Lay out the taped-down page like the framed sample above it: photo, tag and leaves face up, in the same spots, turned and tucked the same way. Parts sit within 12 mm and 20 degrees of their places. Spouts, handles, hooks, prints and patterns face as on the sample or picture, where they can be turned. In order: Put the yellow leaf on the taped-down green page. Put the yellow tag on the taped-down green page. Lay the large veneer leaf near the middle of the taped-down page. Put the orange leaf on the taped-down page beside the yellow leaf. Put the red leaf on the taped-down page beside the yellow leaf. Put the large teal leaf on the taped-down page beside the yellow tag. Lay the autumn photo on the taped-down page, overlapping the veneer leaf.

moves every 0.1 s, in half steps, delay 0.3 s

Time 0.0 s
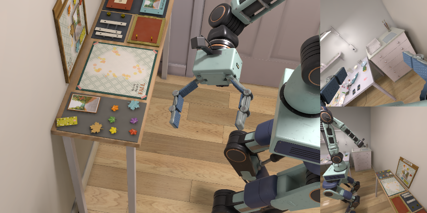C551 R530692395476525406414540533138e613616458

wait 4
Re499500510
hold
hold
hold
Re501500508
hold
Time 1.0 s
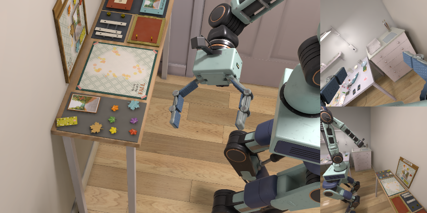C551 R530692395476525406414540533138e613616459

hold
hold
hold
B501499500
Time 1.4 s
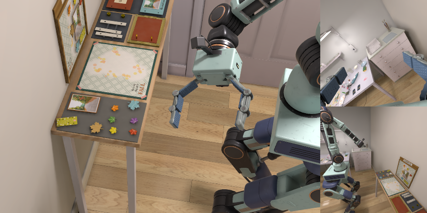C551 R530692395476525406414540533138e613616461

B506495501
B514488503
B523480506
B530474507
B534470508
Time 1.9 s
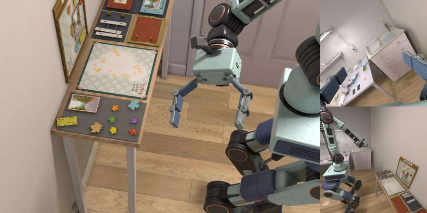C551 R530692396476525406414540533138e612616461

B536468508
B535469508
B532472507
B527477506
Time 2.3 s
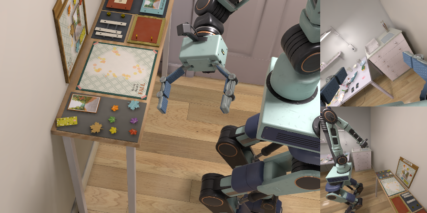C551 R522692408477525406414540531138e604616475

B520483505
B511491503
hold
hold
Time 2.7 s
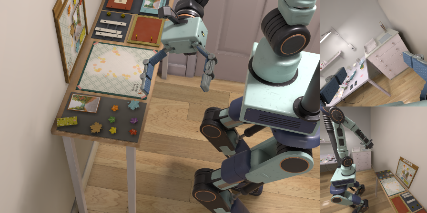C551 R513692422480525405413540529138e593616490

hold
hold
hold
R486508505500504502500
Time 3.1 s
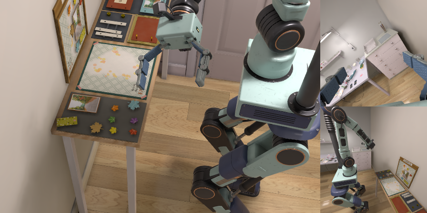C551 R512692424480525405413540529138e591616493

R471516514502508502500
R456526526502514504500
R449534536504520506500
R442544549504524506500
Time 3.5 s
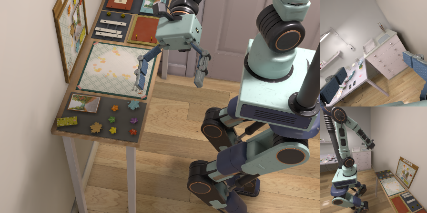C551 R510693425478525406413539531138e590616493

R437548561505528508500
R435550567507530509500
R438550573507530509500
R442548575507530508500
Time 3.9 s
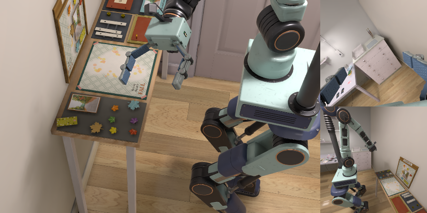C551 R498701434463526411417535544138e583617492

R444546581507530508500
R452542582507530508500
R455542586507530508500
R457542590505530508500
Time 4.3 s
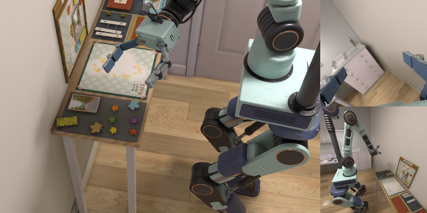C551 R485712450443527422427527563138e572619492

R461542593505530508500
R467538595507530509500
R474536596507532509500
R479536596507530508500e445532512
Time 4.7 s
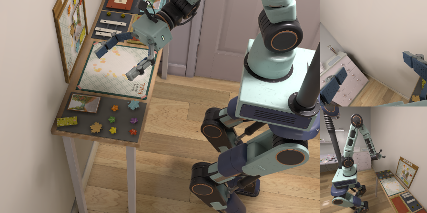C551 R475721470426526438441520578138e560623494

R484536600507530508500e443536515
R488532599505530508500
R494532603505530510500
R500530600507530509500
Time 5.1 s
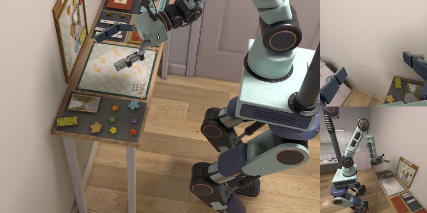C551 R470729491413523457459513590138e547629497

R506530600507530508500
R512528599505530508500e457546534
R516528599505530508500
R520528595507530509500
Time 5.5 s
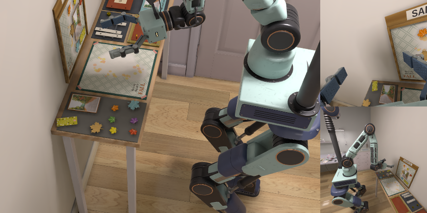C551 R469736513404518479479507598138e536638504

R525526592507530509500e476548556
R528524580505526508500e496536571
R527518564502522506500e512524573
R526512544502518504500e515518559
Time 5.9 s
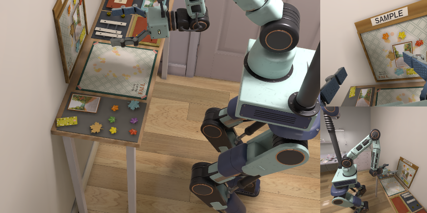C551 R473742535401512501501502600138e527649513

R520508525502510502500e509512537
R511504511e505508518
R502502504500502500500
R500500500
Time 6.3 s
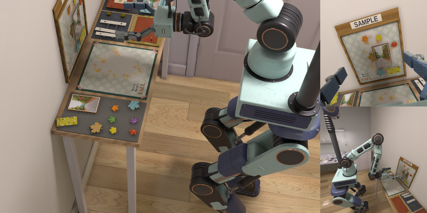C551 R479746547402508516516500599138e528655527

hold
R500500498500500500460
R501506492500496498460e504498506
R501512482500492494460e509496511
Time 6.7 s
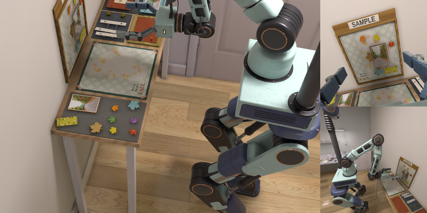C551 R480746548402508518518500598138e529656529

R501518468497486490460e513490509
R502526454497480484460e510488499
R502534444498476480460
R501538436500474478460
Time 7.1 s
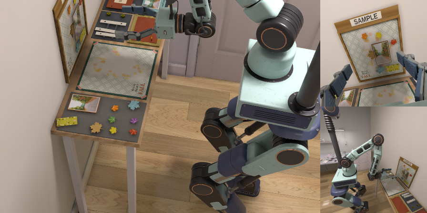C551 R480748545402511514514500599109e529655530

R499540434500472476464
R499540434502470476500
R499540434502472478500
R497540434504472476500
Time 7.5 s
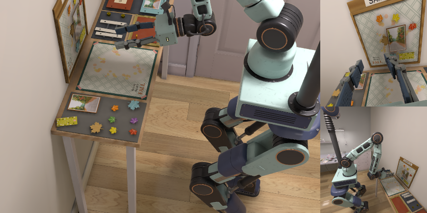C551 R480756532403526496495500600051e530653528

R495538436506472477500
R495538436506472477500
R495540434508470477500
R495538432510470477500
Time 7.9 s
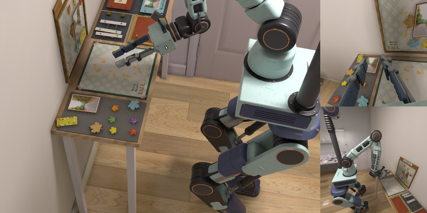C551 R479764518412542477474500597037e529650521

R495540432510472477500e492494448
R493540434510472479500e490498449
R493540432513472481500
R493540432513472481500
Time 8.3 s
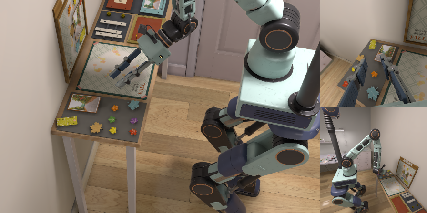C551 R478773503427557462454500589037e528647512

R492540430515472481500
R491540431517472483500
R493536436515474485500
R494532448513480487500
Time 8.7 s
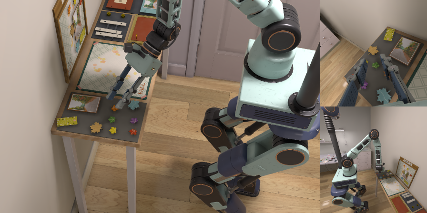C551 R476782489446571455436500577037e526648502

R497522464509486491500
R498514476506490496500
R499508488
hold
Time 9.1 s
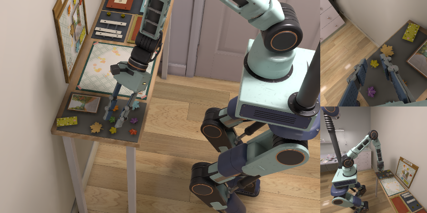C551 R474790476462581455423500564037e523650492

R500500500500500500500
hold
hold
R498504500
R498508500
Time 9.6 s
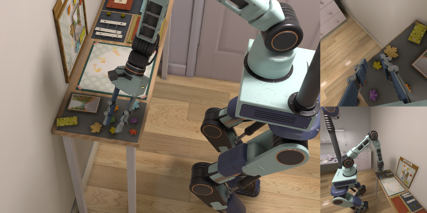C551 R474791474465582455421500562037e523651490

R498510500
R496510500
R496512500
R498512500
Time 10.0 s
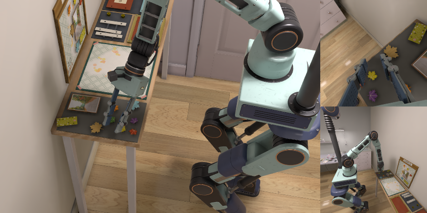C551 R474792474465582455421500562037e522652490

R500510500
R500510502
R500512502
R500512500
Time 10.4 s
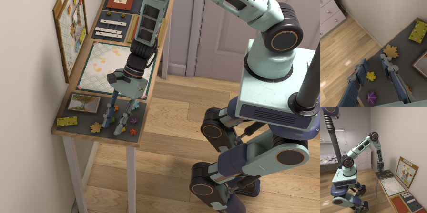C551 R473794474465582455421500562037e520654490

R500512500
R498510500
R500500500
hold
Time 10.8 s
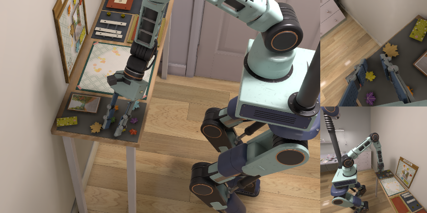C551 R473797474465582455421500562037e519656490

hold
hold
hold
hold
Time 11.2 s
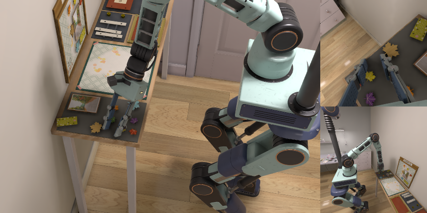C551 R473797474465582455421500562037e519656490

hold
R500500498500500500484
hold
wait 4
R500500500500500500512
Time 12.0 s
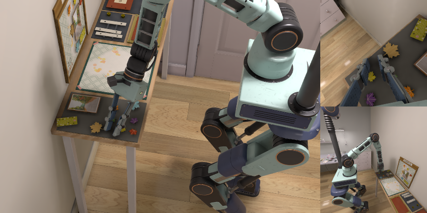C551 R473797474465582455421500562021e519656490

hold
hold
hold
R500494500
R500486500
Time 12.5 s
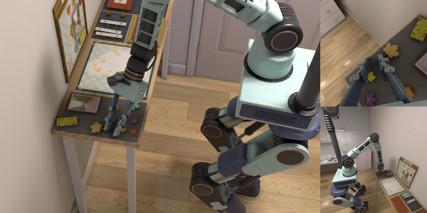C551 R473797474465582455421500562031e519656490

R500478500502498498500
R500478500506498496500
R498484500508500493503
R500498500509500491500
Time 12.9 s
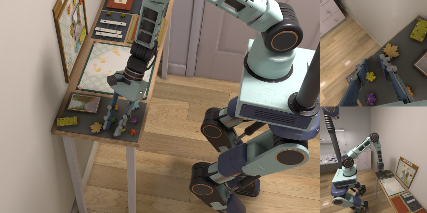C551 R473796474465582455421500562033e519655490

R498506500508500493500
R498504500504500498500
hold
hold
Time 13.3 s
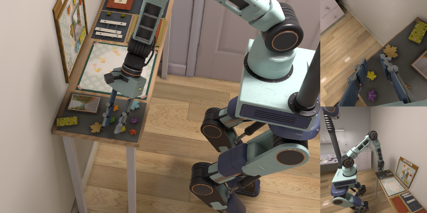C551 R473793474469586459421500561036e523651488

hold
hold
R514492505500514500503
R529486510502528500500
R537498511502534498500
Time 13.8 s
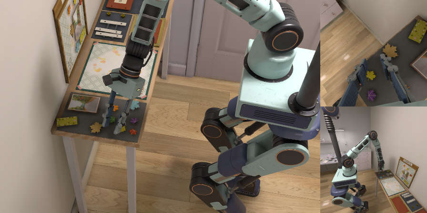C551 R473793474470587461421500561036e523651487

R531516512502530498500
R519516509502520498500
hold
hold
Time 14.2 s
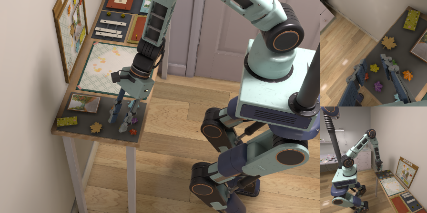C551 R479792476463587468435500576039e526647485

R500500500
hold
R502506500
R502510500
R500512498
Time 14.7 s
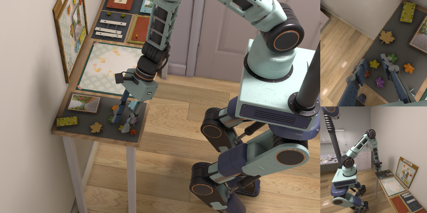C551 R480794476462588470439500579039e525648483

R500510498
R500510500
R500512502
R500512500
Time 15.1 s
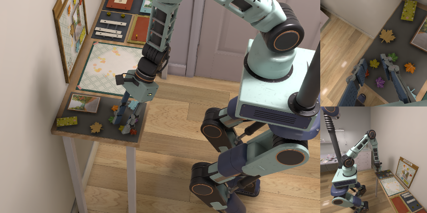C551 R481796476462588470439500579039e524650482

R500500500
hold
hold
hold
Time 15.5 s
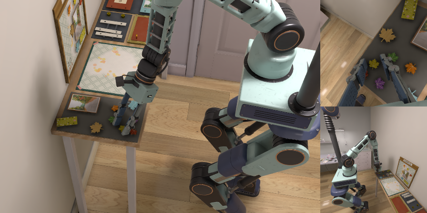C551 R481797476462587470439500579039e523651482

hold
hold
R502500498
R502500498500500500486
R500500500
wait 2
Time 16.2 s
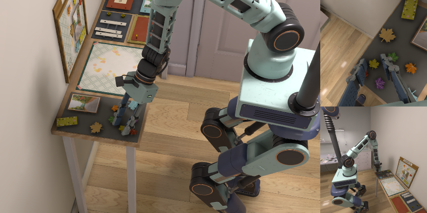C551 R481797476462588470439500579039e523651482

R500500500500500500494
hold
hold
R500490500
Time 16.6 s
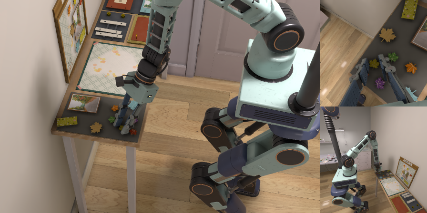C551 R481797476462588470439500579029e523651482

R498480502
R493474513500502500500
R482474529500506500500
R470476551502510498500
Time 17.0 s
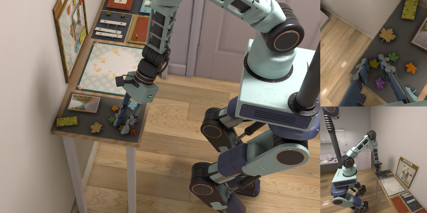C551 R481796476462588470439500579028e524650482

R461478567502516496500
R454480584502520496500
R451484592504522496500
R453488594504522496500
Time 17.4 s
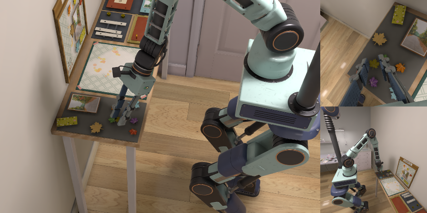C551 R477791482461588473442500582028e527646487

R457492592502524496500
R465494585502524496500
R470496581502524496500
R476498576502524498500e488514503
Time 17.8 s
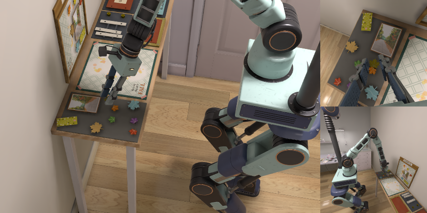C551 R467787502461590481456500590028e528645498

R480500574502524498500
R485500569502524498500
R489500565502522500500
R493500563502524500500
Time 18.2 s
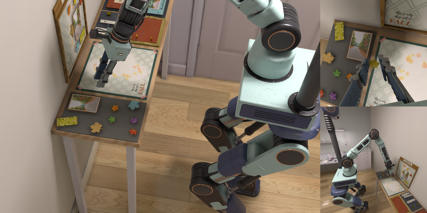C551 R460786520460591488473501596028e525648501

R495500559500524500500
R496500554500524502500
R500500548502524504500
R499502544502524504500
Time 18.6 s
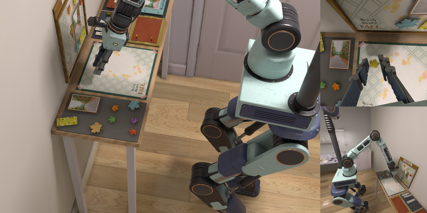C551 R458786535460592496490500600028e523651503

R501502540500522504500
R501506540500522504500
R503508534500524504500
R503512532502524504500
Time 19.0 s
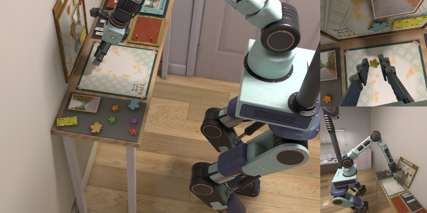C551 R457786546458591504508500600028e523652506

R502514528502522504500
R502518522502520506500
R501520516502518506500
R501522512502512504500
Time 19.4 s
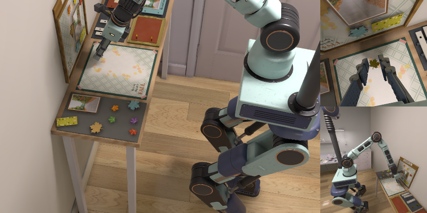C551 R458788554457589511526500597028e522654509

R501524508502508502500
R500524504
R498520500
R500514500
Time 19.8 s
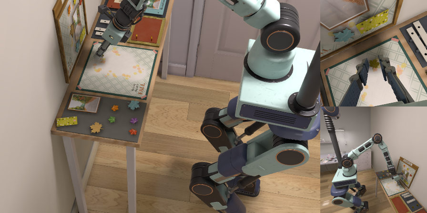C551 R458793557455588518538500592028e519658508

R500510500
hold
hold
R500502500
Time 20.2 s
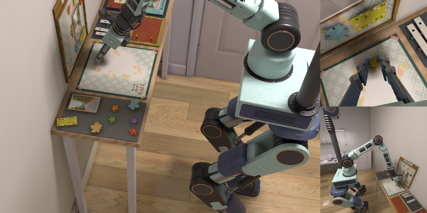C551 R458797558455587519540500592028e516662506

hold
hold
hold
R500500500
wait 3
R500500500500500500510
R500500500500500500507
hold
hold
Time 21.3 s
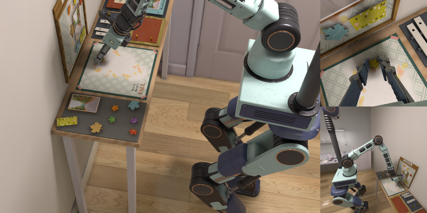C551 R458797558455587519540500592028e516662506

R500498500
R500492500
R500486498
R497478486500498500500
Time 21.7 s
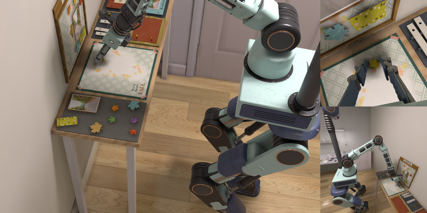C551 R458797558455587519540500592035e516662506

R492472471500494500504
R486472451500490502500
R481476435500488502500
R476480420502484502500
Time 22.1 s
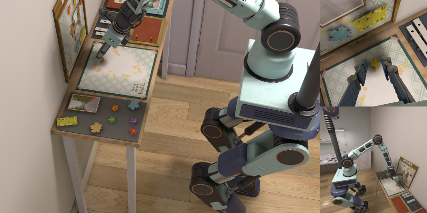C551 R458794557455587519539500592035e518659506

R475484410502480504500
R475490406500480504500
R472492404500480504500
R472494404500480504500
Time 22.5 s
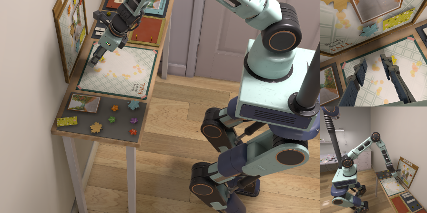C551 R454788543452587515530500595039e520654498

R472498406500480504500
R470502404500480504500
R470506404500480504500
R472510404498480504500
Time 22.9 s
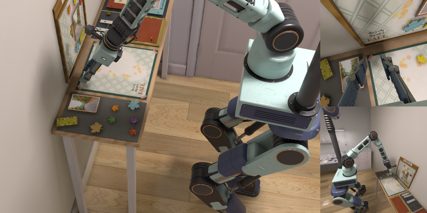C551 R448786522448585508515500599039e521653486

R474514406498480504500
R475516418500482504500
R481520431500484504504
R486524453498490502500
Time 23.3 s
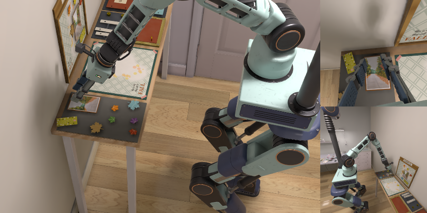C551 R442788501445584500500500600039e521655476

R492526469498494502500
R495514484500496502500
hold
hold
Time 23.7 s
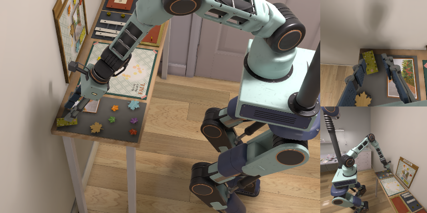C551 R438792486444582494489500599043e519661469

hold
R500502500
R502504498
R504508496
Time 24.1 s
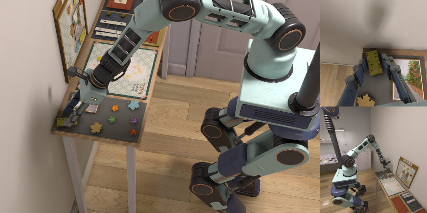C551 R437794484443582493487500599043e519663467

R504510496
R502512496
R500512498
R500512500
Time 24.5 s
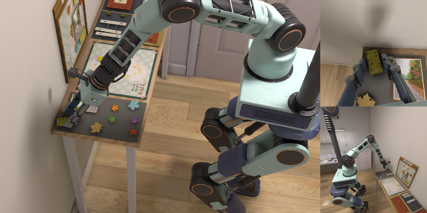C551 R437795483443582493487500599043e518663466

R500510500
R500500500
hold
hold
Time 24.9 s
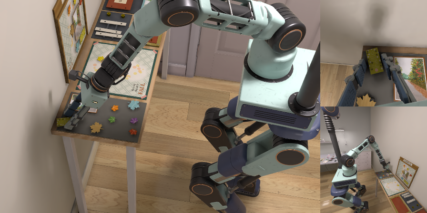C551 R437797483443582493487500599043e518665465

hold
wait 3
R498500500500498500487
hold
hold
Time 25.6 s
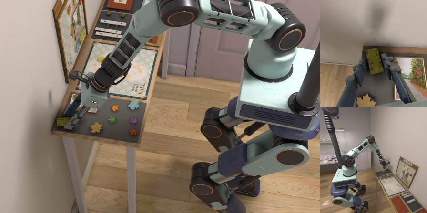C551 R437797483443582493487500599043e518665465

R500500500
R500500500500500500495
hold
hold
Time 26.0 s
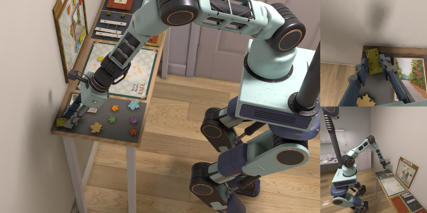C551 R437797483443582492486500599033e518665466

hold
R500490500
R500480500500502500500
R502474502500506498500
R502474504500510496500
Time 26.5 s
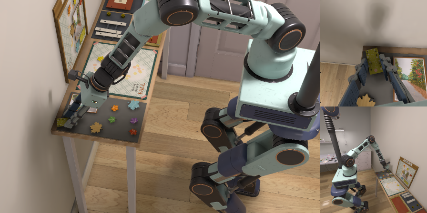C551 R437797483443582492486500599033e518665466

R503474508500516494500
R503478512500522494500
R505482518501528492500
R508484521501532490500
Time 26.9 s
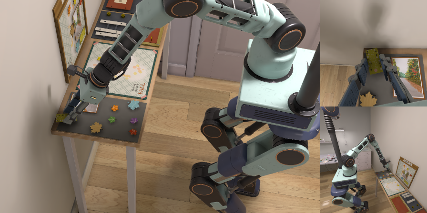C551 R438791483444583496492500600033e520660467

R510488525499534490500
R510490529497536492500
R512494529497536492500
R512496531497536492500
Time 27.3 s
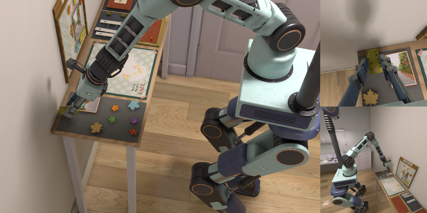C551 R439787488450586508514500599033e522655471

R515498537497536492500
R517500539498536494500
R521500540498536496500
R524500544500534498500
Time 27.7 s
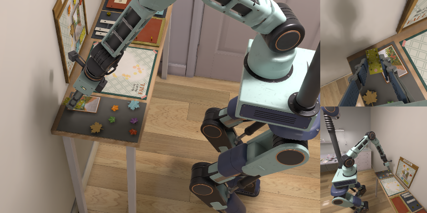C551 R442786494458589518541500591033e523653477

R524500546500534498500e499500510
R526502548500536498500e497500518
R530500550500536498500e499498516
R534500549502534500500e500498506
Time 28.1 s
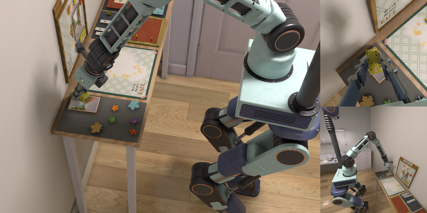C551 R447786504467590527563500577033e522653478

R540500555504536500500e500498502
R543500557504536502500e501496508
R547500557504536502500e502496506
R551500558504534502500e502498496
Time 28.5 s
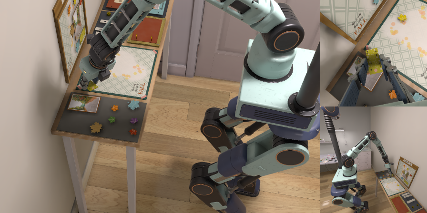C551 R454786515475590535582500557033e522652481

R555500558506534502500e501500490
R563502561508536501500
R569506563510536501500
R571508563510534501500e494506504
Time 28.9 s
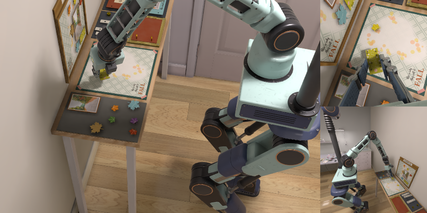C551 R464786527484589543594500534033e522652482

R579512566510536499500e491510511
R581514566508536499500e488516503
R577518560510532499500e484522497
R566520551508526499500e482526499
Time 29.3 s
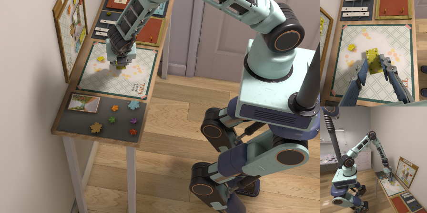C551 R479787541496586551600500508033e522653481

R549524538506518498500
R534526525504512498500
R517522513
R506518504
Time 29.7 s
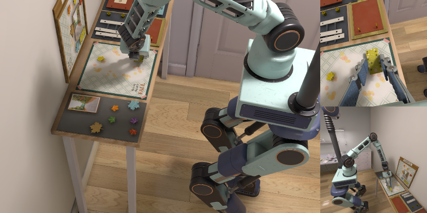C551 R495792554508583555599500485033e519657481

R500514498
R500510500
R500506500
R500502500
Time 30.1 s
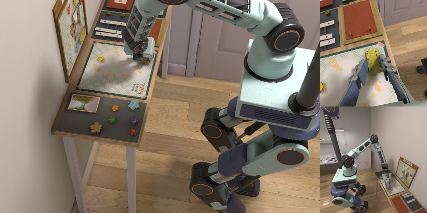C551 R499796556511582556598500482033e516662481

hold
R500500500500502500500
hold
hold
R500500500500500500510
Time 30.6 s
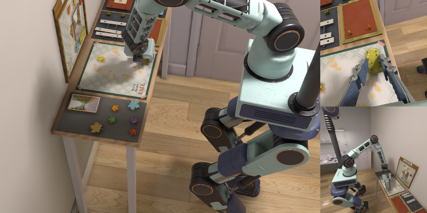C551 R499797556511582556598500482033e515663481

R498500500500500500507
hold
hold
R500500500
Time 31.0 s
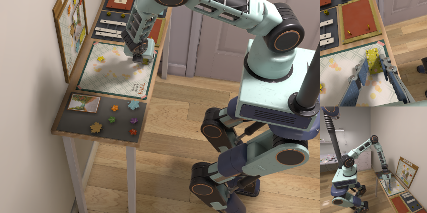C551 R499797556511582556598500481034e515663481

R500492500
R500482498500498500500
R495474488500496500500
R488474475500494500512
R479476458498492500500
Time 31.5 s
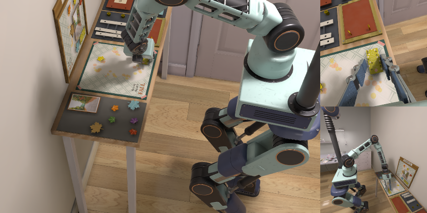C551 R498797556511582556598500481040e515663481

R471478442498488500500
R462480427498482500500
R457484415496480500500
R455486411496480500500
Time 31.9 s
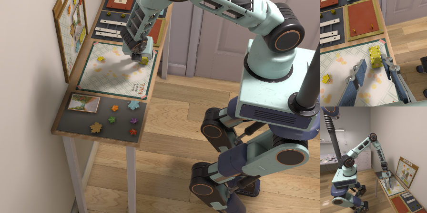C551 R496791551508582556599500485046e519657479

R455490413496480500500
R453492409496480500500
R455496411496480498500
R455498409496480498500
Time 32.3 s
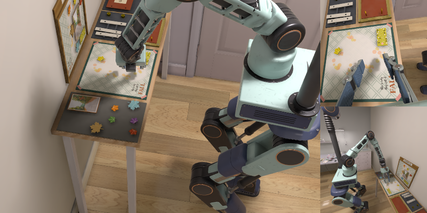C551 R487787533500584555600500499052e524653472

R455502411496480500500
R453506411496478500500e504510470
R455508411496478498500
R455510411496480498500
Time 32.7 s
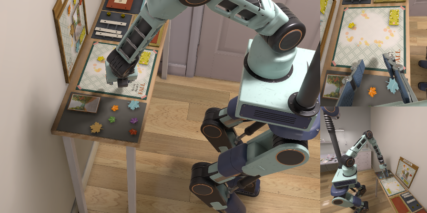C551 R477786513493585552599500515052e527651467

R455512411496480500500
R460516423496482500500
R467520436498484500500
R474524454498488500500
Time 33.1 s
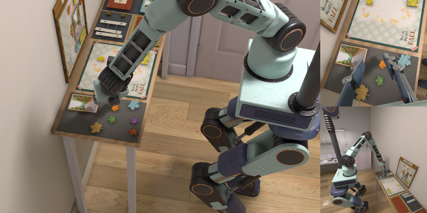C551 R467787493485587548595499530052e526654461

R484524469498492500500
R493514487
R498504494
hold
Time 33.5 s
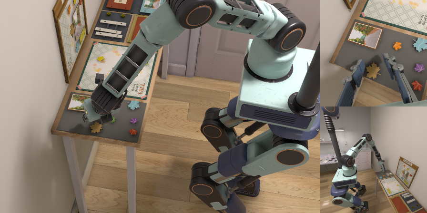C551 R459791479480587545591500541052e524660457

hold
R502506498
R504510494
R504512494
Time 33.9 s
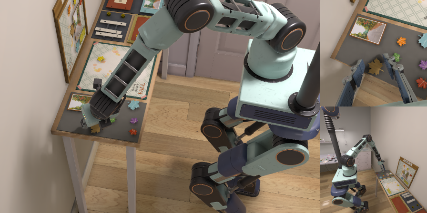C551 R458793477479587544591500543052e524662456

R502510498
R500506500
R500504500
hold
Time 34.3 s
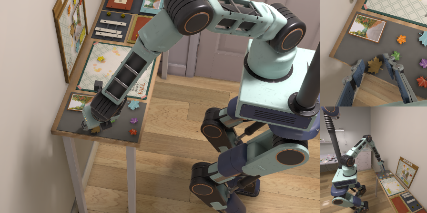C551 R459795476479587544591500542052e523663455

R500500500500500500485
hold
hold
hold
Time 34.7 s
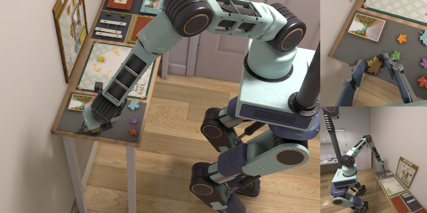C551 R459796476479587544591500543052e523664455

hold
hold
R500490500500500500497
R500480502
R504474506498496500500
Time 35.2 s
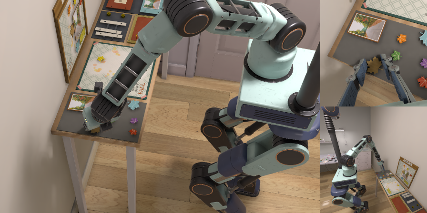C551 R459796476479587544591500543039e523664455

R509476513496490498500
R516476525496482496500
R523478532494476494500
R529482540492472495500
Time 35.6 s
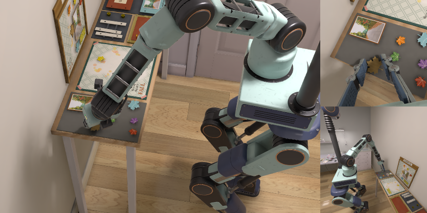C551 R459792477479588543590500544039e524660457

R532484546491468493500
R532488548491464493500
R530492546491464493500
R528494548493464492500
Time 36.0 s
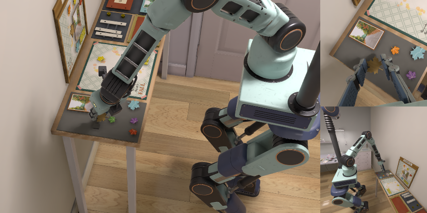C551 R464788483475590535581500559039e528651464

R524496548496464494500
R522500546496466494500
R520502547498466494500
R516502549498464496500
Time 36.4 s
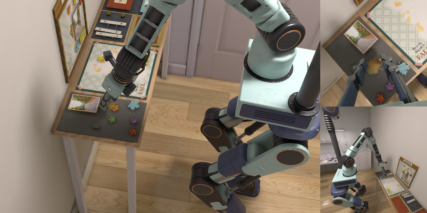C551 R470786494472593523562500578039e531643477

R514500547498464498500
R510500547498464500500
R508502550500464502500
R504502550500464504500
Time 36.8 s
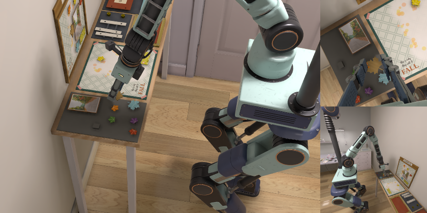C551 R475786505470595513538500592039e532640490

R500500548500464504500
R498500550498466506500
R496504552499466508500
R494506553499464508500
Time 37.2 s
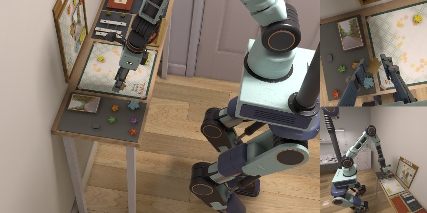C551 R476786515467594504511500599039e533640501

R490508551499464510500
R488512553497464512500
R486514553497466512500
R488516549497470510500
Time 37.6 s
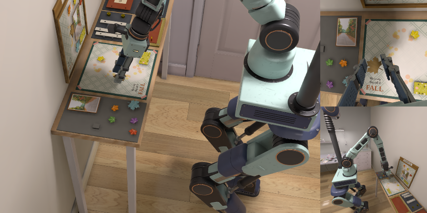C551 R476787527463592494484500599039e532643510

R489520541497474508500
R492524529496480506500
R495526518498488504500
R497522510500494502500
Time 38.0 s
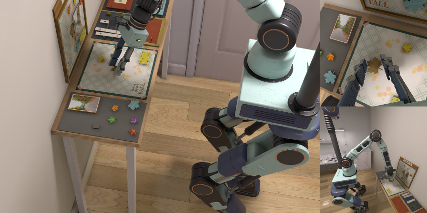C551 R473790538459589482460500591039e530650521

R500518504
R500514500
R500512498
hold
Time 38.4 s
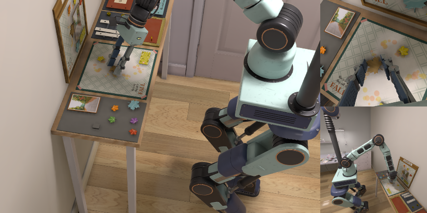C551 R472795543458588476450500586039e527657528

R500502500
hold
hold
R500502500500500500509
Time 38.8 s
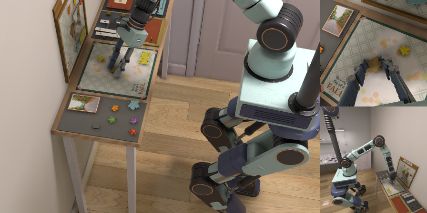C551 R472797543458588476450500586039e527658529

hold
hold
hold
hold
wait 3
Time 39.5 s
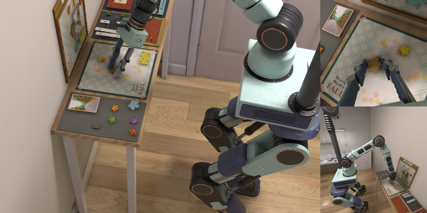C551 R472797543458587476450500586043e527658529

R500496500
R500486500
R499476492
R500472480498496500500
R501472464498492502492
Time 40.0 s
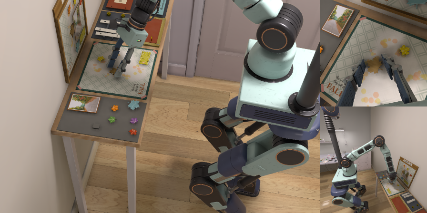C551 R472797543458588476450500586048e527658529

R504476446498490504500
R504480425496488504500
R507486411496486504500
R506492399494482504500
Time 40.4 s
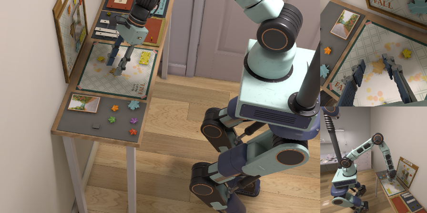C551 R472791539458587474447500585047e529653526

R508500399494482504500
R507506409496484504500
R506512419496486504500
R505520435496488504500
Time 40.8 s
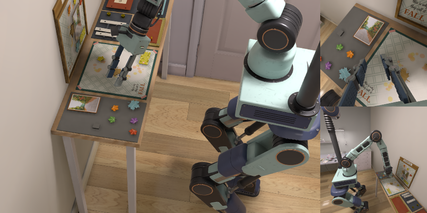C551 R474788520458585467438500579040e531649521

R503526456496492502500
R502522476
R501512490498498500500
hold
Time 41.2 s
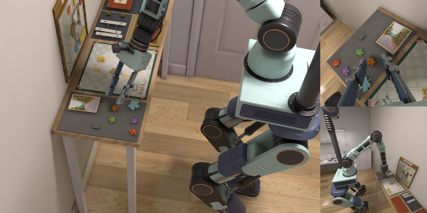C551 R475791502459583461430500572040e528650519

hold
hold
R500502502
R498506504500498500500
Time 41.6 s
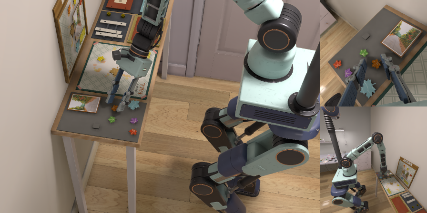C551 R475794499460582459429500570040e526653519

R498510504500496500500
R500510504
R500510502
R500510500
R500512498
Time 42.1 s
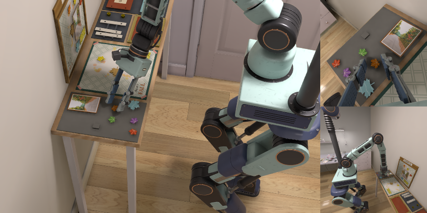C551 R475795499461582459428500569040e526654520

R500512500
R500500500
hold
hold
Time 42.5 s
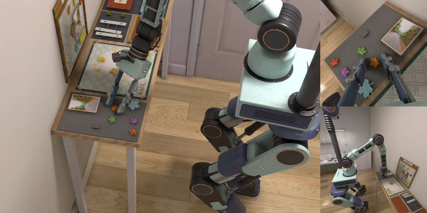C551 R475797500461582458428500569040e524656520

hold
hold
hold
hold
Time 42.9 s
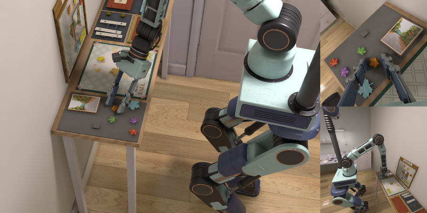C551 R475797500461582459428500569040e524656520

R500500500500500500482
hold
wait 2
R500500500500500500495
hold
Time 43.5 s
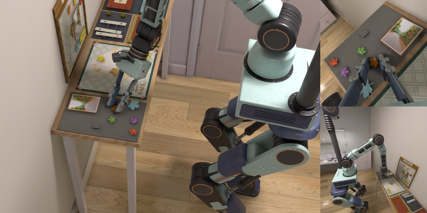C551 R475797500461582459428500569026e524656520

hold
R500490500
R500480500
R494476504502504500500
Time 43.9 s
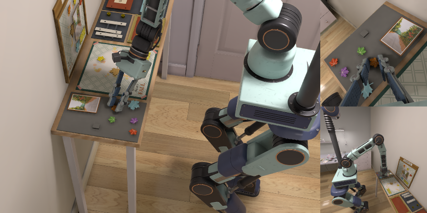C551 R475797500461582459428500569025e524656520

R487478511502510498500
R477480520502518496500
R470484528504524496500
R463486535506530496500
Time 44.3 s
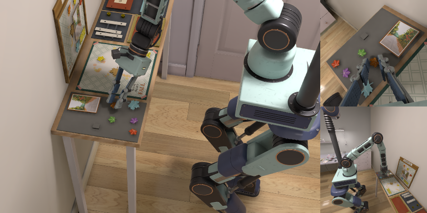C551 R474793500460582460430500571025e526653519

R459488541506536494500
R459488543506538494500
R461490541506538494500
R467494537503538492500
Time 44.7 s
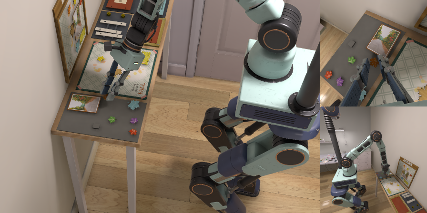C551 R467790507456585471445500583025e528649517

R471498536503538492500
R473500536504538494500
R477500534502538494500
R478498532502538496500
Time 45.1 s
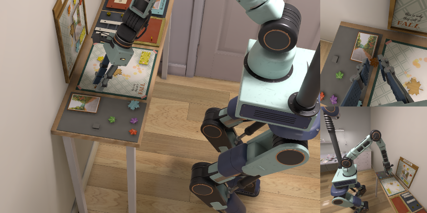C551 R459788516455588486471500596025e529648515

R482500531502538496500
R484500527500538496500
R488500531500536498500e502508528
R490498529500536498500e499508512
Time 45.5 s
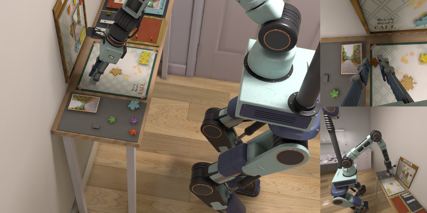C551 R454788523456590500500500600025e528649514

R490498527500538500500e493506492
R494500521500538500500e488504481
R496500522502538500500
R498500522502538500500
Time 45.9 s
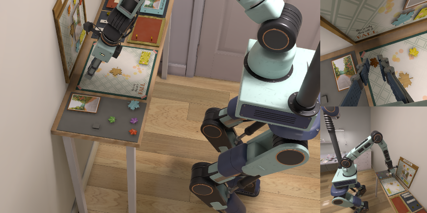C551 R452788529459591512528500596025e528651519

R500500520502538502500
R499500518502538504500
R499500518504536504500
R501500518504538502500
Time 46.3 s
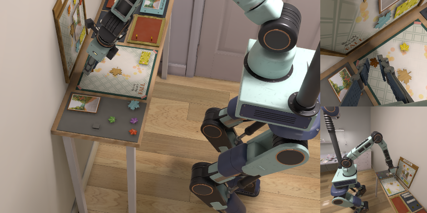C551 R451788534464590523555500584025e525652515

R503500514504538502500
R501500512506536504500
R501502512508538503500
R501506512508538503500
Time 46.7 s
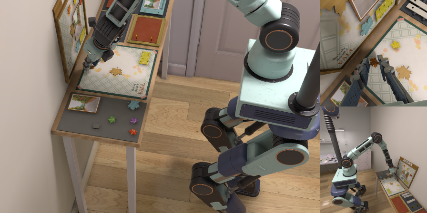C551 R451788538470589535576500565025e522653509

R503508510508538503500
R503510510508538503500
R501510508508536501500
R500514506508532501500
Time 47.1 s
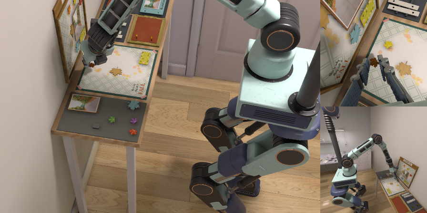C551 R452788540480586546591500540025e519657504

R500518502506526502500
R500520502506520502500
R498520502504512502500
R500520502502506500500
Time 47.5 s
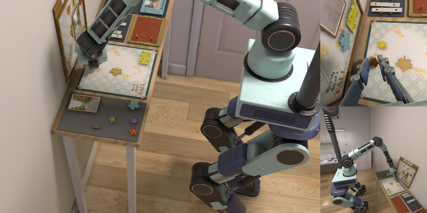C551 R452791542492583555599500515025e514664501

R500518502
R500516502
R500510500
hold
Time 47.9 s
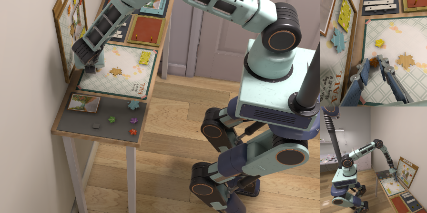C551 R452795542496582558600500507025e511671499

R500506500498500500500
hold
hold
R500500500500500500500
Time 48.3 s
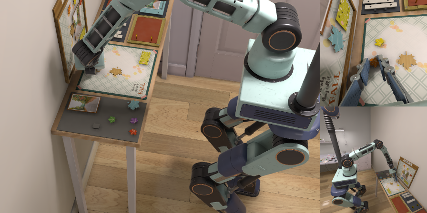C551 R452797542496582558600500507025e510672499

hold
hold
hold
R500500500500500500510
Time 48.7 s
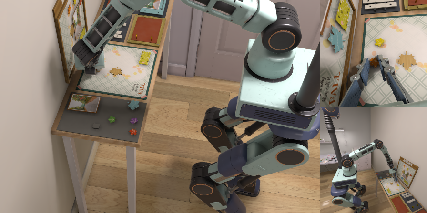C551 R452797542496582557600500507025e510672499

hold
hold
hold
R500498500
R500492500
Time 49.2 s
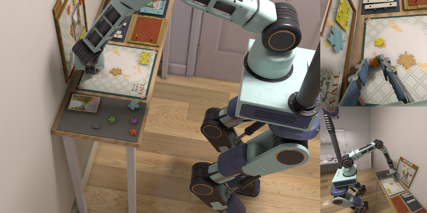C551 R452797542496582557600500507035e510672499

R504484496
R509474485500498500500
R516470469500496500505
R526474452500496500500
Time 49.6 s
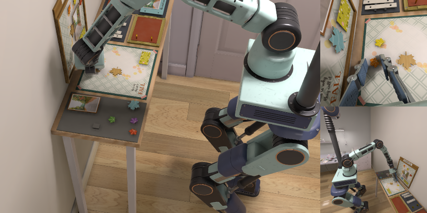C551 R452795542496582557600500507035e511671499

R533478435500494498500
R542480420500494498500
R547484410498492500500
R549488410500492500500
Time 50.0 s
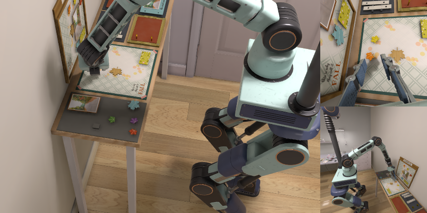C551 R456790534494582557600501510040e514664496

R549492410500492498500
R549496408500492498500
R549498408498492498500
R549502408498492498500
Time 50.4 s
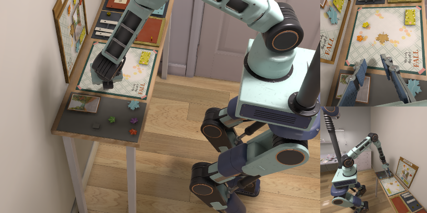C551 R467786514490582556599501516040e519656485

R549506410500492498500
R549512412500492498500
R547514414500494498500
R542518422500494500500
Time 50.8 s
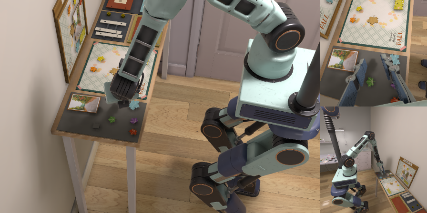C551 R477786494487583555597500523040e524652475

R531522441500494500500
R525528456
R514524473498498498500
R507514487
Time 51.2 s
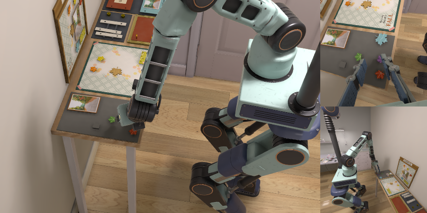C551 R487790476484583554596500528040e527653464

hold
hold
hold
R498504500
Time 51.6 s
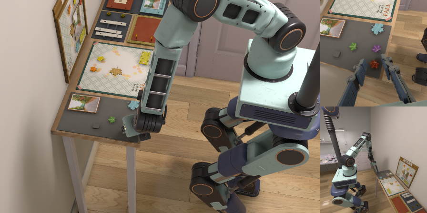C551 R490794471484583553596500529040e526656459

R498508500
R500510500
R500512500
R500512500
R500512500500502500500
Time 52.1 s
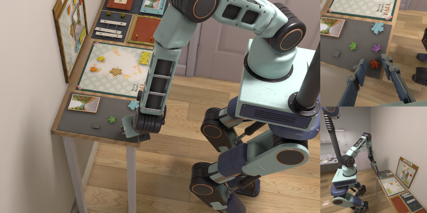C551 R489795471484583553596500529040e526657459

R502510500
R500500500500500500500
hold
R500500500
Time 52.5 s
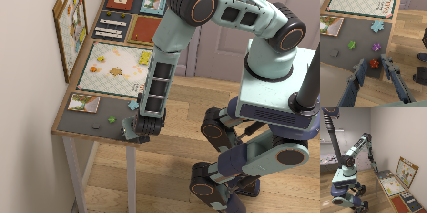C551 R489797471484583553596500529040e525658458

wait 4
R500500500500500500481
hold
hold
hold
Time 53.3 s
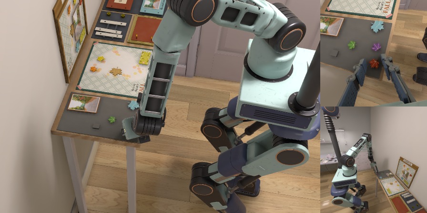C551 R489797471484583553596500529040e525658458

R500498500500500500495
hold
hold
hold
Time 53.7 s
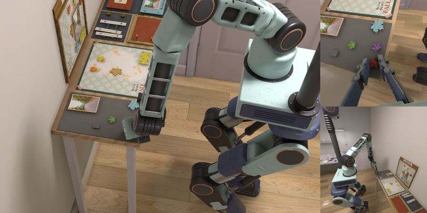C551 R489797471484583553596500529024e525658458

R500492500
R500482502
R495474514498496500500
R488474531498490498500
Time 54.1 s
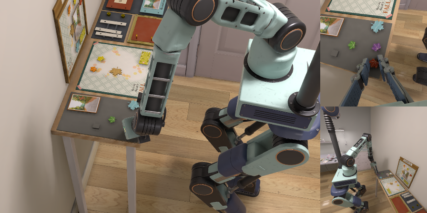C551 R489796471484583553596500529024e525658458

R478474552496484498500
R469478569494480498500
R465482585492474497500
R462484597492468497500
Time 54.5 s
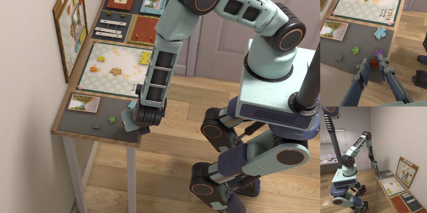C551 R488791475482584551594500534024e527653461

R464488597492466497500
R467490593494466494500
R469494589494468494500
R473496586494468496500
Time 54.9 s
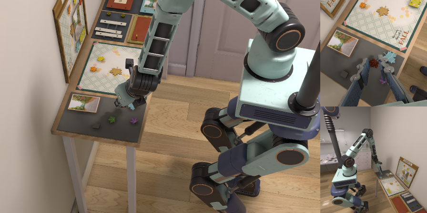C551 R480787495474587542585500553024e529646474

R477498584496466496500
R480498580496466496500
R484500574496466498500
R485500569498466498500
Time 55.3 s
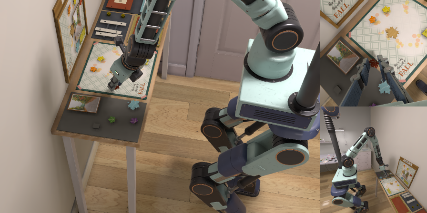C551 R474786515468590530569500573024e530643487

R487498567498466498500
R489498563498466498500
R493500561498468500500
R495500559500468502500
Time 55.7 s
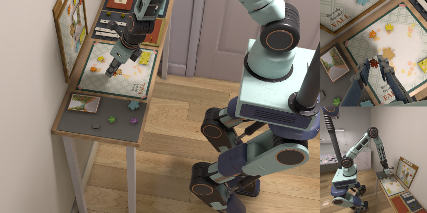C551 R470786531464591520548500588024e531643505

R496500552500466502500
R498500550498466504500
R500500548498466504500
R502498546498466506500
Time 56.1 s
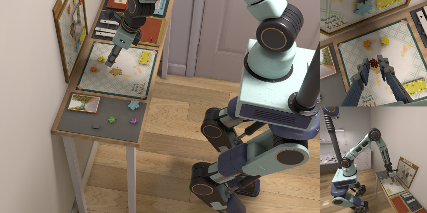C551 R469786545461591510525499597024e536645524

R501500542498468506500
R501500542498468506500
R503500538499466508500
R503502534499466508500
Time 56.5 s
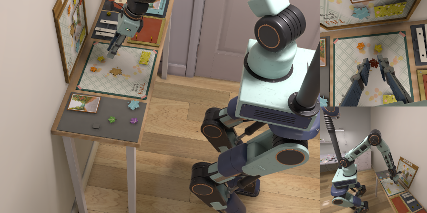C551 R469786555457590499499500600024e544649541

R503506532499468508500e541542559
R502508530497468508500e539546557
R502510530495466510500
R502514526495466510500
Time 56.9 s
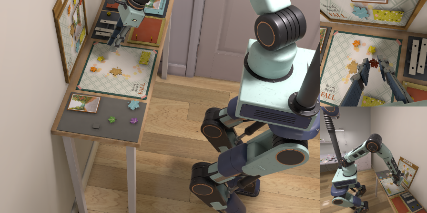C551 R470786563455588488474500596024e552655554

R504518520497472508500
R503520516497478508500
R501524512496484506500
R501528508498488504500
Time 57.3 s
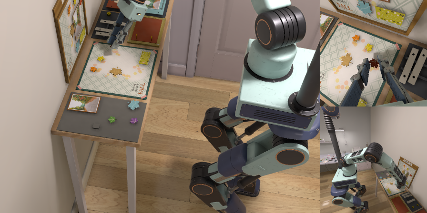C551 R471789570454585474450500587024e560666565

R498524502
R500520500
R500514500500500498500
R500510500
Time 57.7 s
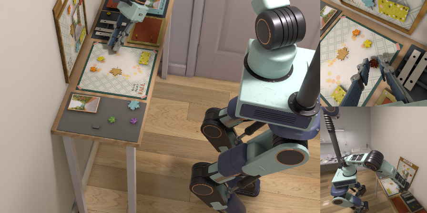C551 R471795572455583467441500580024e561676571

hold
hold
R500500500
hold
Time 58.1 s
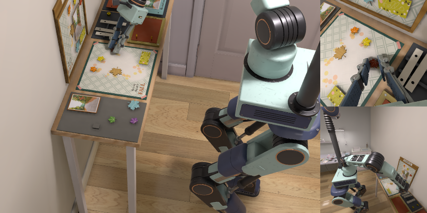C551 R471797572455583467440500580024e560678571

hold
hold
R500500500500500500512
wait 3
R500498500
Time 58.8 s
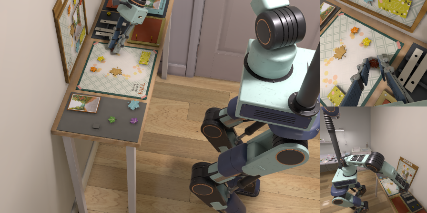C551 R471797572455583467440500580027e560678571

R500490500
R502480494
R507472481
R511468465500498500516
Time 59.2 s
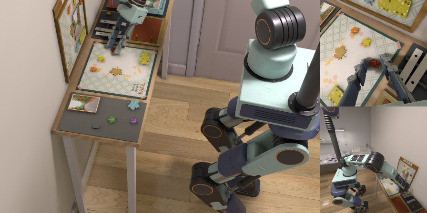C551 R471797572455583467440500580036e560678571

R516470445
R522476426500496500500
R527480412502496498500
R530484401502496498500
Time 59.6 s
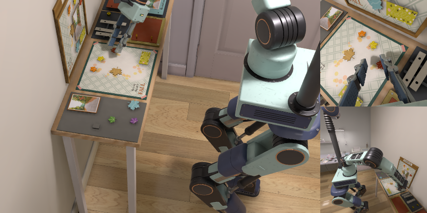C551 R473791566455583467440500580039e562672569

R532488393500494498500
R534494395
R532498393500496498500
R532504397500494498500
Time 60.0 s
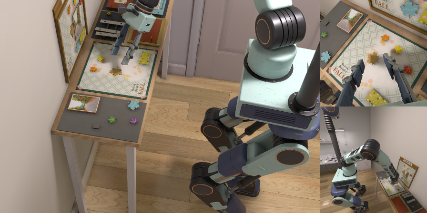C551 R479787546457584467438499578052e564661564

R532508393500494498500
R530512403500496498500
R527518414500496498500
R522524428500496498500
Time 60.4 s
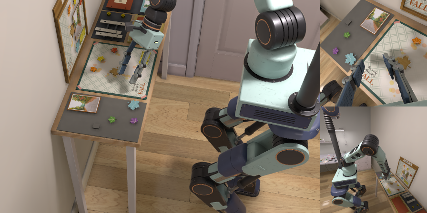C551 R486787523459584465435500576052e563656560

R516528451
R510526469500498500500
R505514488
R502504496
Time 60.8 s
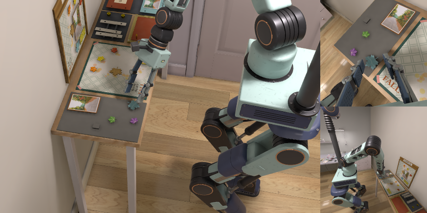C551 R491791505461585465433500575052e557658559

hold
hold
hold
R498504504
R497508508
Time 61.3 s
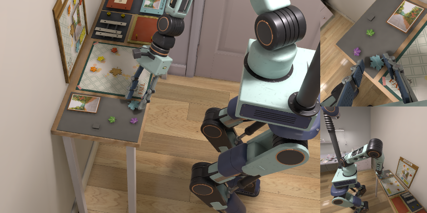C551 R492794503461585465433500574052e555662560

R497508508
R498508504
R498510500
R500512500500498500500
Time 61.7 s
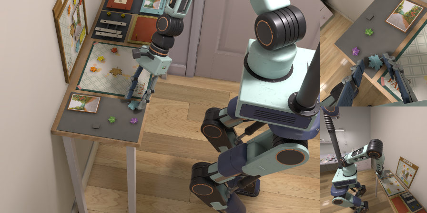C551 R491795504461585465433500574052e554663561

R500512500
R500512500
R500500500
hold
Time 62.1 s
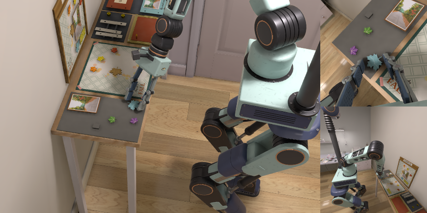C551 R491797504461585464432500574052e554665562

hold
hold
hold
hold
hold
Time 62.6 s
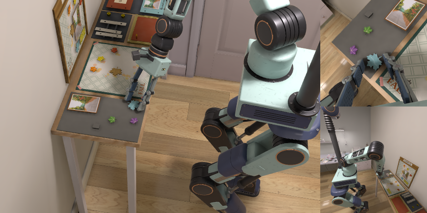C551 R491798504461585464432500574052e554665562

hold
R498500500500500500486
hold
R500500500
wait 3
R500490498500500500495
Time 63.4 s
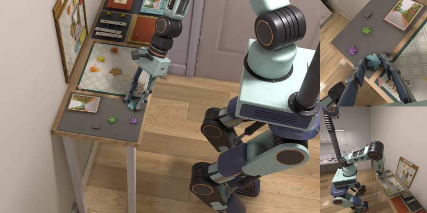C551 R491798504461585465432499574041e554665562

R500482500500502500500
R500480504500506500500
R500482506500510500500
R501482510500518500500
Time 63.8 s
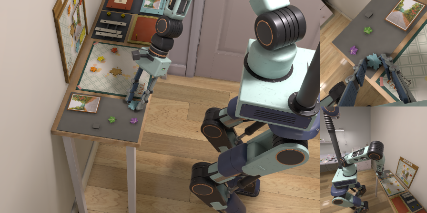C551 R491797504461585464432500574041e554664561

R501484512500524500500
R501486516500530500500
R501490518500536500500
R502492520500538500500
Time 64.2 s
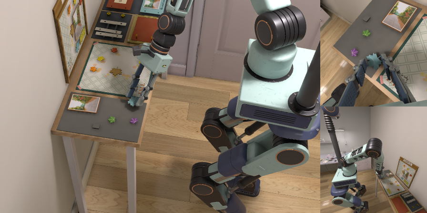C551 R491793505458585468439500579041e557661561

R502494520500538500500
R502496520500538498500
R499498518500538500500
R501500518500538500500
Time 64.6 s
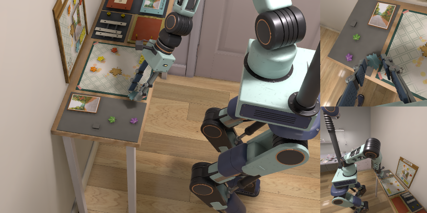C551 R492790509451585479461500592041e561661563

R502500520500538500500
R502500520500538500500
R500500520502538500500
R502502520502538498500
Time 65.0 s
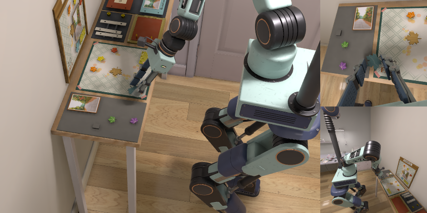C551 R492789513447585494489500599041e561664565

R501502518502538498500
R502500520500538500500
R501500518500536500500
R500500520502536500500
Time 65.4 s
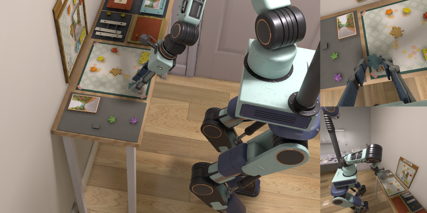C551 R492789518448585509518500598041e558668566

R500500520502538500500
R502500520500538500500
R502500520500538500500
R502500520500538498500
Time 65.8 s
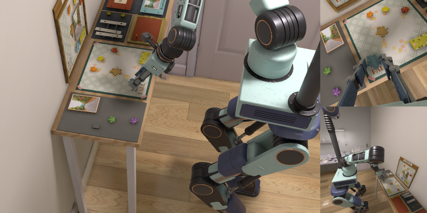C551 R493789522453585524545500589041e553671565

R499500518502538498500
R500500520502538500500
R500500520500538500500
R502500520500538500500
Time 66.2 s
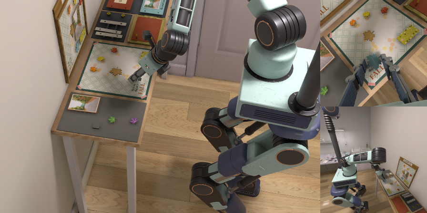C551 R493789526461585536569500573041e548674563

R501500518502538500500
R502502520502540500500e484518497
R500502520500538498500
R500504520500536500500
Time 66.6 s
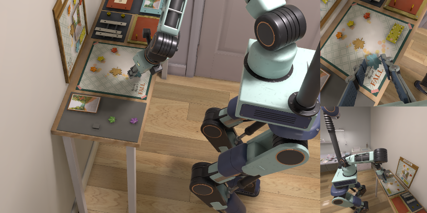C551 R493789530473585545587500550041e543676561

R502506520500538500500
R502508520502538500500
R499508518500538500500e490524501
R499512516500534500500
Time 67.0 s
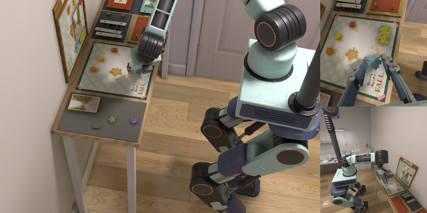C551 R493789535488585551597500523041e540680560

R501514516500528500500
R501516512502518500500
R501516508502512500500
R500518504
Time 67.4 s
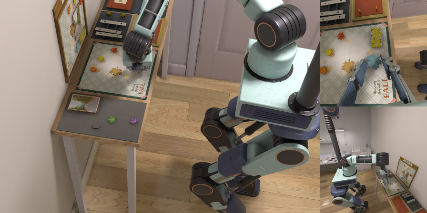C551 R494791539503585553600500495041e537685560

R500518500
R500514500498500500500
R500510500
hold
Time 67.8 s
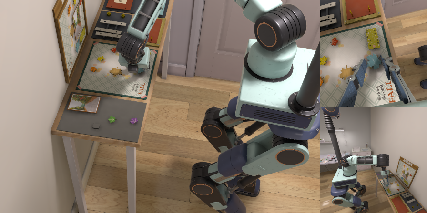C551 R494795541509585553599500484041e536688559

R500504500500500500500
hold
hold
R500500500500500500500
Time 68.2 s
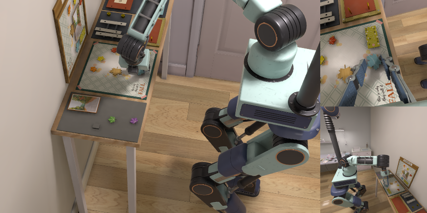C551 R494797541508585552599500484041e535689559

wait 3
R500500500500500500510
R500500500500500500507
hold
hold
R500498500
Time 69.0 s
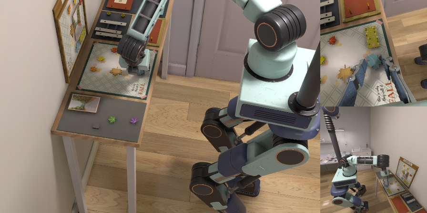C551 R494797541508585552599500484043e535689559

R500490500
R498482498500498500500
R494478494500494498500
R491478489500488498536
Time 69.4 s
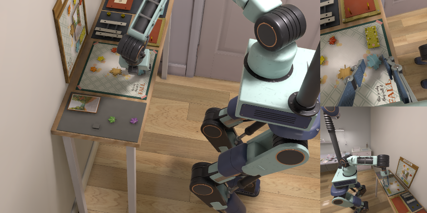C551 R494797541508585552599500484048e535689559

R485480483500480500500
R476480478500474502500
R472484472502468500500
R469486468502464500500e491492489
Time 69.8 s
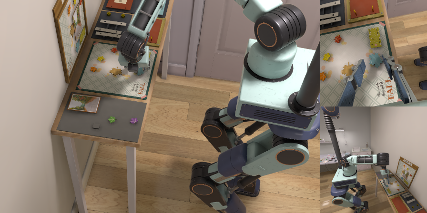C551 R492792539505585553600500490051e536685558

R469490468500462500500
R469492468500462500500
R467494468502462502500
R467498466500462502500
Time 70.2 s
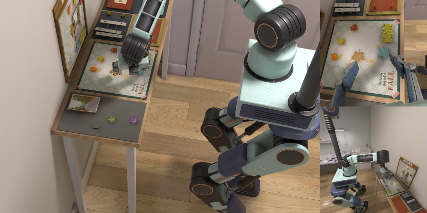C551 R486789533492584553599500515084e534682556

R467498466500464502500
R467498468500464502500
R469500468500462500500e500500500
R469500468500462500500
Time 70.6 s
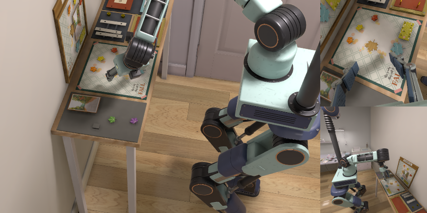C551 R479788526477584549590500543084e533680553

R467500468500462502500
R467500468500462502500
R467502466500462502500
R467504466500462502500
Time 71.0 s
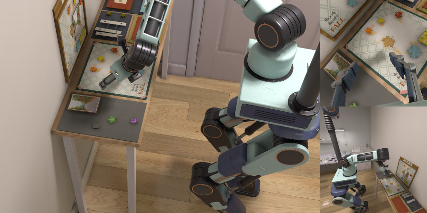C551 R472787519464583542575500566084e532679552

R469506468498464502500
R469508468498464502500
R467510468500462502500
R467512468500464502500e500512506
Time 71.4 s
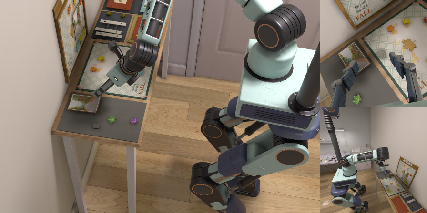C551 R464788511453583530553499585084e532678552

R472516474498468502500
R478520480498474502500
R485520485500482502500
R491518489500490500500
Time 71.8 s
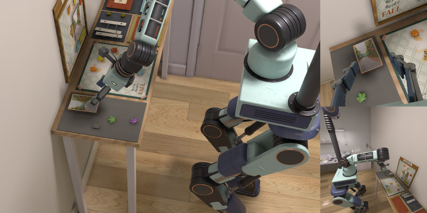C551 R457790505446582516528500596084e532679552

hold
R500502500500498500500
hold
R500500500
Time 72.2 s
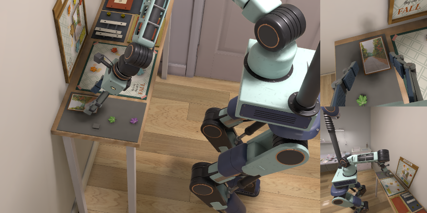C551 R455795502444582510517500599084e531682553

R500502500
R498506504
R498508506
R498510504
R500510502
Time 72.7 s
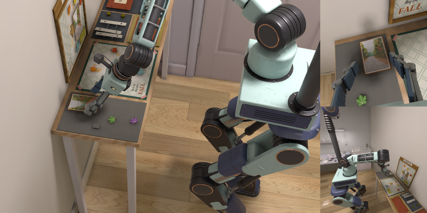C551 R455795502444582509516500599084e531683553

R500510500
R500512500
R500512500
R500500500
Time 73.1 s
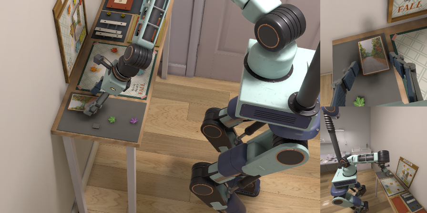C551 R454797503444582509516500599084e531684553

hold
hold
hold
hold
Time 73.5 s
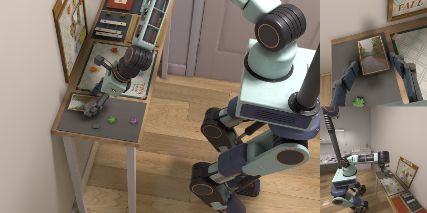C551 R454798503444582510516500599084e530685553

hold
R500498500
R500498500500502500490
R500498500500502500489
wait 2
R500500500500500500497
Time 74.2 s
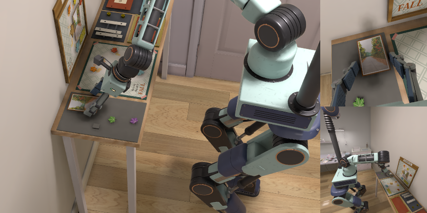C551 R454798503444582510517500599083e530685553

hold
R500500500500500500490
hold
R500500500500500500505
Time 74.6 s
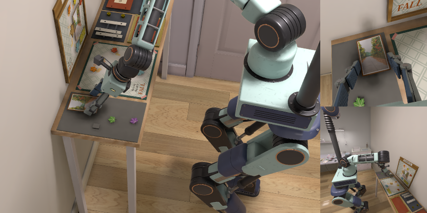C551 R454797503444582510517500599073e530685553

hold
R500492500
R500480502
R507472511500500500497
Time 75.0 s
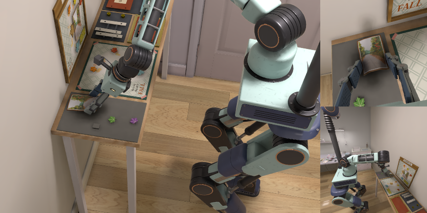C551 R454797503444582510517500599065e530685553

R514468525
R525470542
R535476557
R544482575498502500500
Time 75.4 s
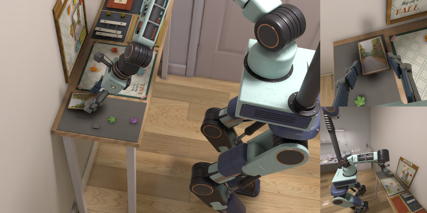C551 R455794504444582510517500599072e532681553

R549488584
R553492588
R553498590500502500500e585484539
R553504588
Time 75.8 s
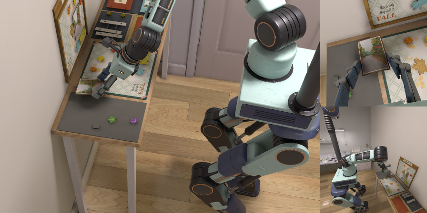C551 R462788516444582510517500598072e544673560

R551510586
R546516579502502500500
R539522565
R528530546500502500500
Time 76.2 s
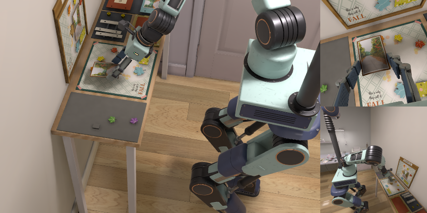C551 R474788535444582510518501598072e562669568

R519532533
R509526515
R502520504
R500516500
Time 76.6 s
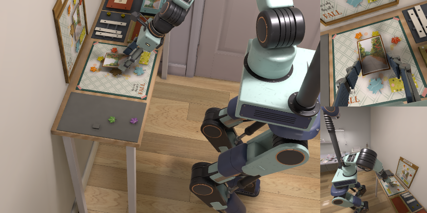C551 R483792550444582511519500598072e574671573

R500510500
hold
hold
R500498500
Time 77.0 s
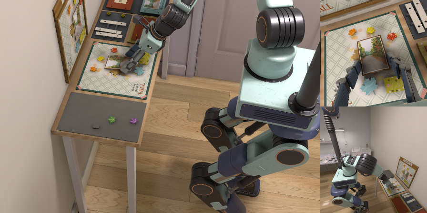C551 R484797552444582511519500598072e575676575

R500496502
R500496506
R501500510
R501504508
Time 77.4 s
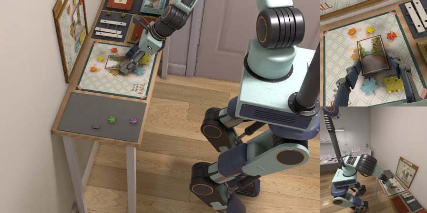C551 R484797552444582511520500598072e575677575

R500506502
R500504500
hold
hold
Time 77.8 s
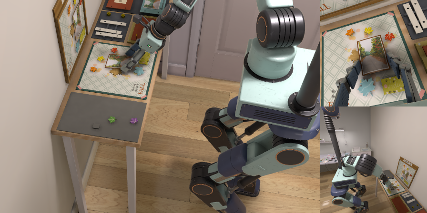C551 R485798553444582511520500598072e576676575

R500502500500500500508
hold
hold
hold
R498496500
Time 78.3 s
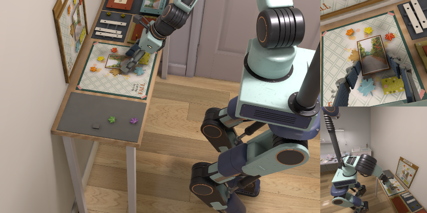C551 R485798553444582512520500598075e575677575

R500486500
R500474498
R498464496
R493448492498500498540
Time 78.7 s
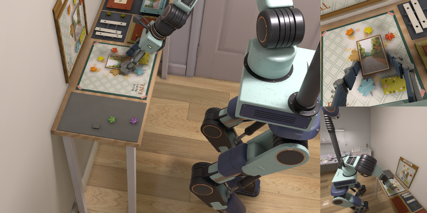C551 R484798553444582512520500598080e575676575

R489426489500500498540
R487412485500500496540
R483410483500500496540
R483424487500500498536
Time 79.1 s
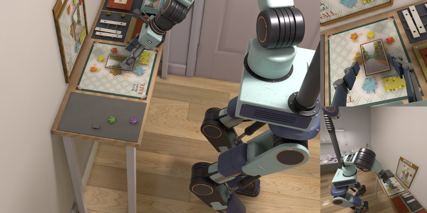C551 R484790553444582511520500598081e575667571

R487444493500498498500
R492470497
hold
hold
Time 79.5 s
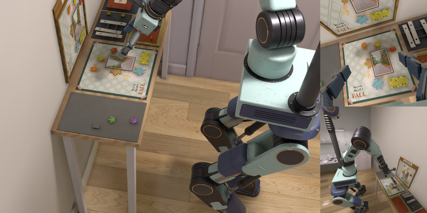C551 R481771549446583511520500598130e572645555

hold
hold
hold
hold
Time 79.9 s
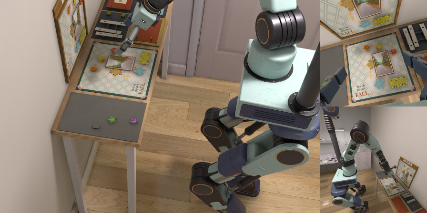C551 R479767549446584511519500598138e571640549

hold
hold
hold
hold
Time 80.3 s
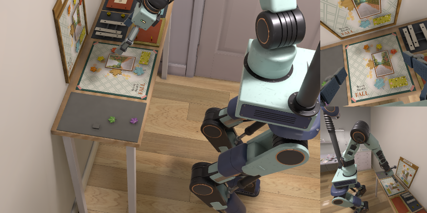C551 R480767549446584511519500598138e571640549

hold
hold
hold
hold
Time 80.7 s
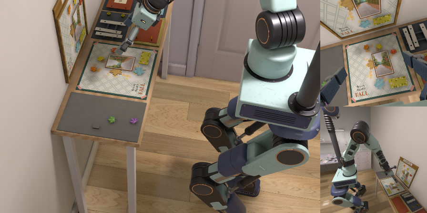C551 R480767549446584511519500598138e571640549

done
